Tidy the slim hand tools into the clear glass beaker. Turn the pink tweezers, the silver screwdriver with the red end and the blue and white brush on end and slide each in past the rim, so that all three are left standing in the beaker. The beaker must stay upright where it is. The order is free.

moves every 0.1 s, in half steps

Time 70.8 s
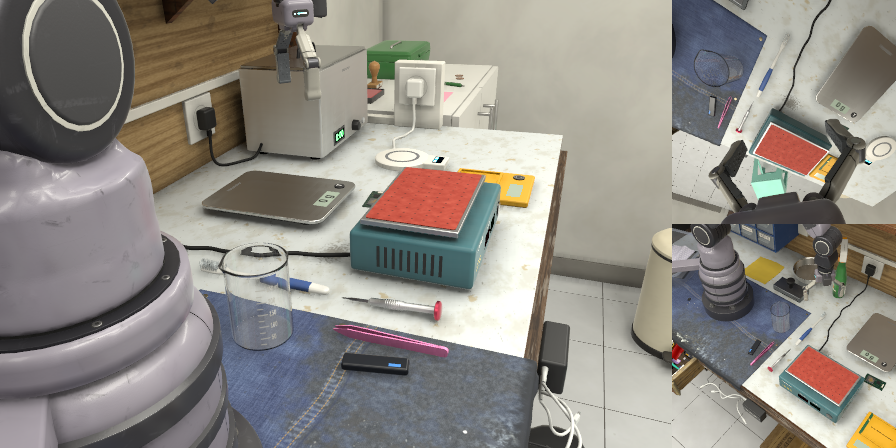C526 R487538416500600501461499592092

R500500500500500500460
R506508491500494500460
R515520476500484500460
R521528467500472500460
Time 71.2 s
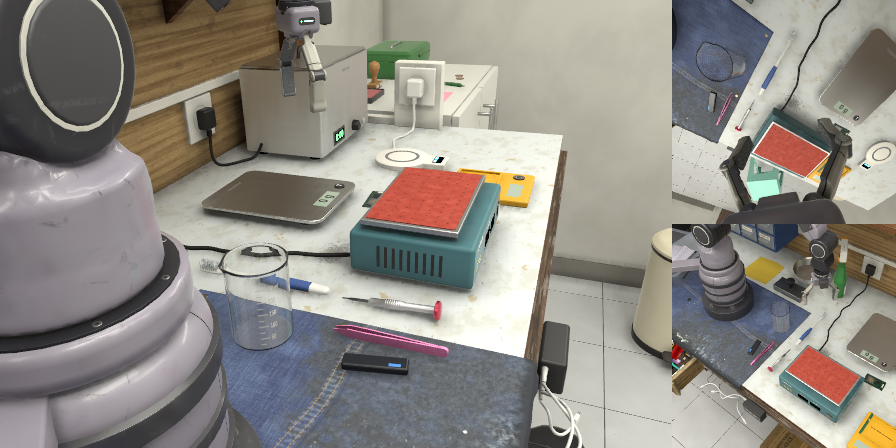C526 R489541413500600501454499589076

R523528466500464500460
R521526467500460500460
R521526467500460500460
R523526466500460500500
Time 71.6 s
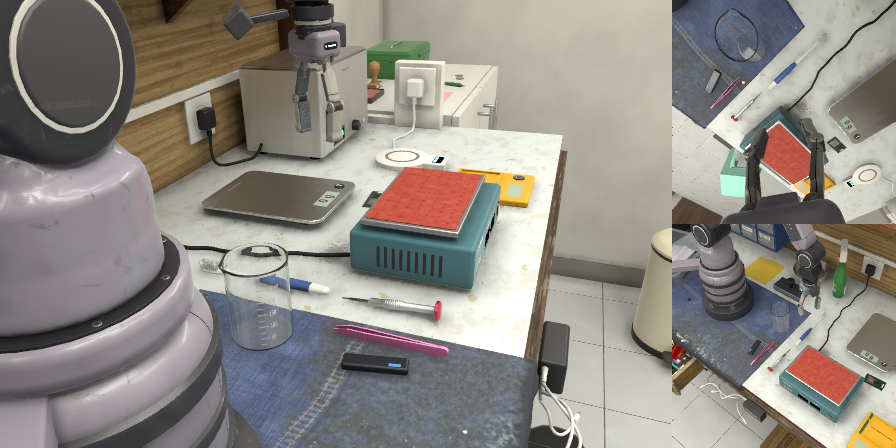C526 R494547406500600501431499573039

R525526465500460500500
R525524465500460500500
R525524465500460500500
R524526463499460498500
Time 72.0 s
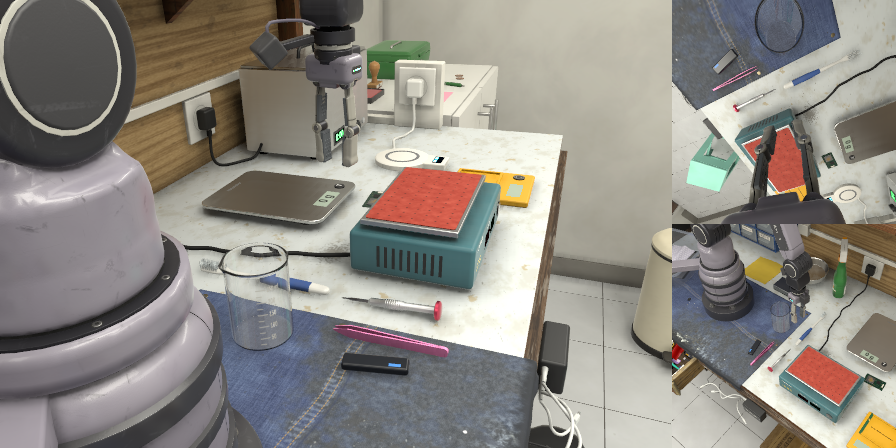C526 R499552399500600501413499550022

R524528463499460498500
R524528463500458500500
R525526462500460500500
R525526462500460500500
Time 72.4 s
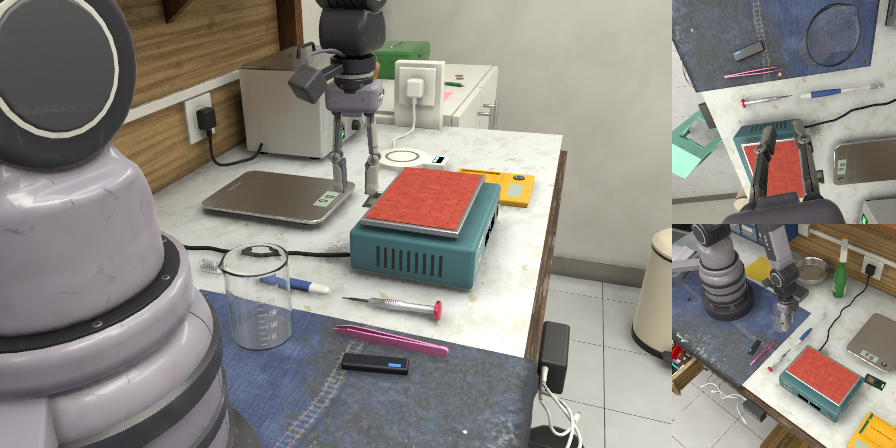C526 R504557391500600501403500523022

R525526465500460500500
R523526466500458500500
R523526466500458500500
R523526466500460500500
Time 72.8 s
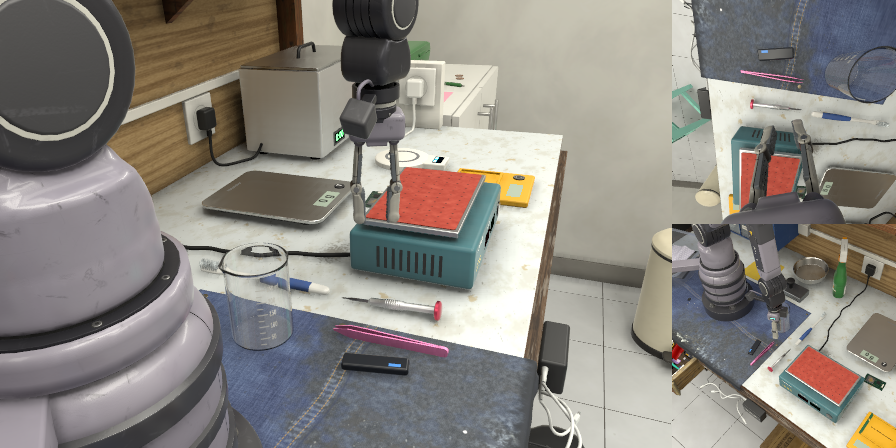C526 R509563384500600501400500493022

R523524466499460498500
R521524467499460498500
R521526470500460500500
R519526471500460500500
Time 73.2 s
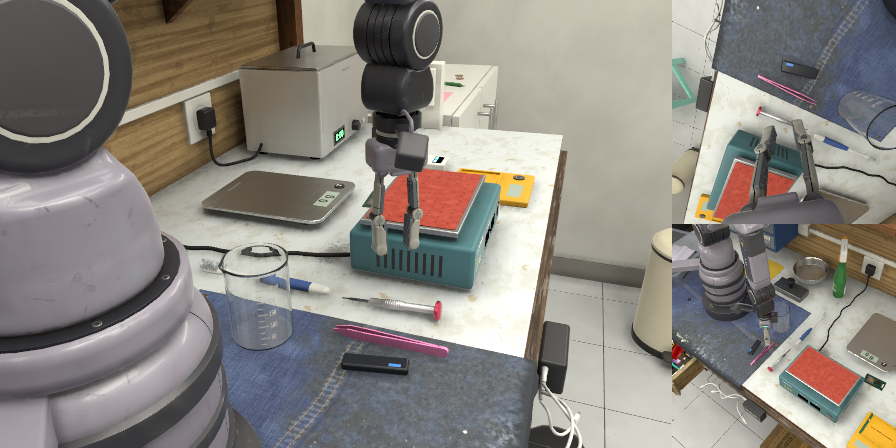C526 R514568377500600500406500466022

R519526471500460500500
R518524472500458500500
R517524475500460500500
R516524477500460500500
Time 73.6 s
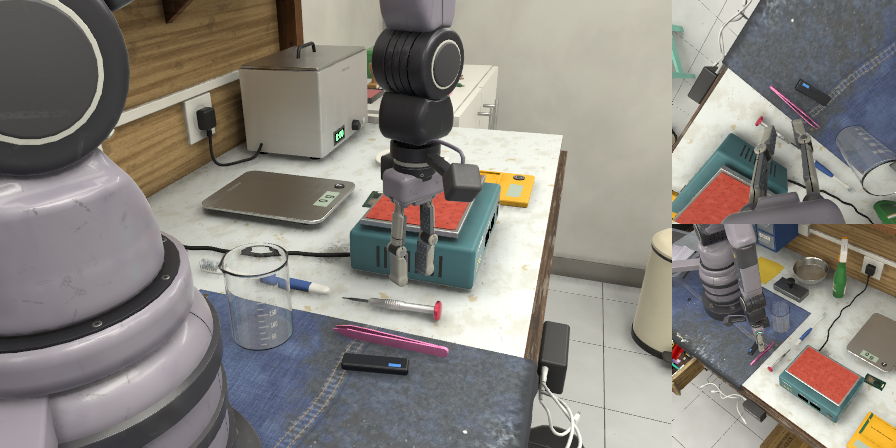C526 R517573372500600500418500443022

R515524479500460500500
R512522482500460500500
R511522483500460500500
R510522486500460500500
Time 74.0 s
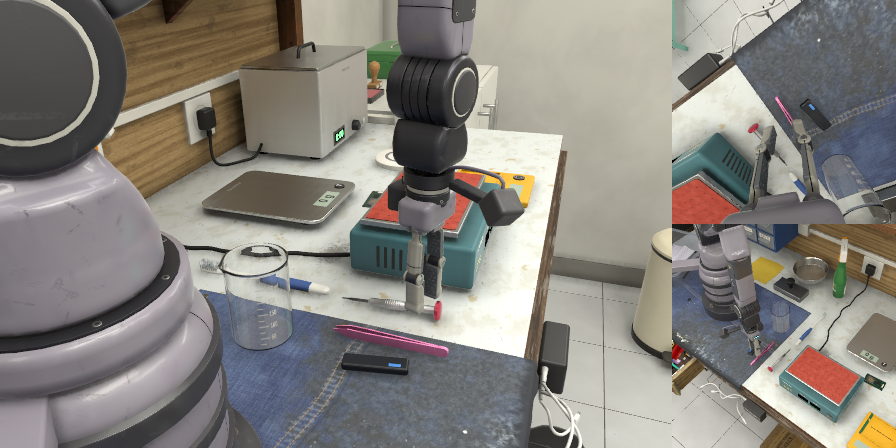C526 R520578368500600500441500419022

R510522489500460500500
R507522493500464500500
R504524495499472498500
R502518496499482498500
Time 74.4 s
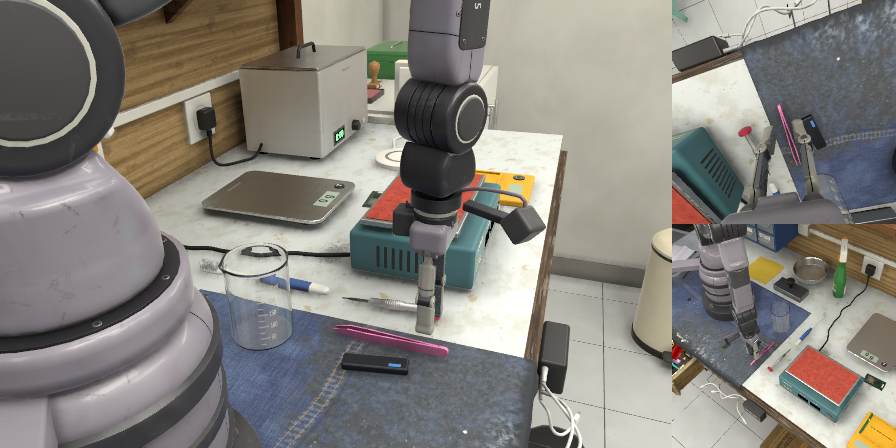C526 R521583366500600500461500408022

hold
R500502500
hold
hold
R500504500
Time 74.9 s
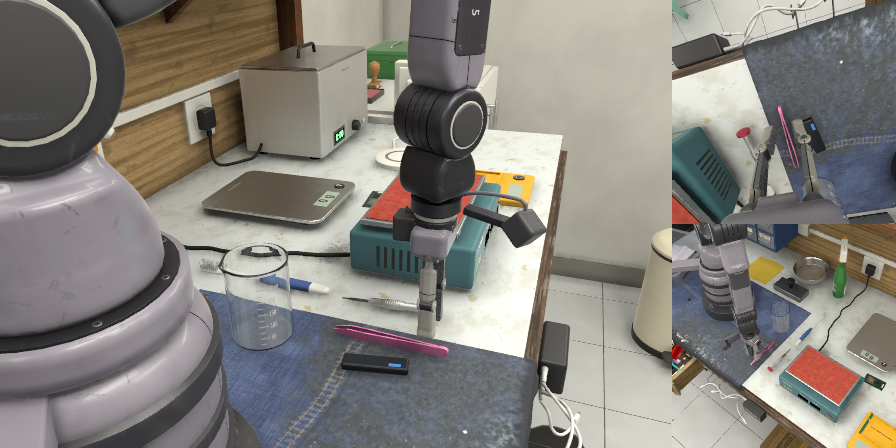C526 R521584366500600500463500407022

R503518501
R504532502
R504536502
R501534502
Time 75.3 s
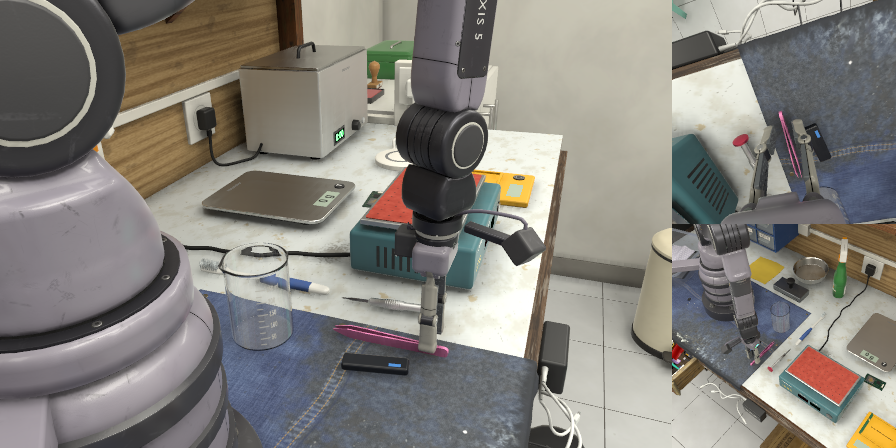C526 R522589367500600500463500407022

R500522500
R500512500
hold
hold
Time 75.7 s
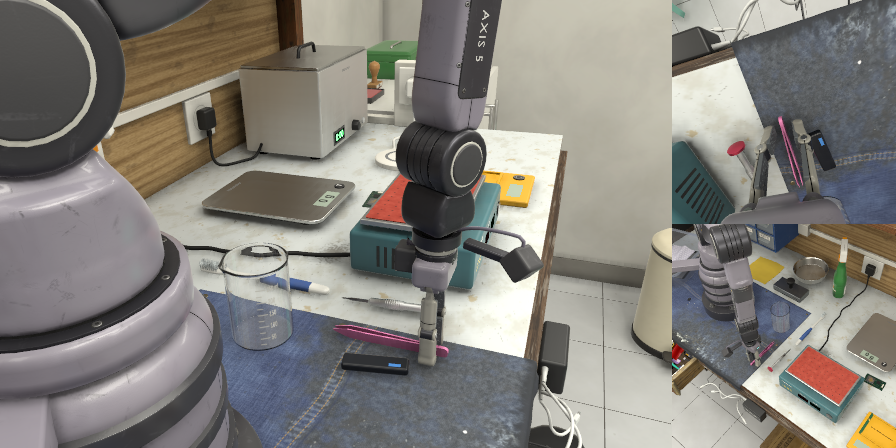C526 R522592367500600500463500407022

hold
R500500500500502500478
hold
R500500500500500500500
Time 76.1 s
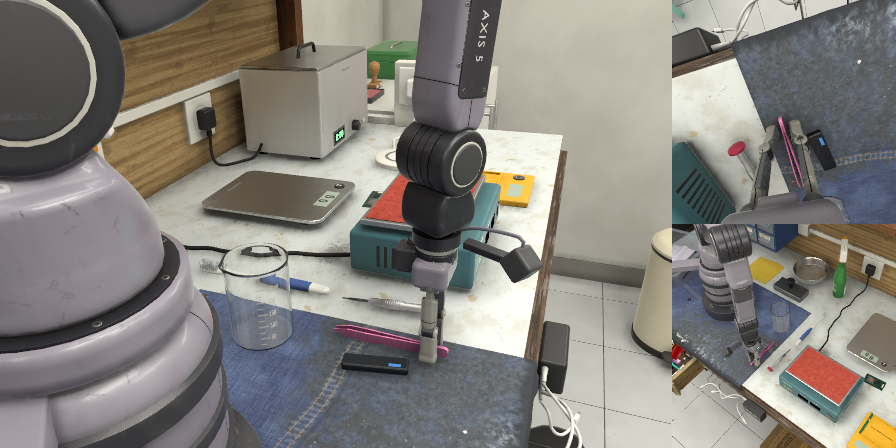C526 R522592367500600500462500408015

hold
hold
hold
hold
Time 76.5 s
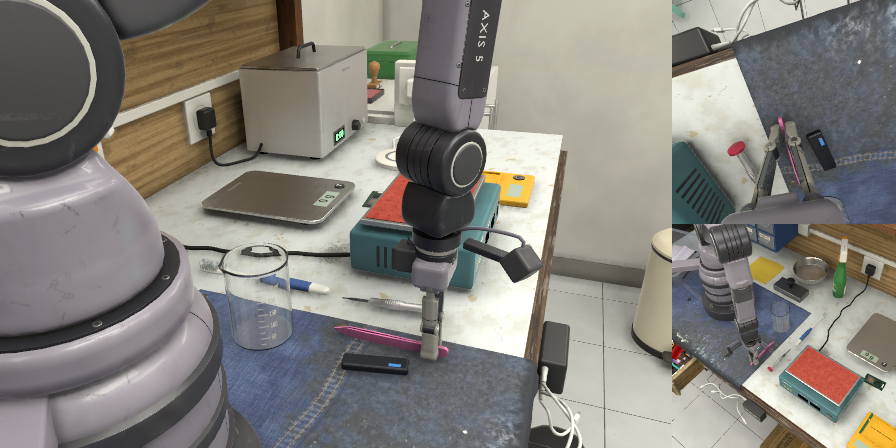C526 R522592367500600500462500407004

hold
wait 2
R498472501496506505500
R496444500492514510500
R491434501485520514500
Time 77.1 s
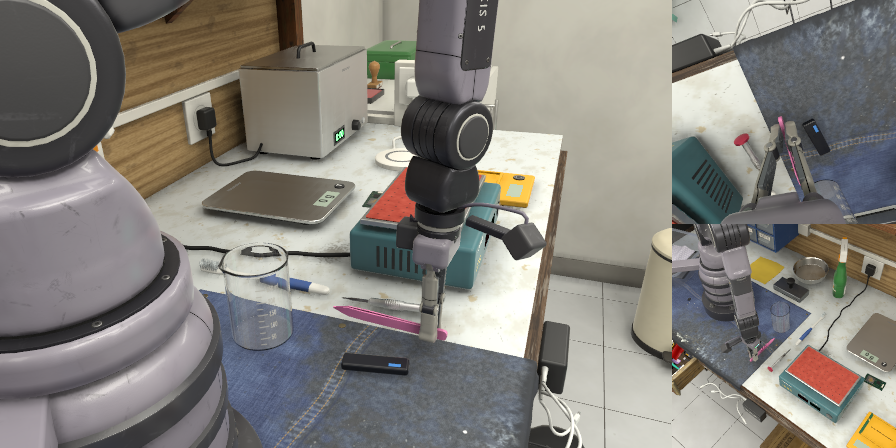C526 R521585367496600497456495410004

R487440501480526518500
R484442501478528517500
R479444501478528517500
R477444501474528515500
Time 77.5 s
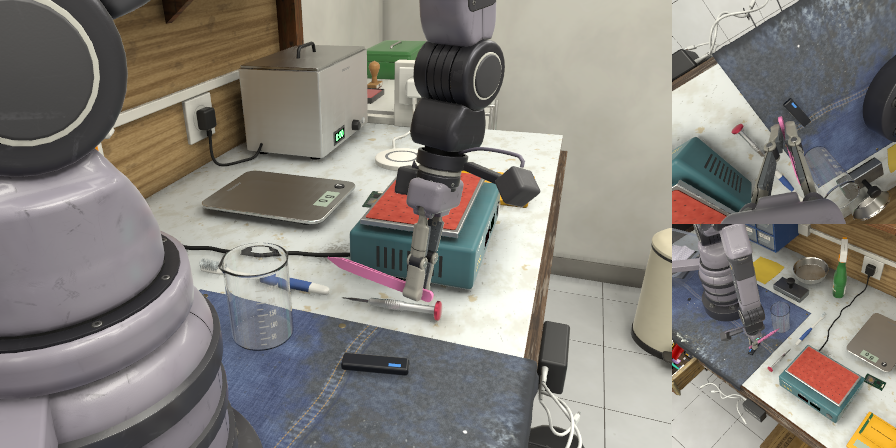C526 R517573367481597483442475423004

R474446505472526511500
R472450504469524508500
R469454503468524506500
R466456503466522503500
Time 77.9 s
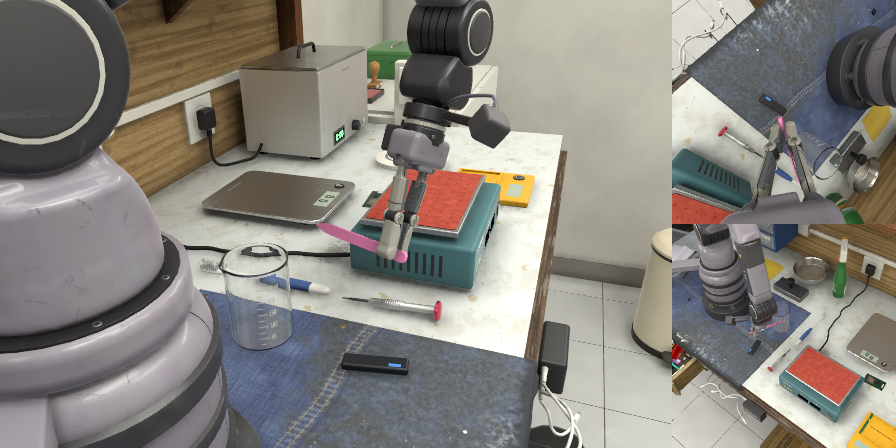C526 R511563368472590467431457442004

R466456503465520501500
R464460504466520498500
R463462505465518494500
R463466505464516492500
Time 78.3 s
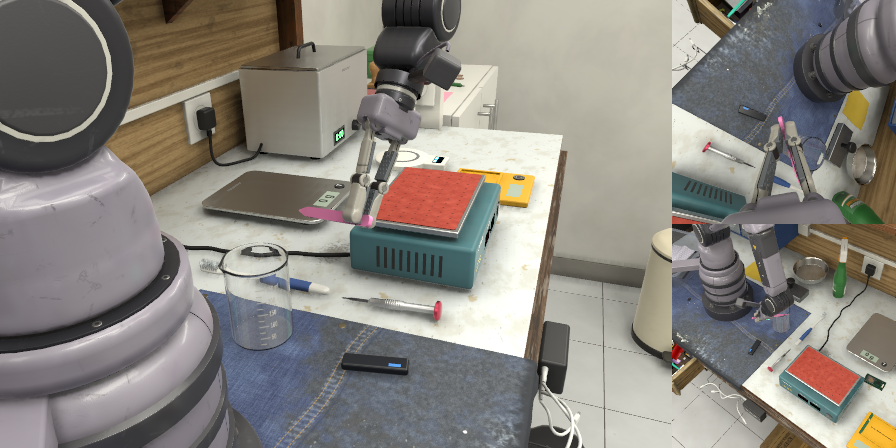C526 R503554368469580449423447464004

R463468505463514491500
R463470502464512488500
R463472502466510484500
R463476505466510481500
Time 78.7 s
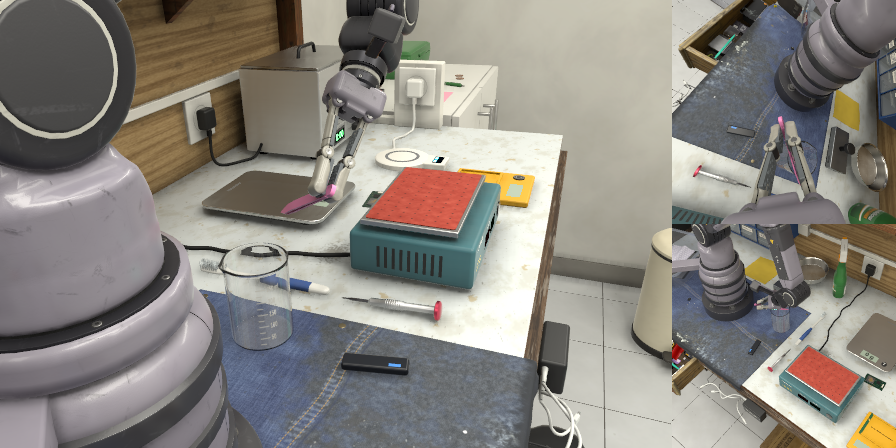C526 R496548369471568433416448484004

R463478505465508480500
R464482504467506479500
R466484503468504476500
R467486505469502475500
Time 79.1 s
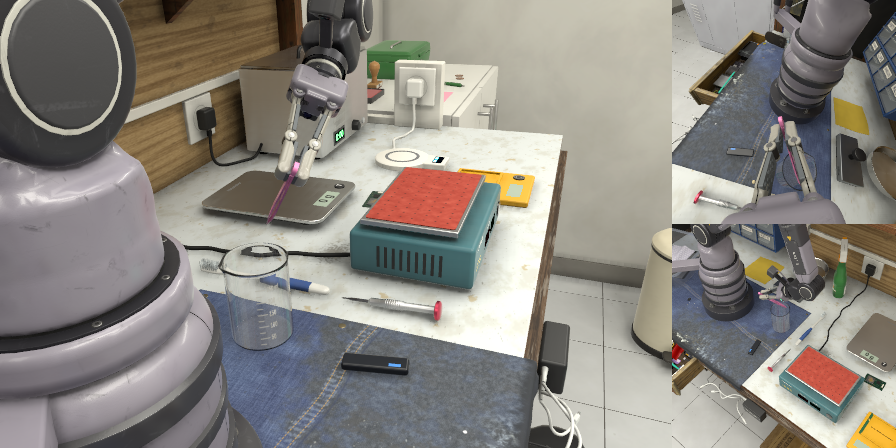C526 R488544370478555419408461499004

R467486505471500474500
R469490503473500472500
R472492504473498470500
R472494504475496469500
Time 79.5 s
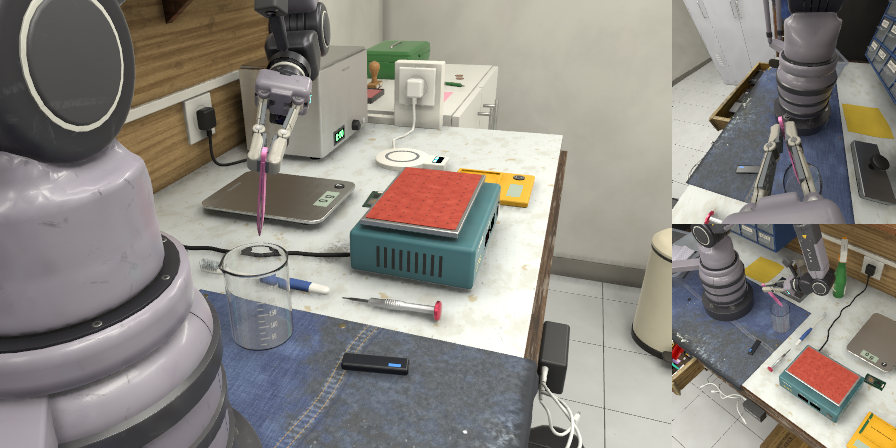C526 R482542371489541409402482504004

R472496504476494470500
R473500503483494473500
R476502504489494479500
R484500501495496489500
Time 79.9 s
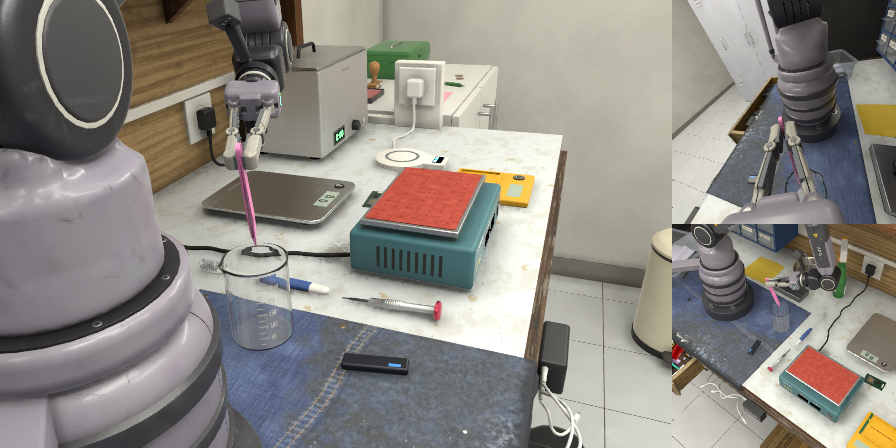C526 R477542371499531405400499500004

R493500500
R498500501500500500500
hold
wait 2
R499516503
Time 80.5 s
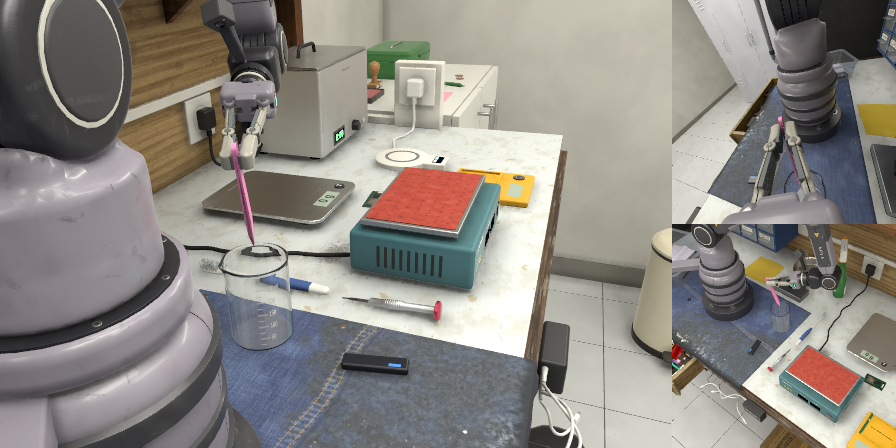C526 R476542371500531405400500500004

R497532507
R499548510
R499556510
R500562512
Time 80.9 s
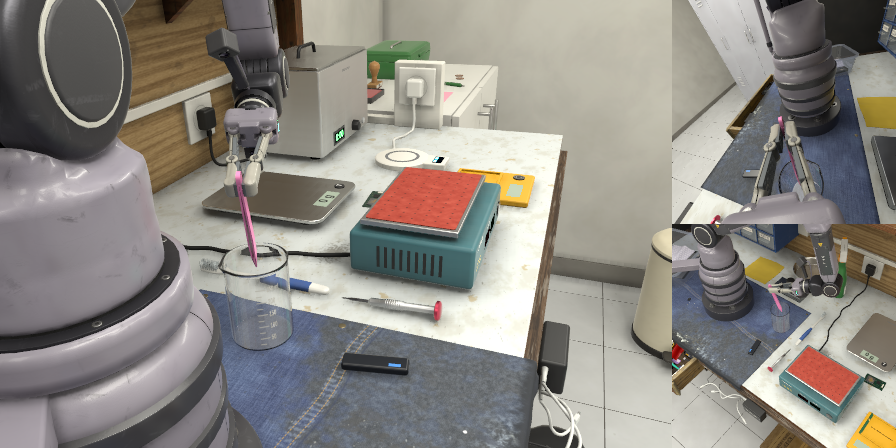C526 R476549373500531405400500500004

R500562512
R500560512
R499554510
R500544507
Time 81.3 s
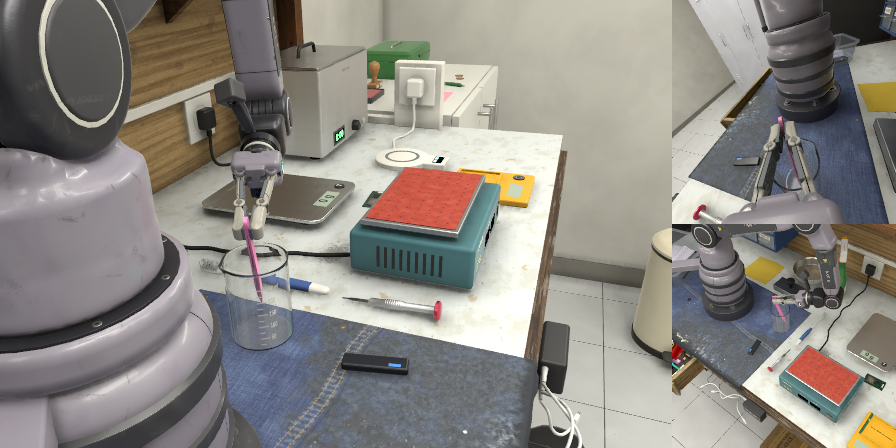C526 R476562376500531405400500500004

R500532504
R500518504
R499508503
hold
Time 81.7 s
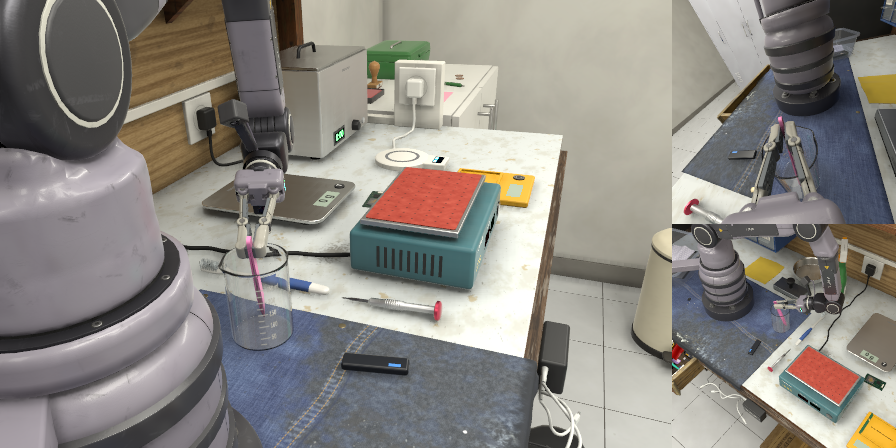C526 R476568377500531405400500500004

hold
hold
R500500500500500500516
hold
hold
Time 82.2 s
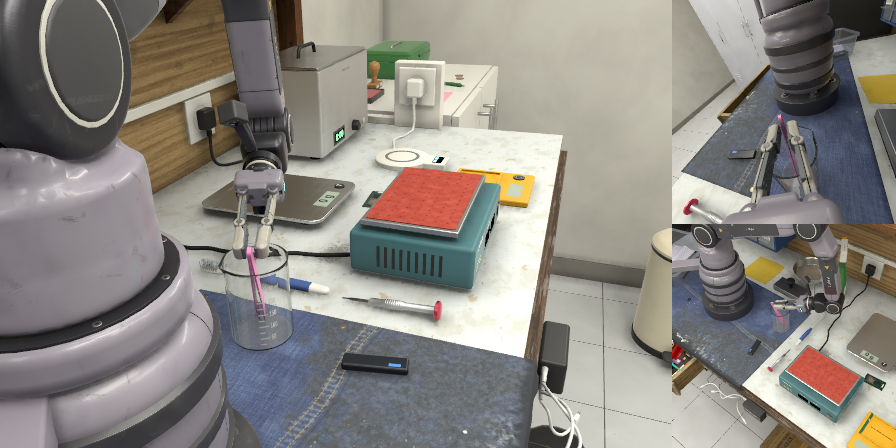C526 R476568377500531405400500500013

hold
hold
hold
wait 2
R505488516504496502504
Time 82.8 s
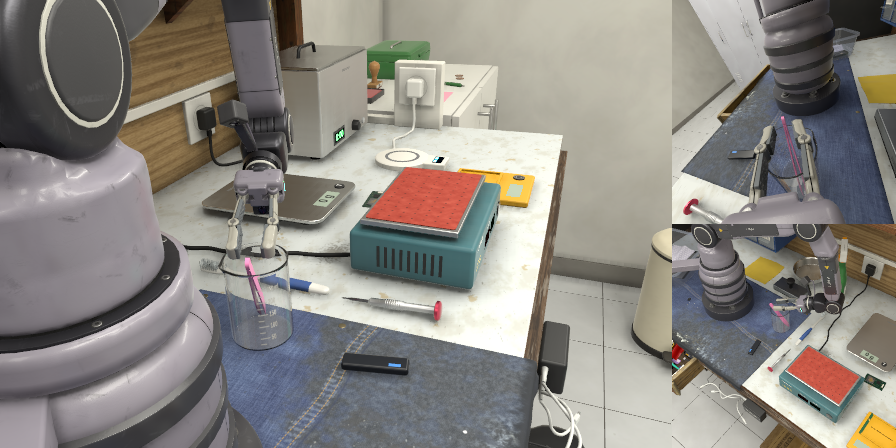C526 R476568377500531405400500500022

R513474532510490505500
R517474534518484510500
R522480526523480516500
R527486520525480520500
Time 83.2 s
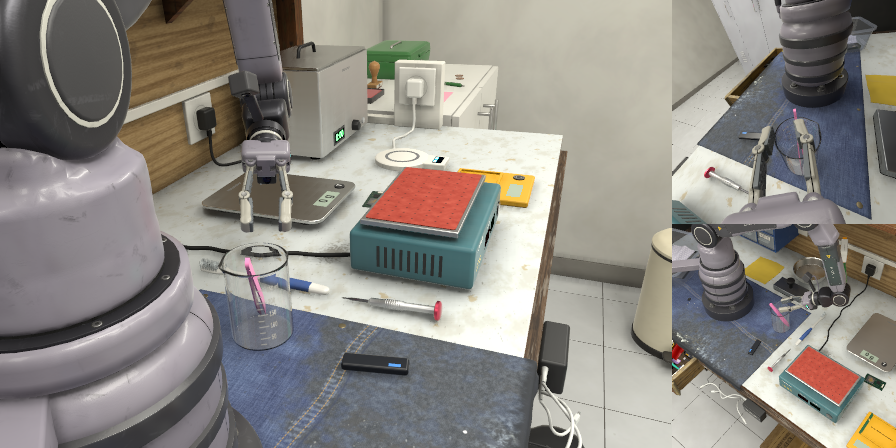C526 R480563383507544410401492488026

R533488514524480522500
R536492512525482524500
R540494510524484525500
R541498509525486527500
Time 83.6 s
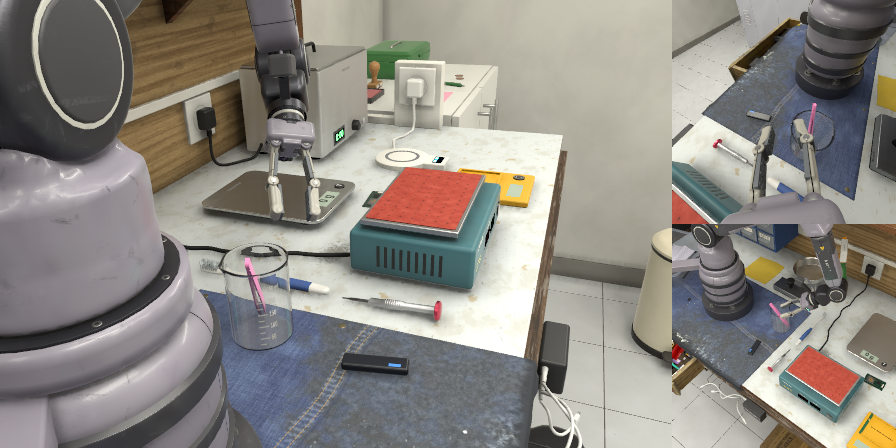C526 R488561386509560421406478473026

R544500505525486527500
R544502502525486527500
R545506499524486525500
R547508498525486524500
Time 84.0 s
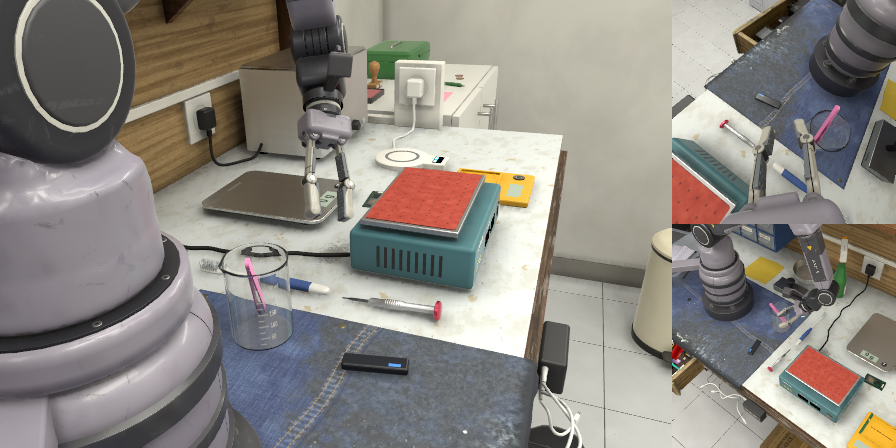C526 R497562386503575433415467459026

R547510498528486525500
R544512498528486525500
R543514496529486522500
R540516496529486519500
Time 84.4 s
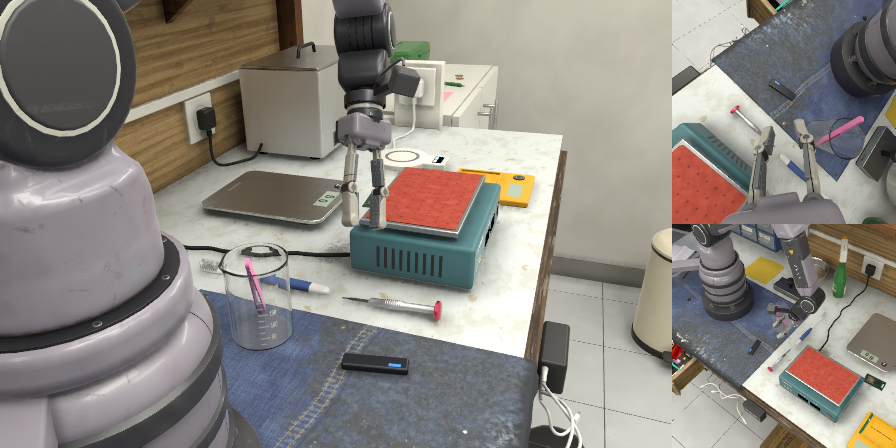C526 R506565385495586450426463444026

R538518497529486519500
R536520496531486518500
R533520495533486517500
R530522495533484514500
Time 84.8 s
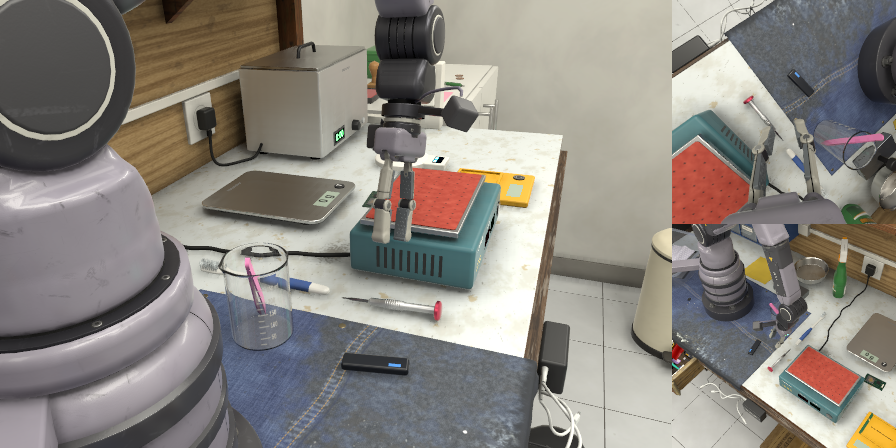C526 R514569385488594470437469429026

R528524496533482510500
R527528497532478501500
R526530495530476495500
R521534496525474491500
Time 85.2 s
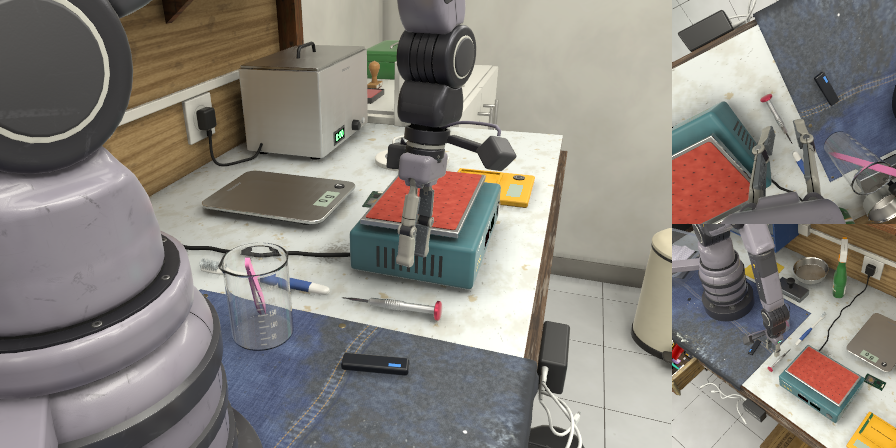C526 R519575384491599489449486415026

R519536497523474488500
R512540497518478488500
R508538497512484490500
R504526500506490494500
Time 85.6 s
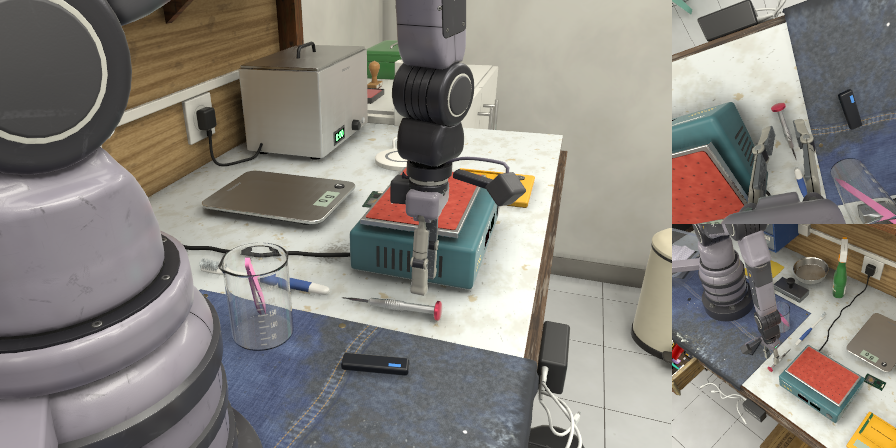C526 R522583383500600500462500408026

hold
hold
hold
R501512502
R502526503500498500500
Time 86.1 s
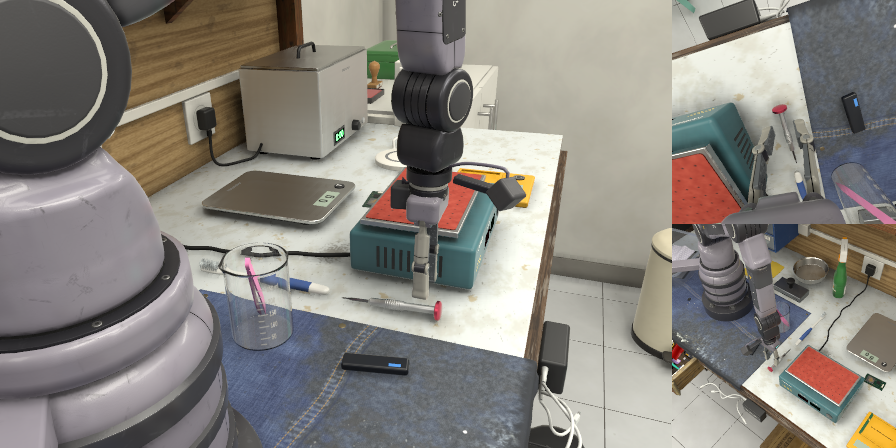C526 R522583383500600500463500407026

R502534503
R501536502500498500500
R501532502
R501524502
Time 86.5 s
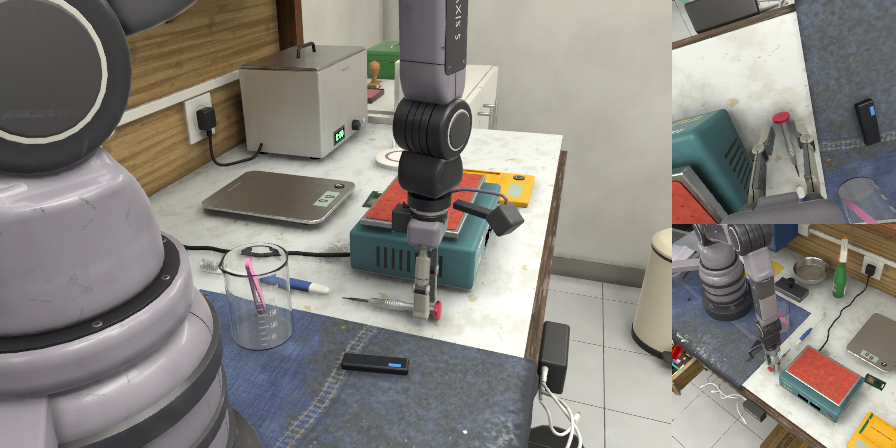C526 R522590384500600500464500407026

R500516500
R500510500
hold
R500504500500500500474
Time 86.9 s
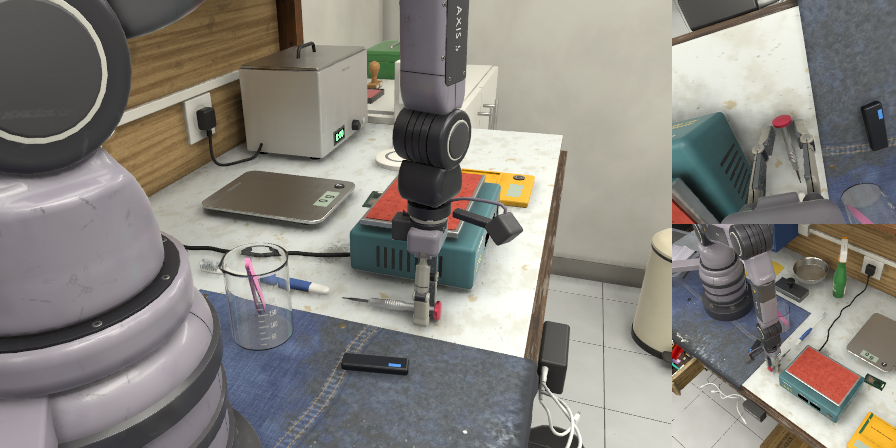C526 R523593384500600500464500407026

hold
hold
hold
hold
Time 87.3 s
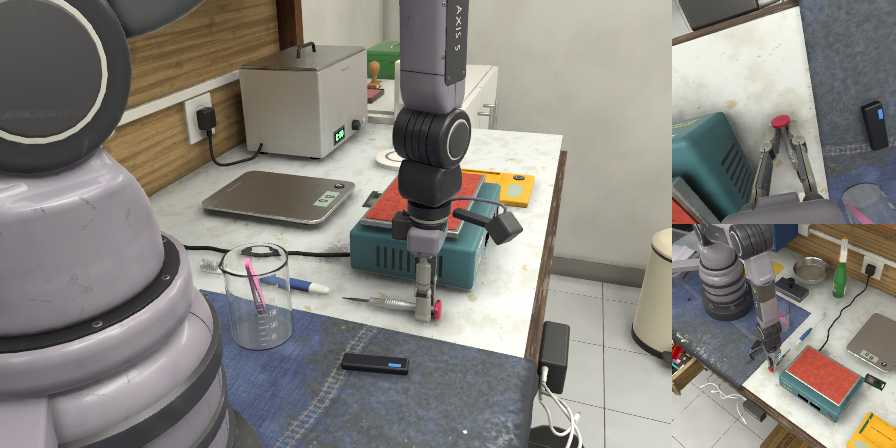C526 R523593384500600500464500407010

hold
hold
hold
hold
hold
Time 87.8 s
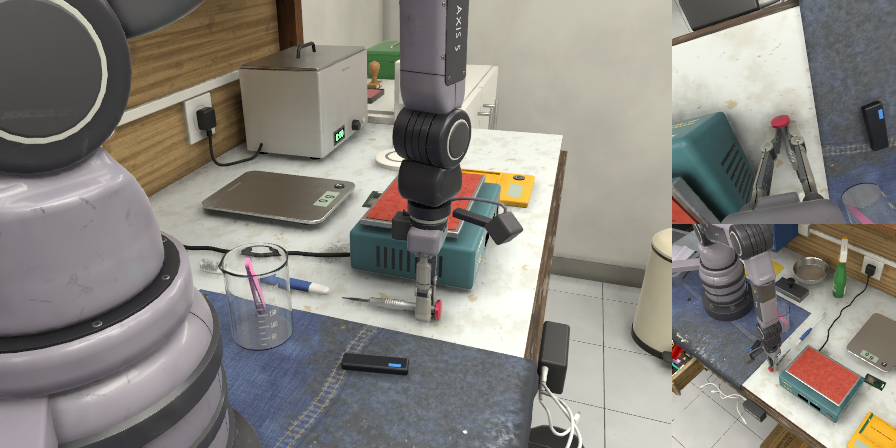C526 R523593384500600500464500407009

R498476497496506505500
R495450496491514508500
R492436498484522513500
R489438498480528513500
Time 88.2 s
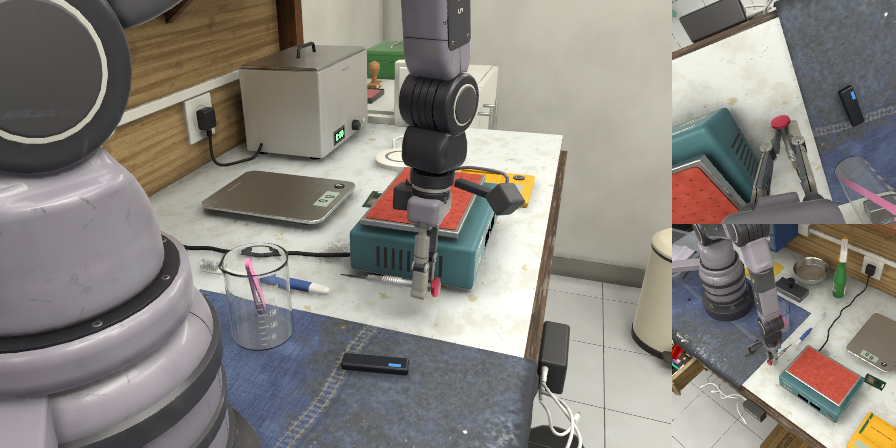C526 R521583384493600493454491412011

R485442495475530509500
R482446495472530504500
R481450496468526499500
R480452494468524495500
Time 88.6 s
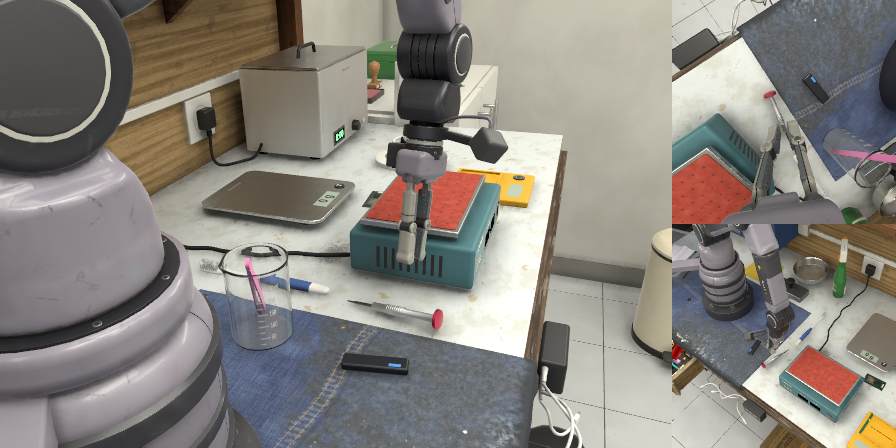C526 R517572383488596475438473427008

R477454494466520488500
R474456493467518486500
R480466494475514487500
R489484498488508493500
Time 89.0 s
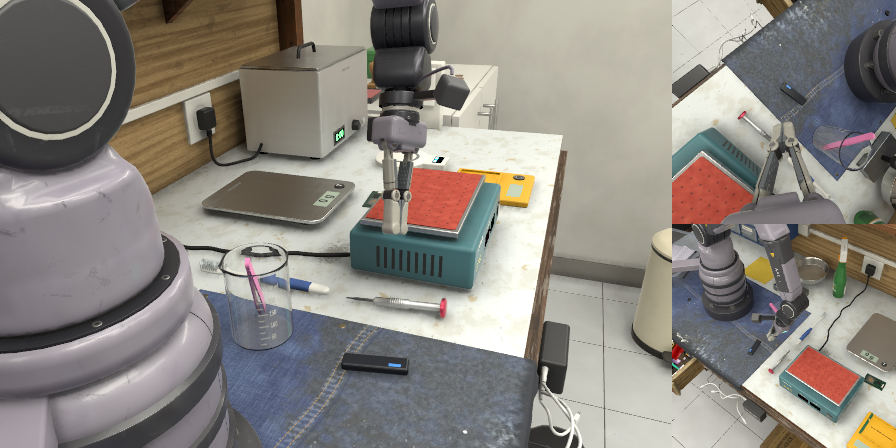C526 R513564381492590458427466441000

hold
hold
R507512503508494505526
R515524505516488506500
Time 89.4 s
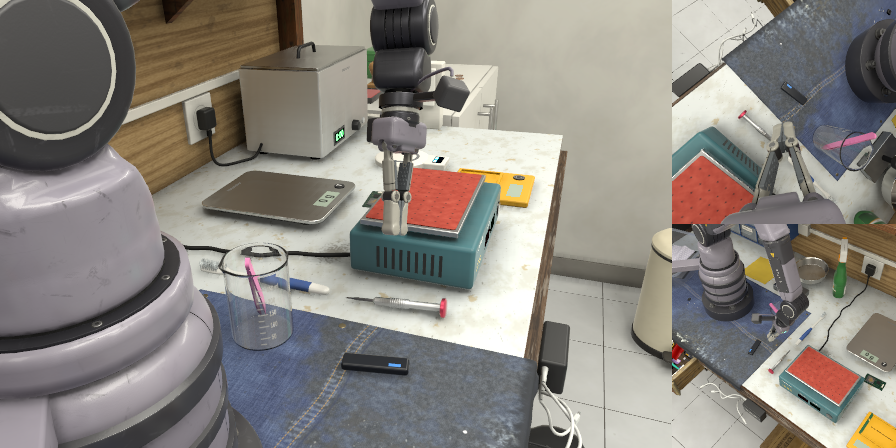C526 R514566382492591460429467438000

R519532504523484509500
R523534506525480510500
R523534506527476509500
R523534506529476508500
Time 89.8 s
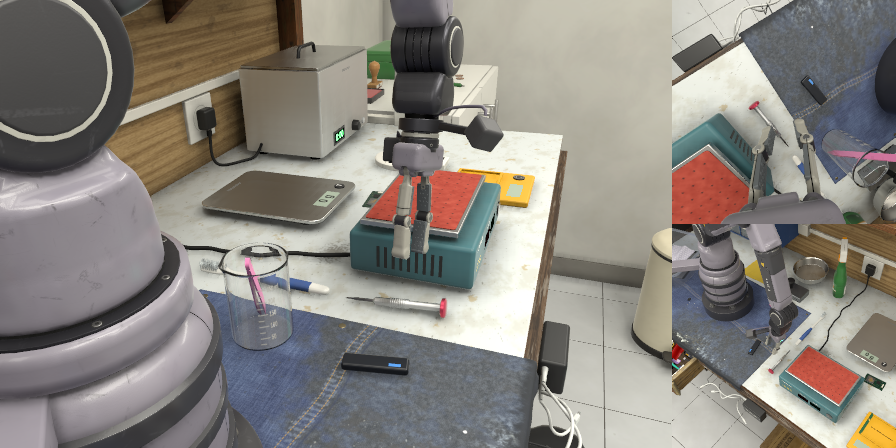C526 R518573383491597476441475423026

R523534506528476503500
R522534507529474500500
R518532505526472495500
R514530503521472491500
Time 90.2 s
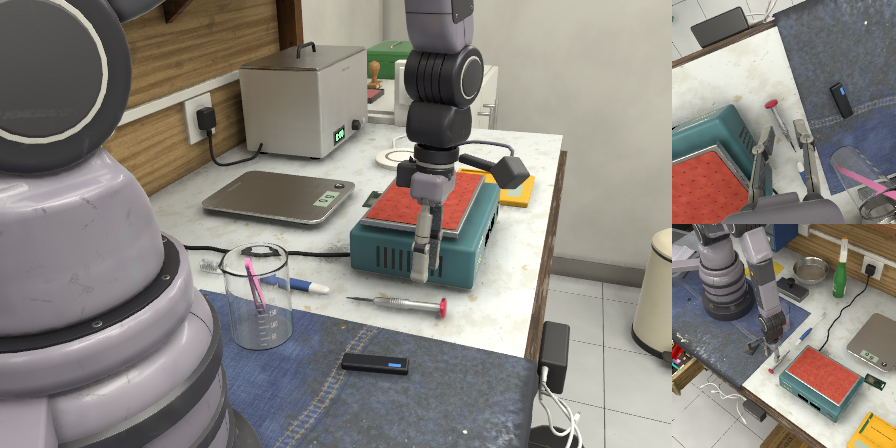C526 R523579384495600493457492410026

R509524503515476490500
R507518503512482492500
R503512501507490496500
hold
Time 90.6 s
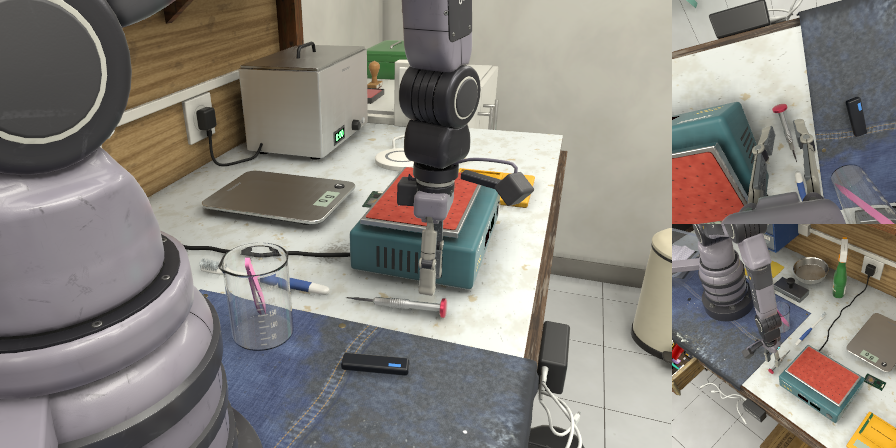C526 R524583385500600500467500406026

hold
hold
R501512502
R501526502
R500534500
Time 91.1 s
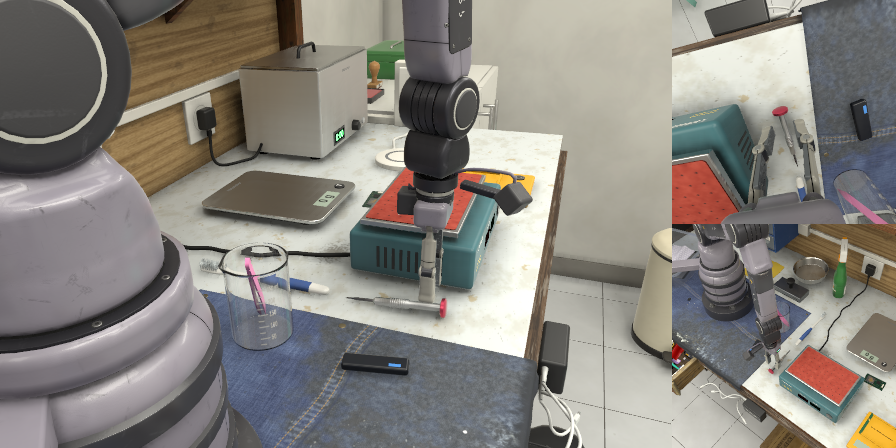C526 R524586385500600500467500406026

R500534500
R501530502
R500524500
R500516500
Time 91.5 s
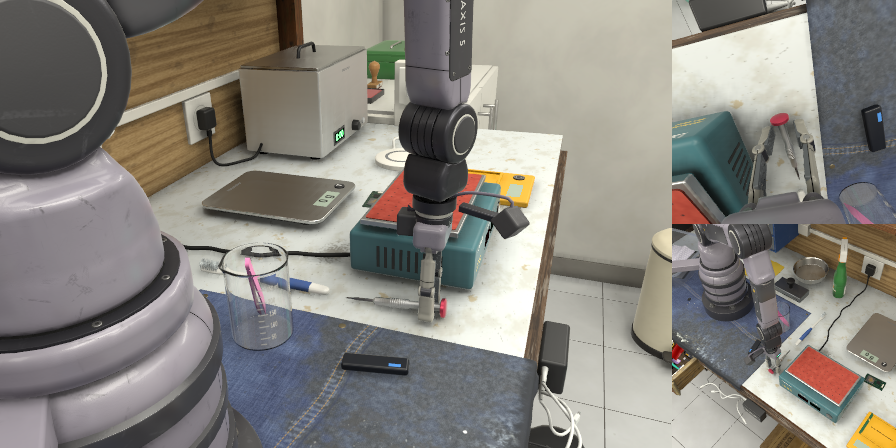C526 R524592385500600500467499406026

R500508500
hold
hold
R500500500500500500474
hold
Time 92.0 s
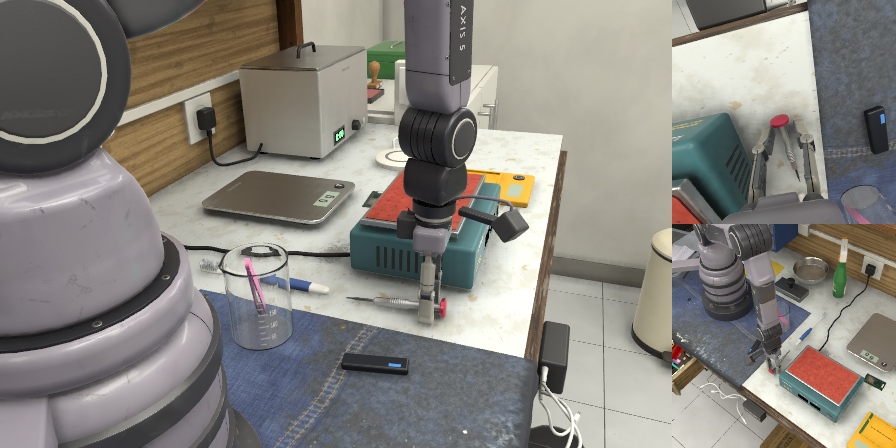C526 R524593385500600500467500406026

hold
hold
hold
hold
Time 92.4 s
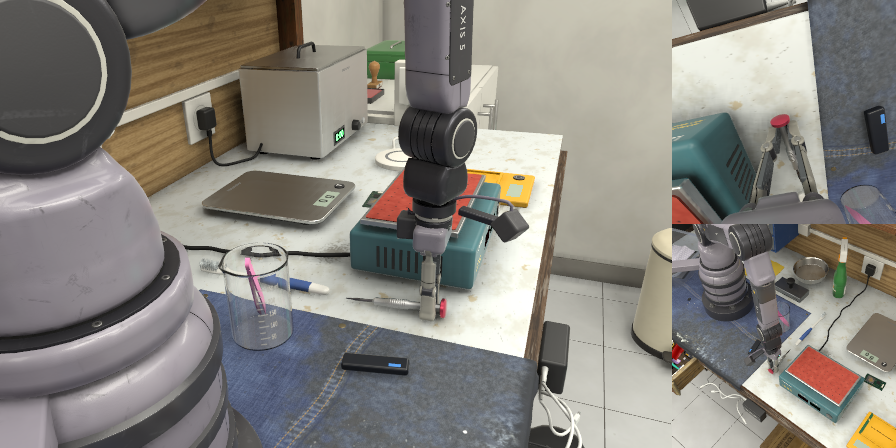C526 R524593385500600500467500406010

hold
hold
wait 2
R497474499495506503500
R494446499491512508500
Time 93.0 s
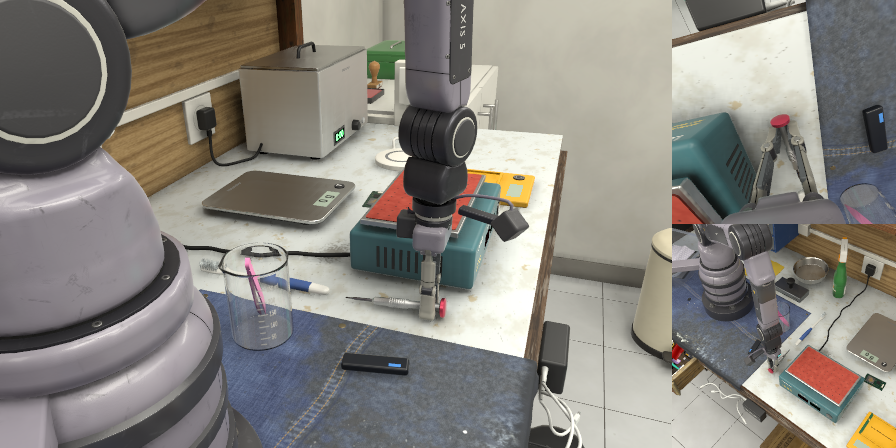C526 R524592385499600499466499406009

R492434498484520513500
R489440498478526514500
R486444497473526510500
R483446496470524505500
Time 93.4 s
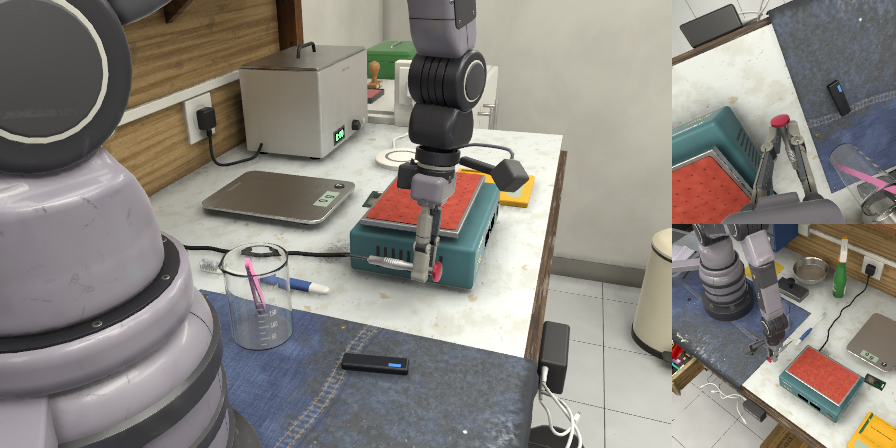C526 R522580384490599488453485413009

R481450496467522497500
R481456496466518491500
R481460496467514486500
R481460496466512481500
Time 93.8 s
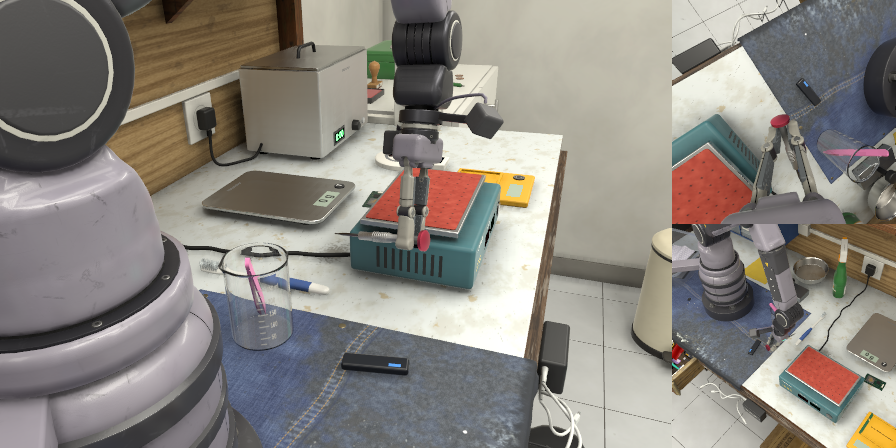C526 R518570383490594467441468426009

R476460496467512479500
R473462496469512477500
R471460495470512476500
R467458493470512476500
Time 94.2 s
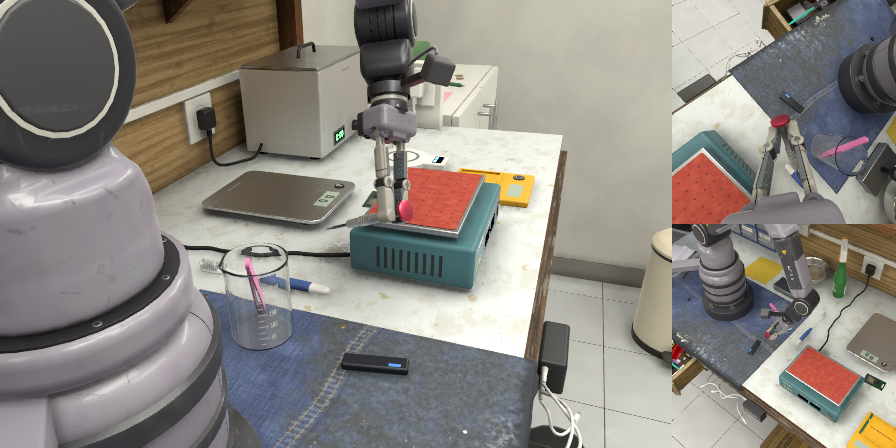C526 R513562382500585447429462440009

R462458493469514475500
R460458493471514474500
R457462492474514474500
R455464493474514474500
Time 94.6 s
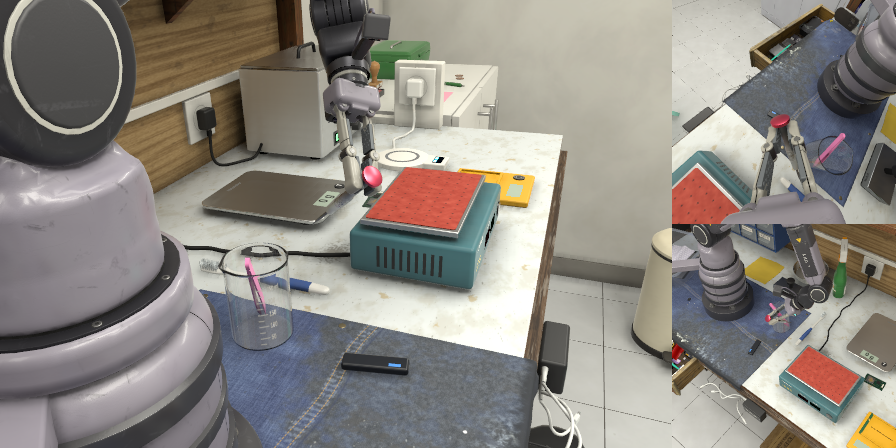C526 R504552381509569429416467457009

R452466493475514473500
R452468493475516473500
R453472490475518473500
R454476492474518474500
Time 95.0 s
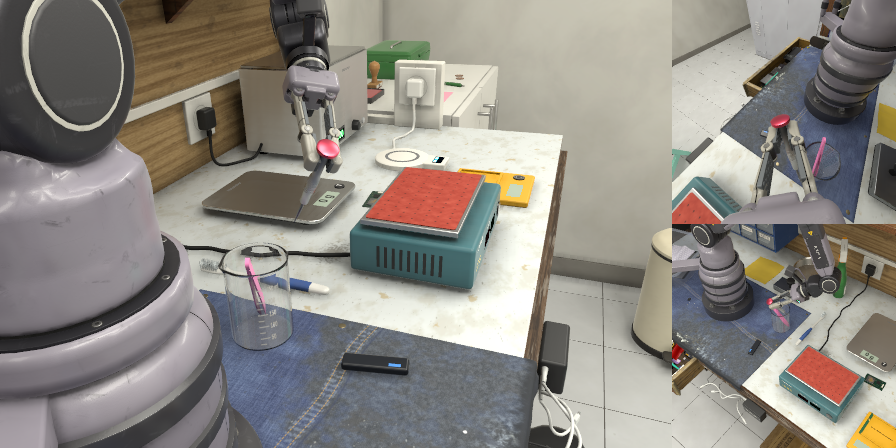C526 R494545379512553416407478472009

R455480493475520476500
R455484493476522478500
R460490493475524480500
R462494493474524481500
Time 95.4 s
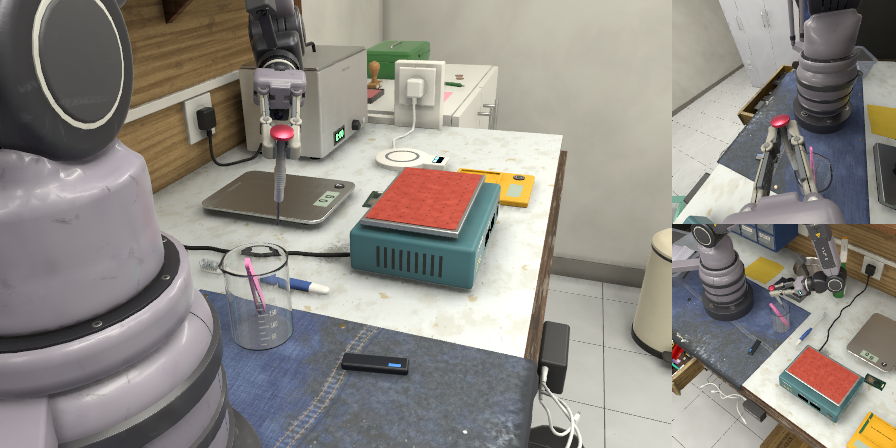C526 R485542377506535407401490490009

R465498494479518483500
R468500495486512485500
R481500496493506493500
R492500498
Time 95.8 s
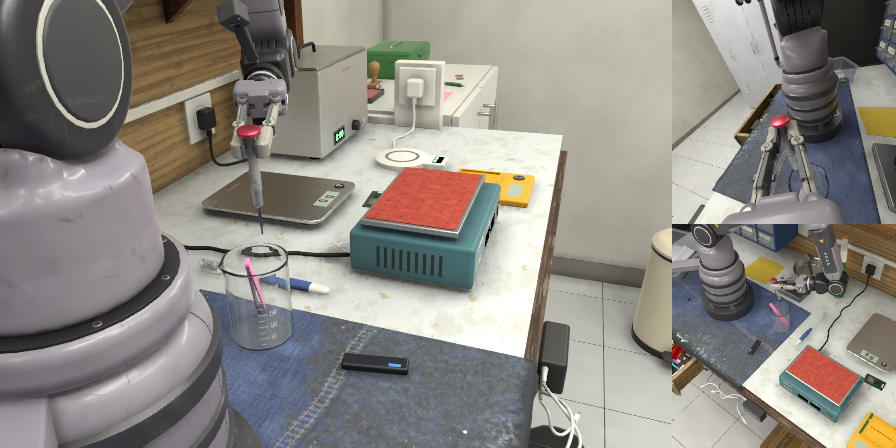C526 R479541376500524403400500500009

hold
R500500500500500500500
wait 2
R500516504
R500534507
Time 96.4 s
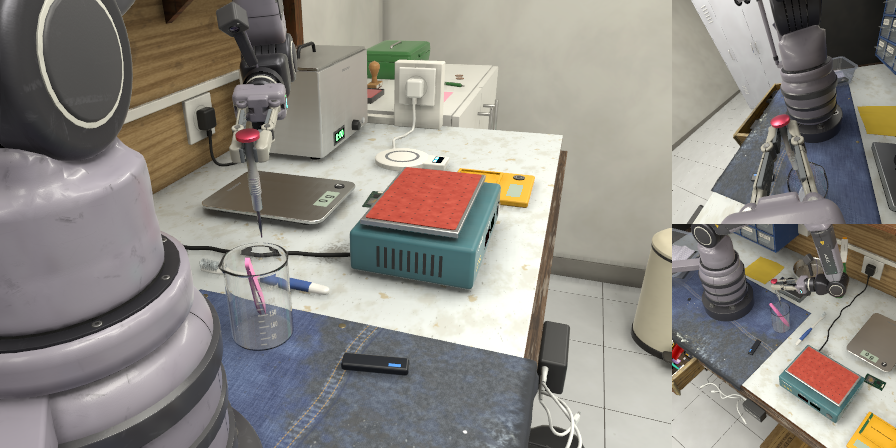C526 R478543377500524403400500500009

R500550507
R500560507
R502566506
R503568508
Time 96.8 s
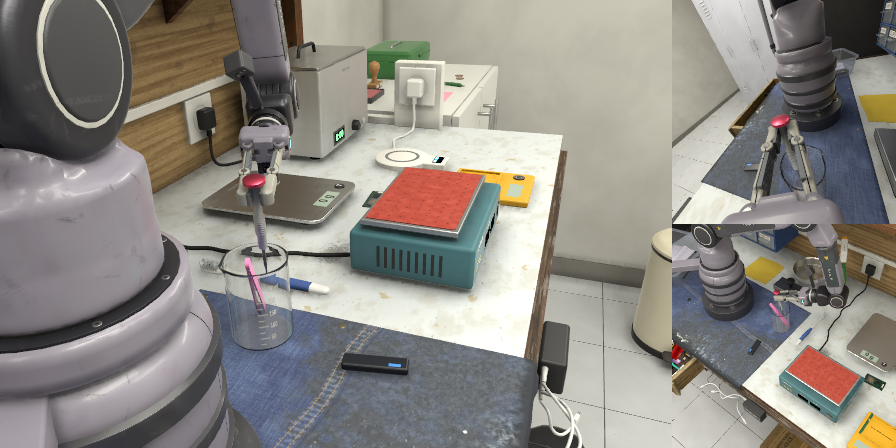C526 R479554378500524403400500500009

R503564505
R503558505
R500546504
R500534504
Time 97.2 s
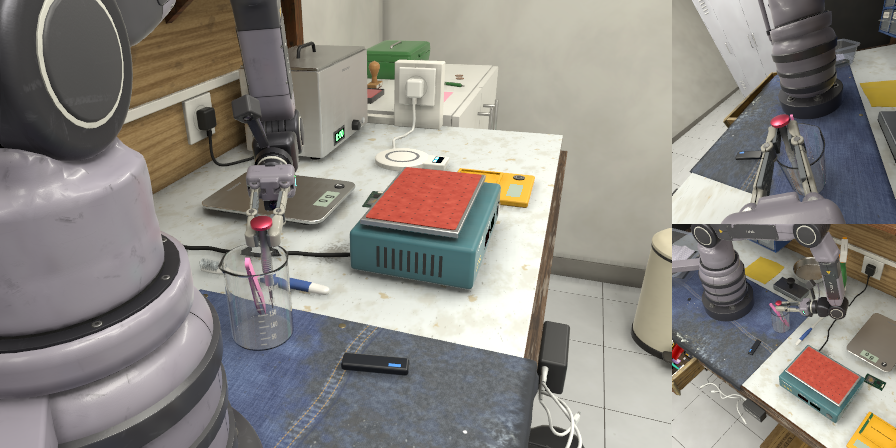C526 R479566379500524403400500500009

R501520502
R500510500
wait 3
R500500500500500500517
hold
hold
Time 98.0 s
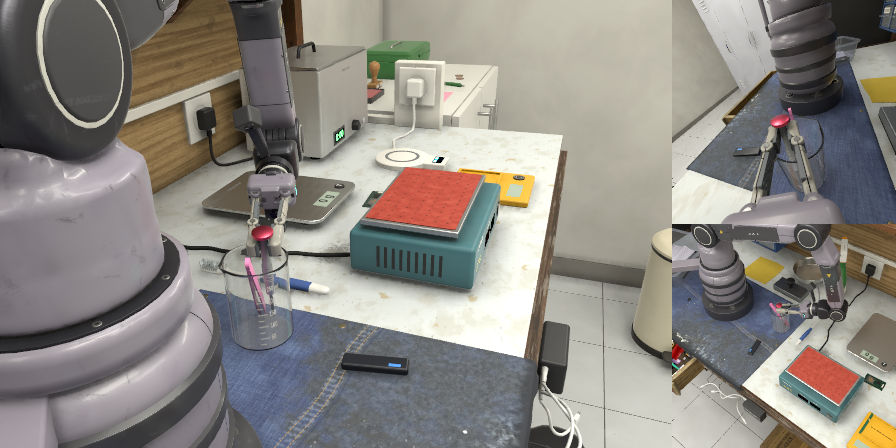C526 R479569380500524403400500500009

hold
hold
hold
hold
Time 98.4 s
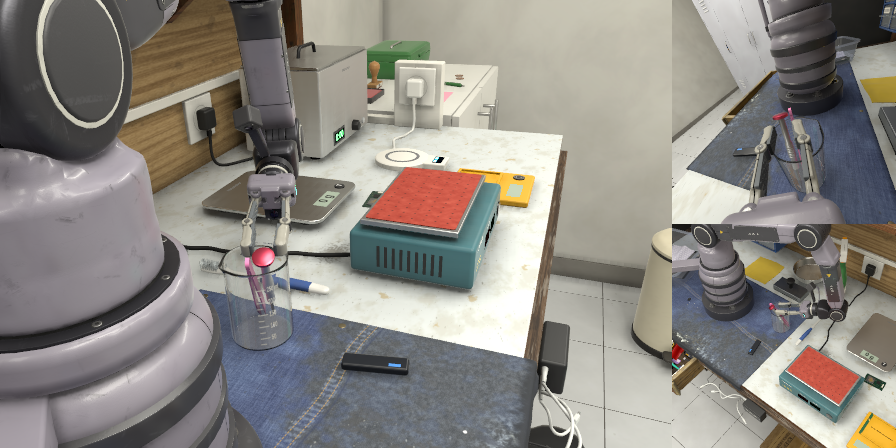C526 R479569380500524403400500500025

hold
hold
hold
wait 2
R500488519504504495500
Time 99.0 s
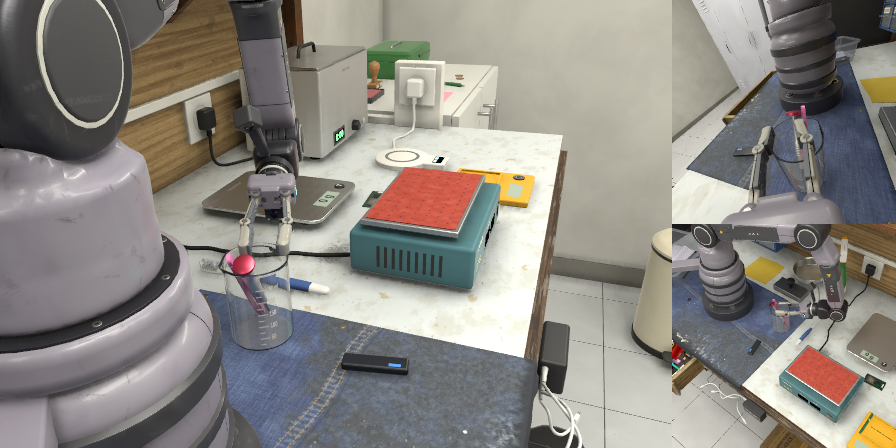C526 R479569380500524403400500500026

R498478534510510489500
R498478537515518483500
R497486528517522479500
R496490524519524478500
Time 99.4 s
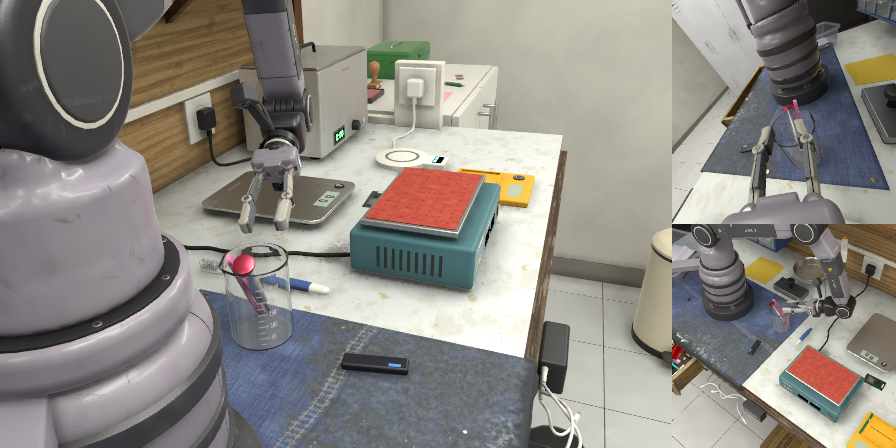C526 R478565387491535407402512514026

R494490520518526476500
R494492520518526476500
R494494520518526476500
R494494520518524476500
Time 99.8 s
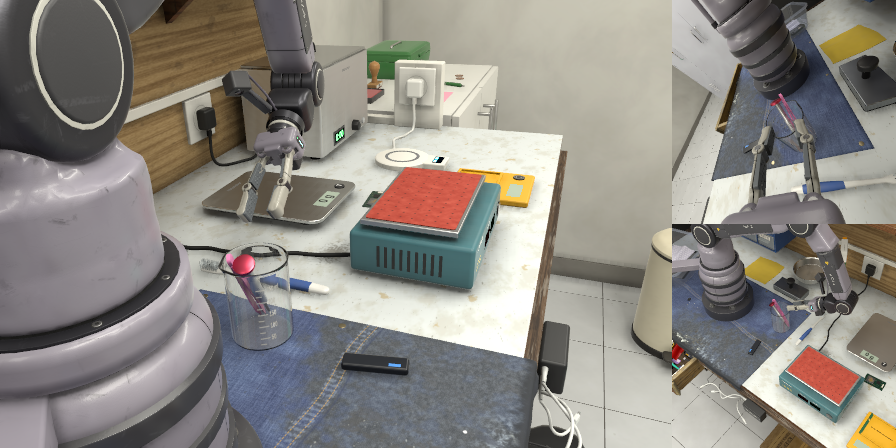C526 R477563391481549415409525534026

R494494520518526476500
R493496519517526475500
R493498519517526475500
R491500520517524475500
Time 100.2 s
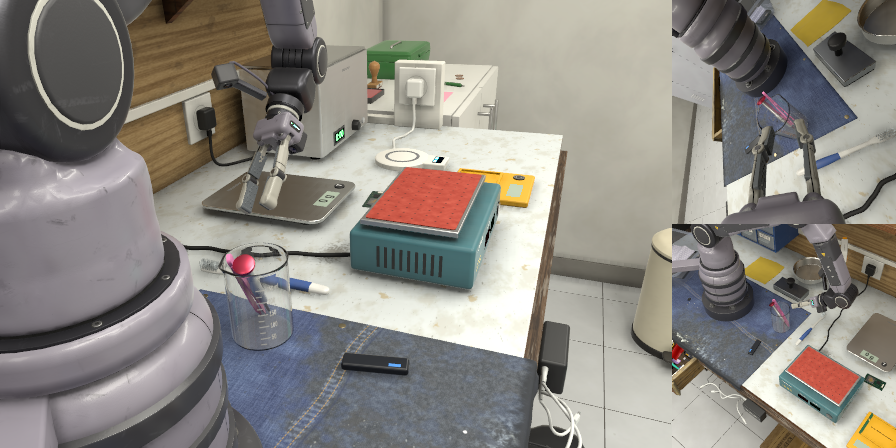C526 R476563395477563426423535553026

R491502520517526475500
R492504517515526476500
R491504515515526476500
R491506515515526476500
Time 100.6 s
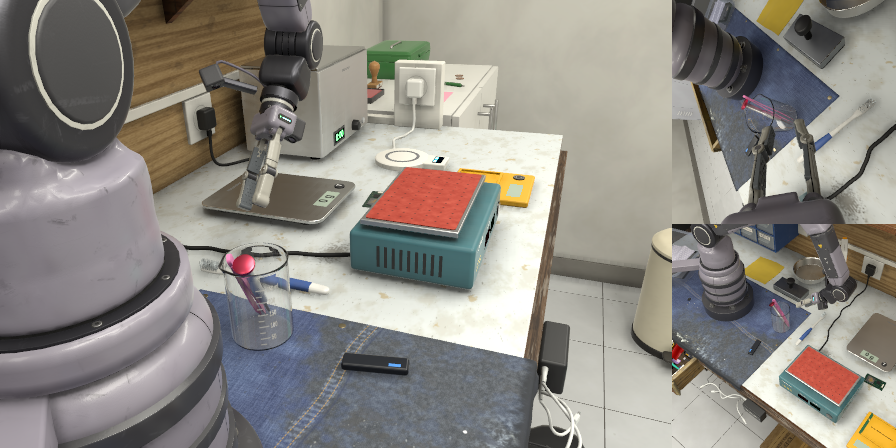C526 R474564399477575438441540570026

R491508515515526476500
R493510514516526477500
R493510514518528476500
R492512513516528477500
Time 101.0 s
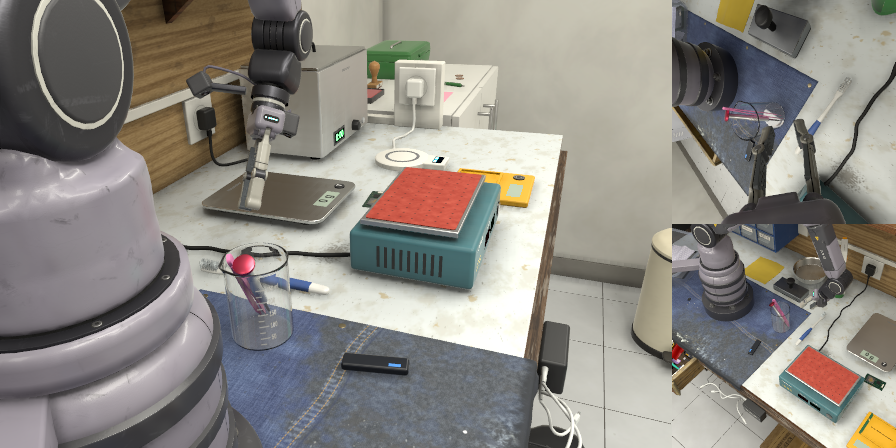C526 R472566402479585452464539585026

R492514510516528477500
R493516512515526476500
R493518512517526475500
R494520509517526475500
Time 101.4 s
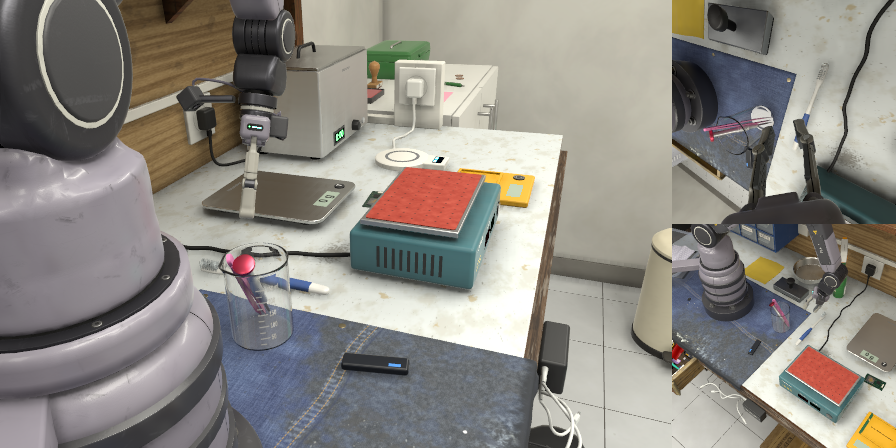C526 R471569404487593466488533594026

R493520507517526475500
R493520507516526477500
R495522508519528481500
R497524507521530484500
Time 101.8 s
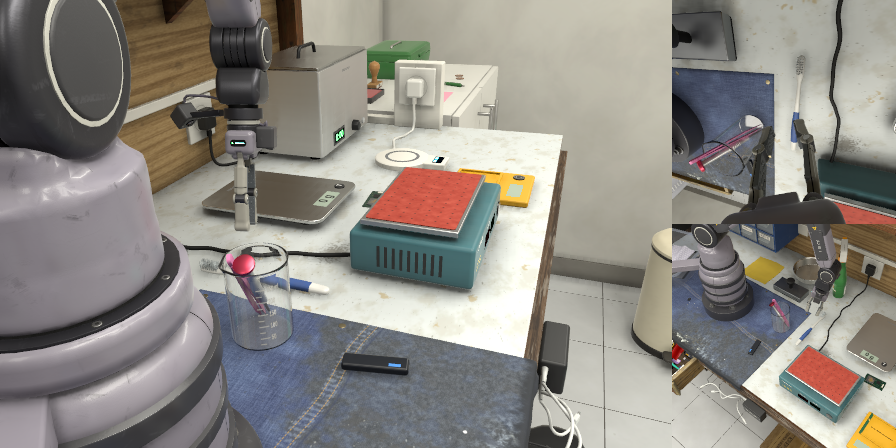C526 R470574406496598479511521597026

R496526505521530489500
R495530503522530490500
R497532502522530493500
R497534502519526497500
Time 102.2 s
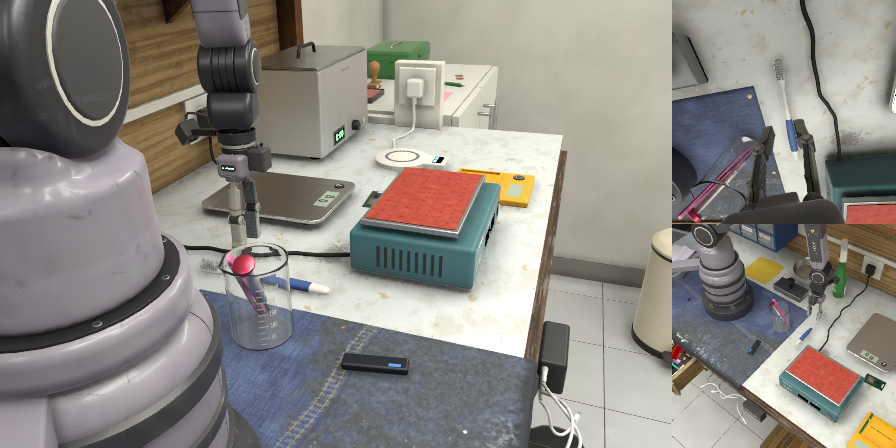C526 R469580406499600495533505594026

R498534501513518499500
R500522500506510498500
R500510500
hold
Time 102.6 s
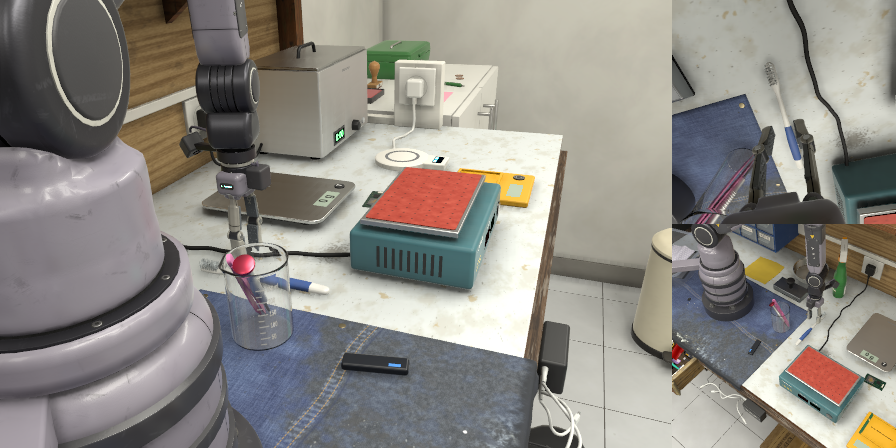C526 R469584407500600499539501592026

hold
hold
R502518499
R504536500
R504542500
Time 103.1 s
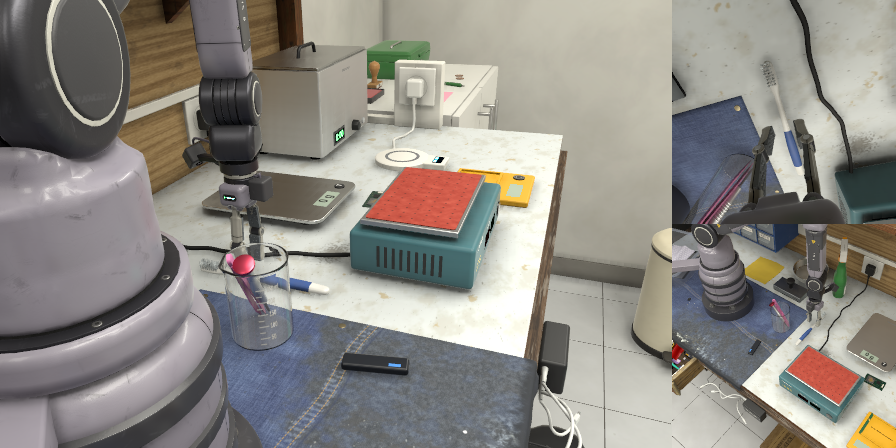C526 R469589407500600499539501592026

R503536501
R500524500
R500512500
hold
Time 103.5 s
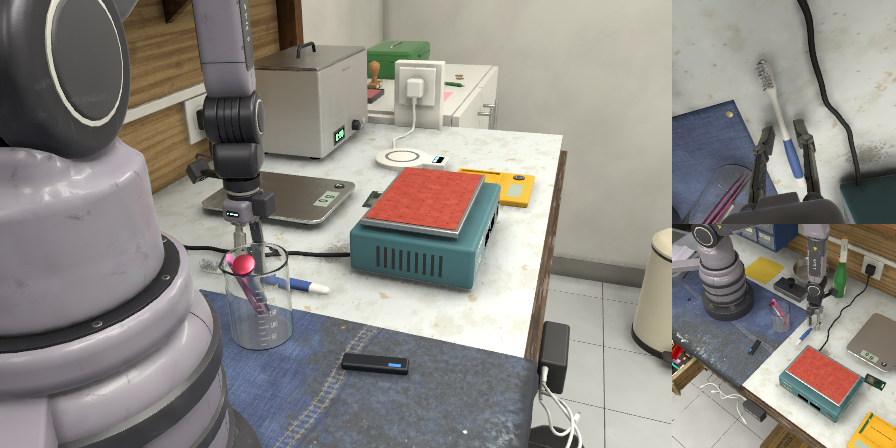C526 R470593407500600499539501592026

hold
R499502498500500500474
hold
hold
R499502498500500500500
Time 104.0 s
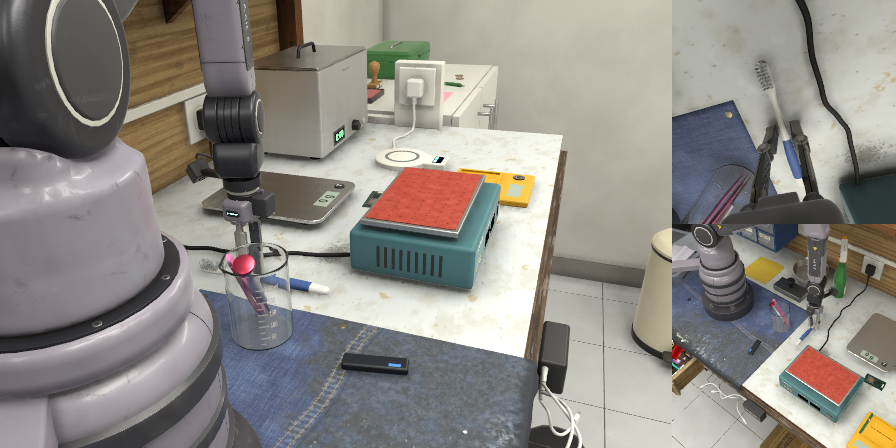C526 R470593407500600500539500592012

hold
hold
hold
hold
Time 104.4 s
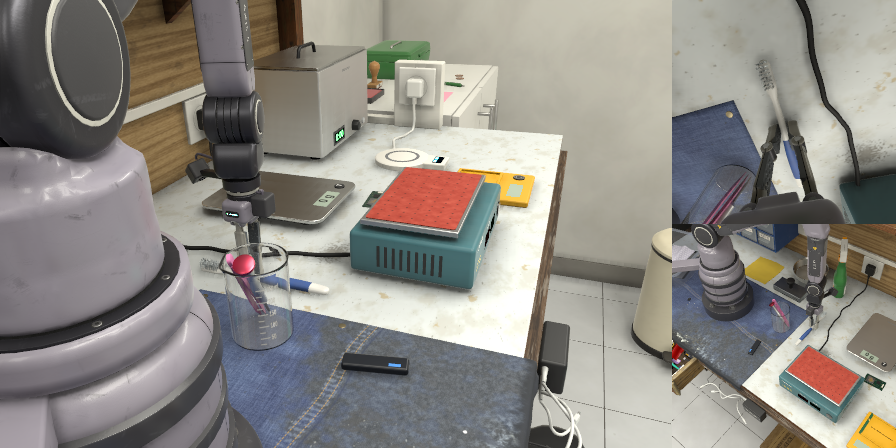C526 R470593407500600500539500592010

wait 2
R501474497494496502500
R502446496485490503500
R504430495476484504500
R505434492470480505500
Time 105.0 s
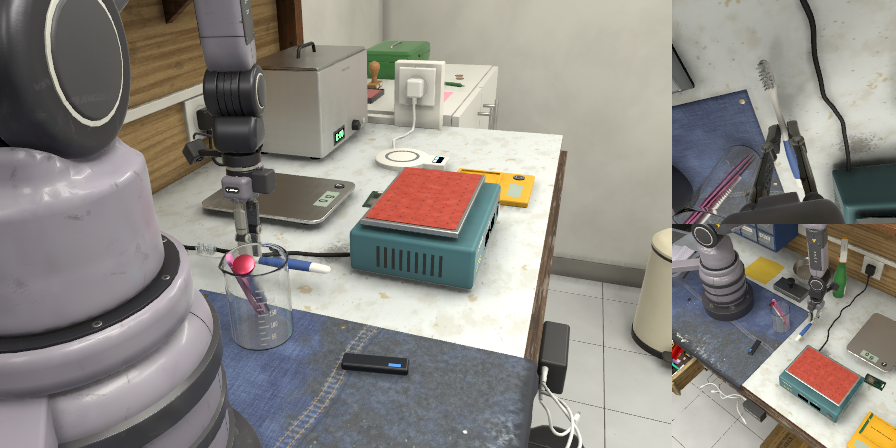C526 R470584406499600491532509594010

R505438490469478508500
R506440487470478512500
R506446484471482518500
R506450484474486526500
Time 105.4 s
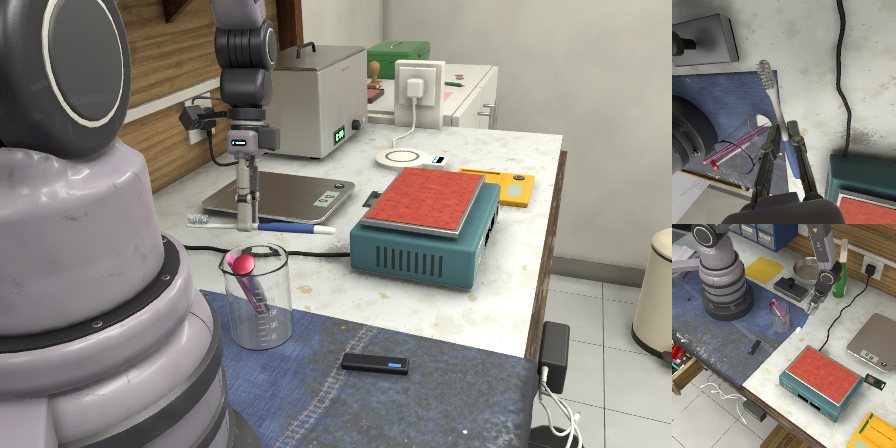C526 R471573404495596472518529594010

R506452484477488531500
R507454481479490533500
R506456480481492534500
R509458480485494536500
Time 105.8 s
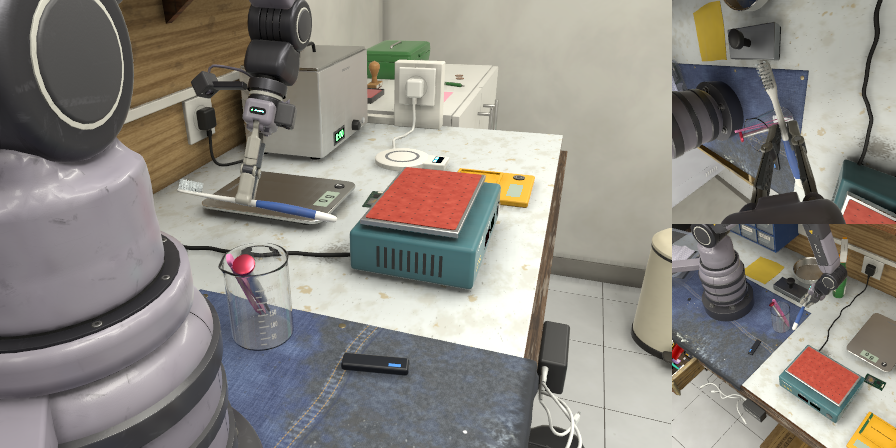C526 R472562399475586454500547588010

R509460480486496538500
R507462478489498538500
R507464478492500539500
R509466477495502539500
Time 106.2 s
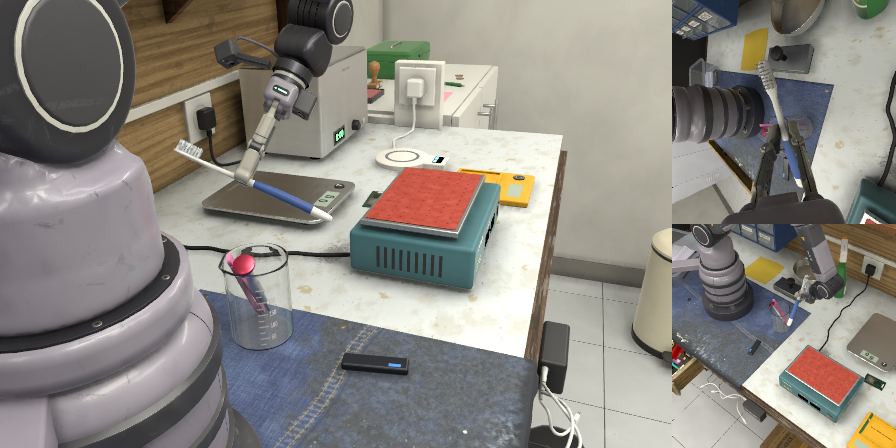C526 R474554395454572448485551584010

R509468477496504541500
R509470477499506539500
R509472477502508539500
R509476477503508538500
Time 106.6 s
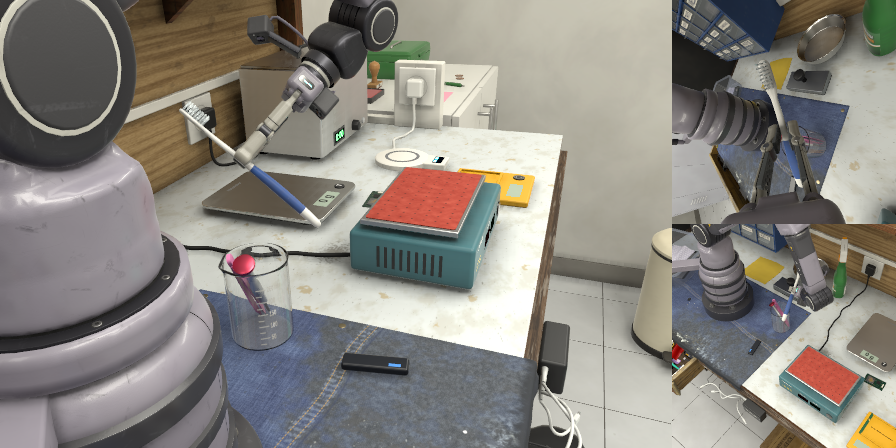C526 R476547390434556450474546585010

R509478477505512537500
R507480478507514536500
R507482478511516536500
R509484480513516535500
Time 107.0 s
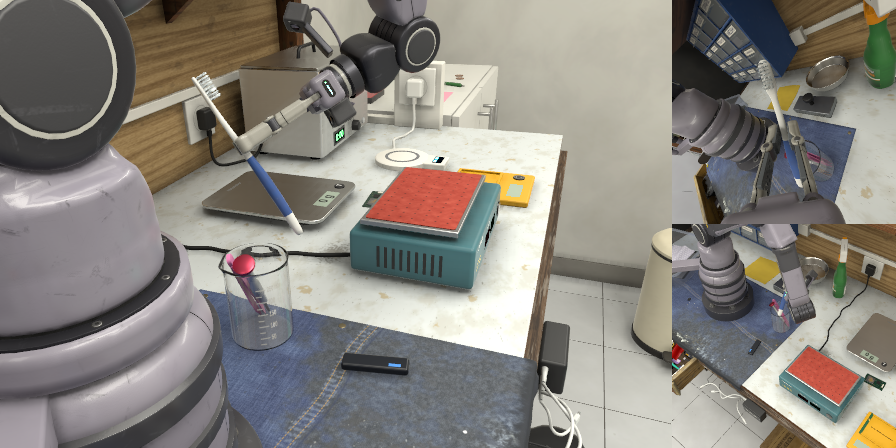C526 R477543386417539459472534590010

R509486480513518532500
R509488480514520529500
R509490480516524528500
R508492483516524528500
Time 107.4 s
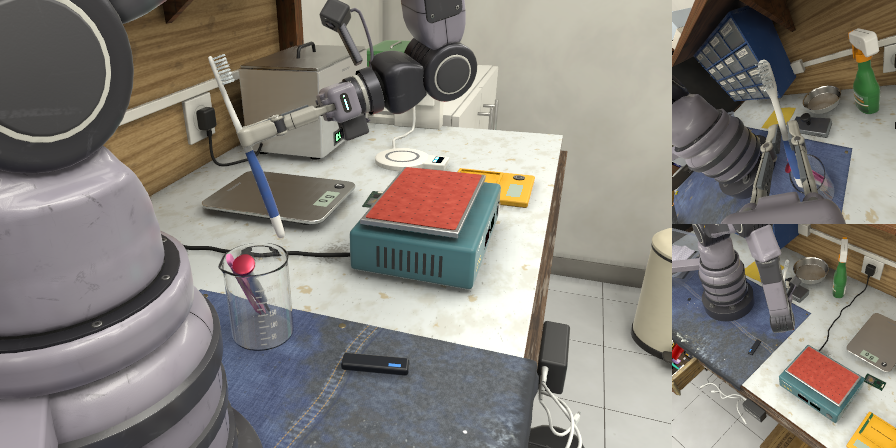C526 R479540382406523476480518596010

R506494484517524527500
R506496484519524521500
R508498483517524515500
R507500486514518510500
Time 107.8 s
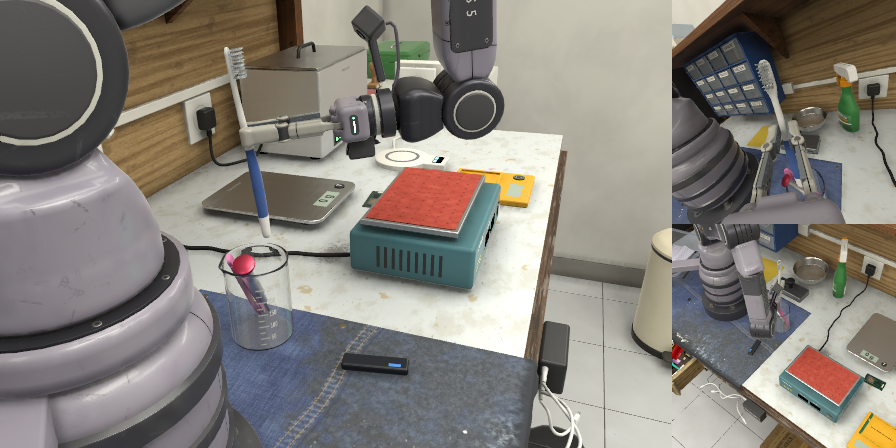C526 R481539378401509495495504600010

R503500491508510505500
hold
R500500500500502500500
hold
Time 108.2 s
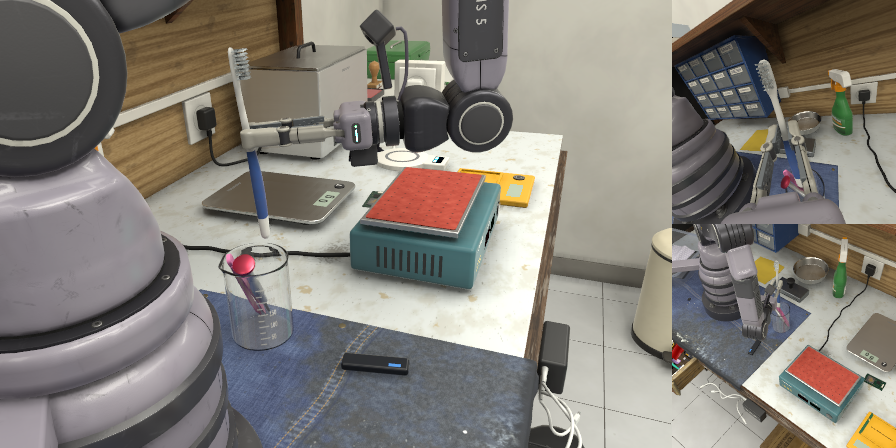C526 R481540377400507500500500600010

hold
R501518497
R502536496
R503552498
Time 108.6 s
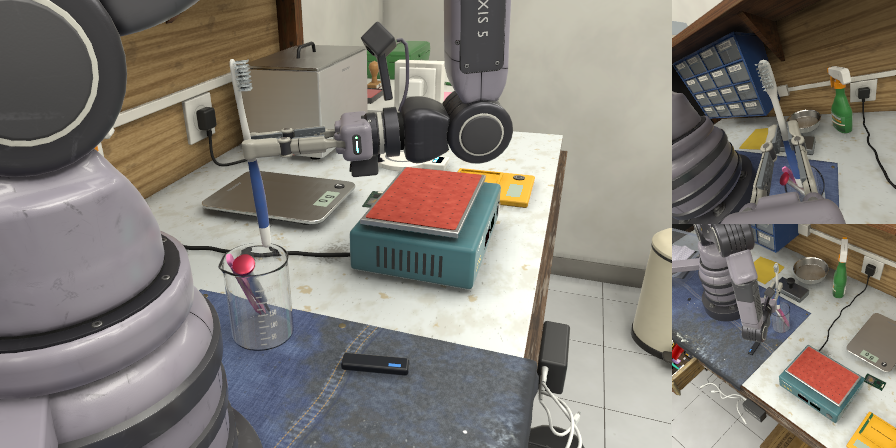C526 R481542377400507500500500600010

R502560499
R502566499
R502568499
R503566501
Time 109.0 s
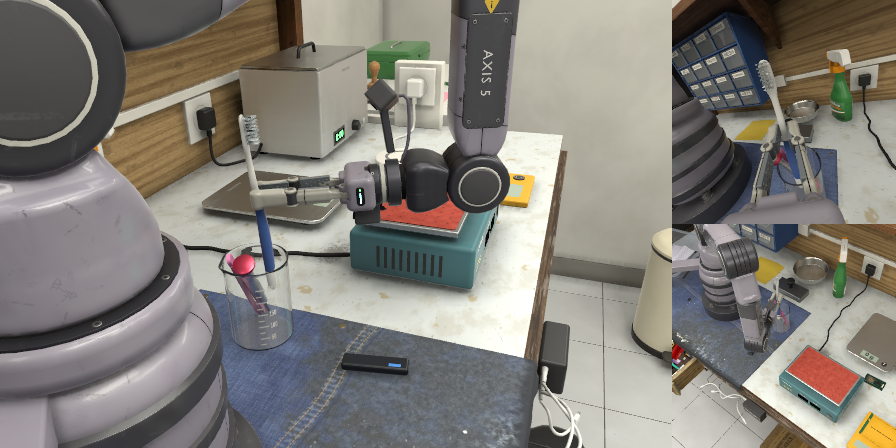C526 R482556377400507500500500600010

R502560499
R502548499
R502536499
R500520500
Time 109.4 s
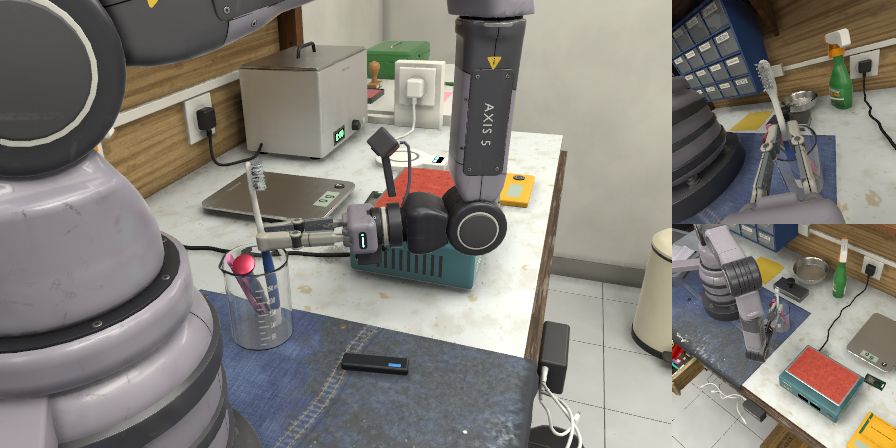C526 R482567377400507500500500600010

R500510500
hold
hold
hold
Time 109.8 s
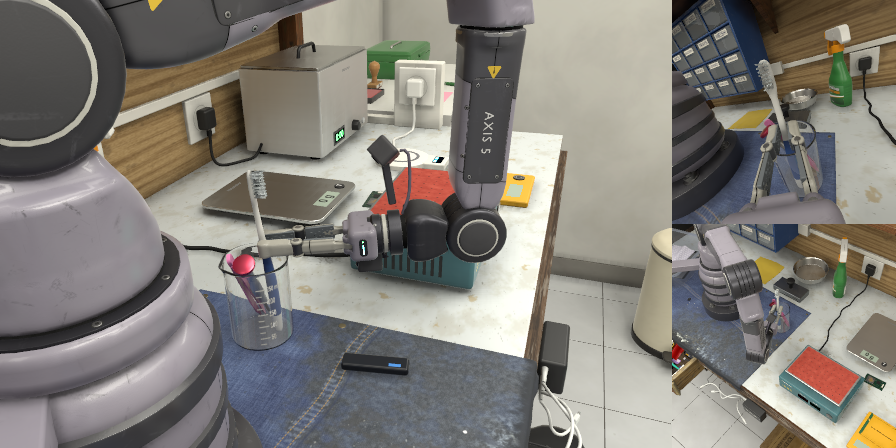C526 R482568377400507500500500600010

R500498500501500502516
hold
R500500500500500500500
hold
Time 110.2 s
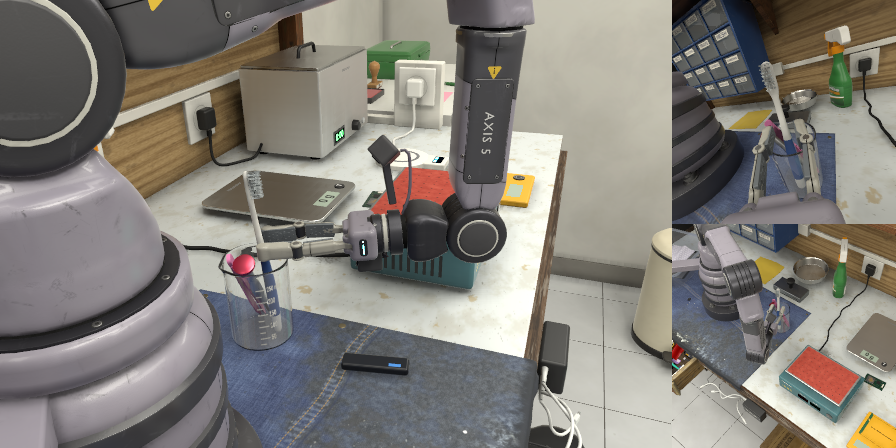C526 R482568377400507500500500600026

hold
hold
R514496500
R536488500
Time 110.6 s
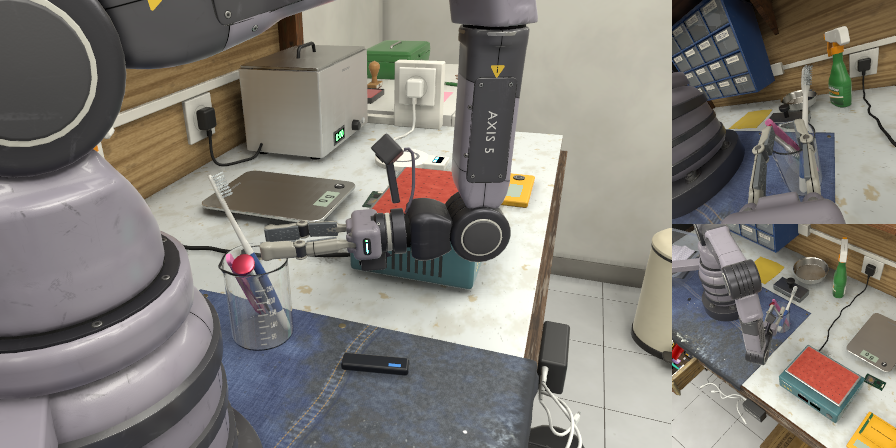C526 R484567377400507500500500600026

R559478500500500500540
R574464500500500500540
R578454499500500500540
R574446500500500500540
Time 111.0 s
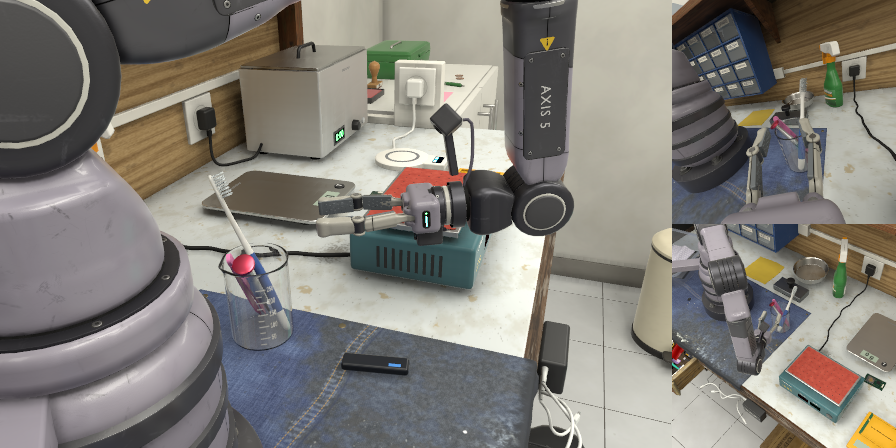C526 R499559377400507500500500600041

R559446500500500500540
R543454501500498500540
R526470500500500500538
R512486500
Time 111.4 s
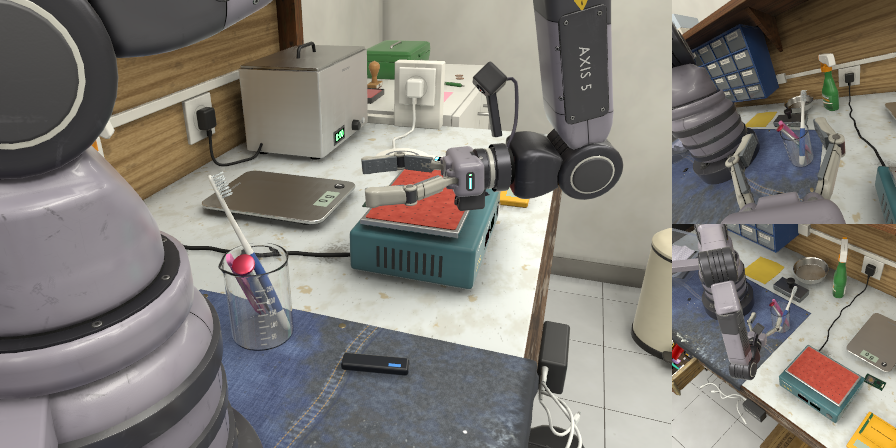C526 R507551377400507500500500600076

hold
hold
hold
hold
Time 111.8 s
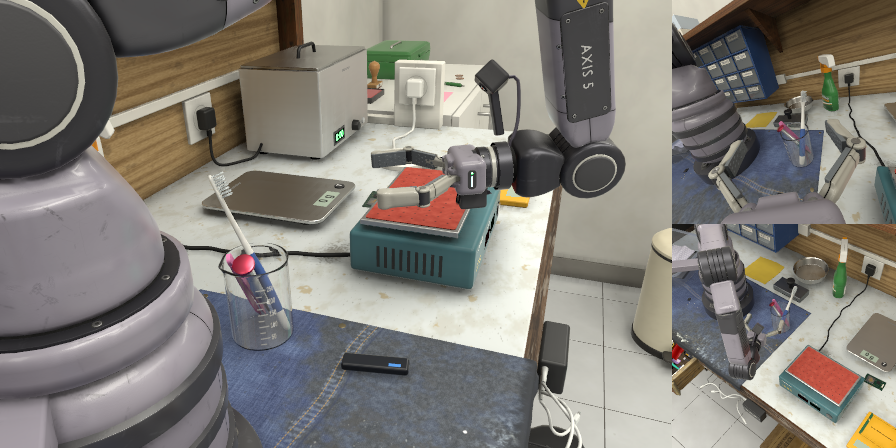C526 R508551377400507500500500600092

hold
hold
hold
hold
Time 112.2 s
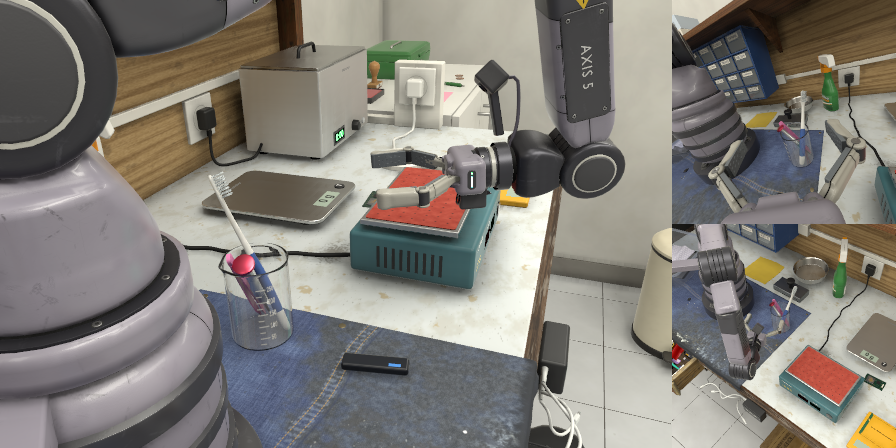C526 R507551377400507500500500600092

hold
hold
hold
hold
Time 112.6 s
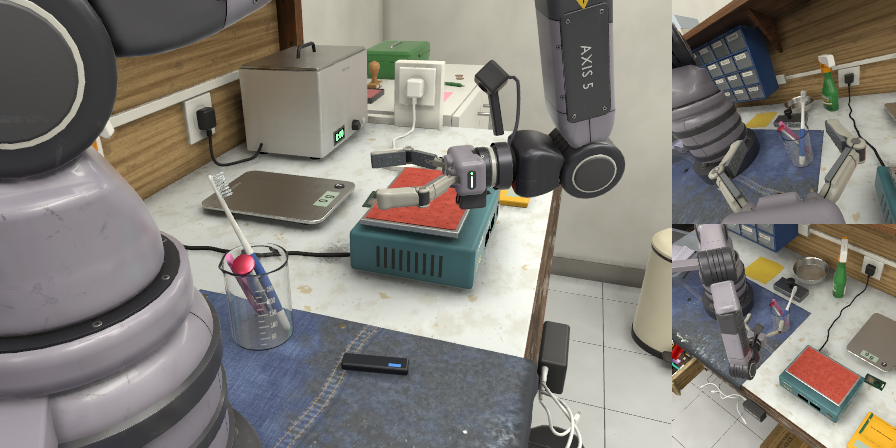C526 R507551377400507500500500600092

done
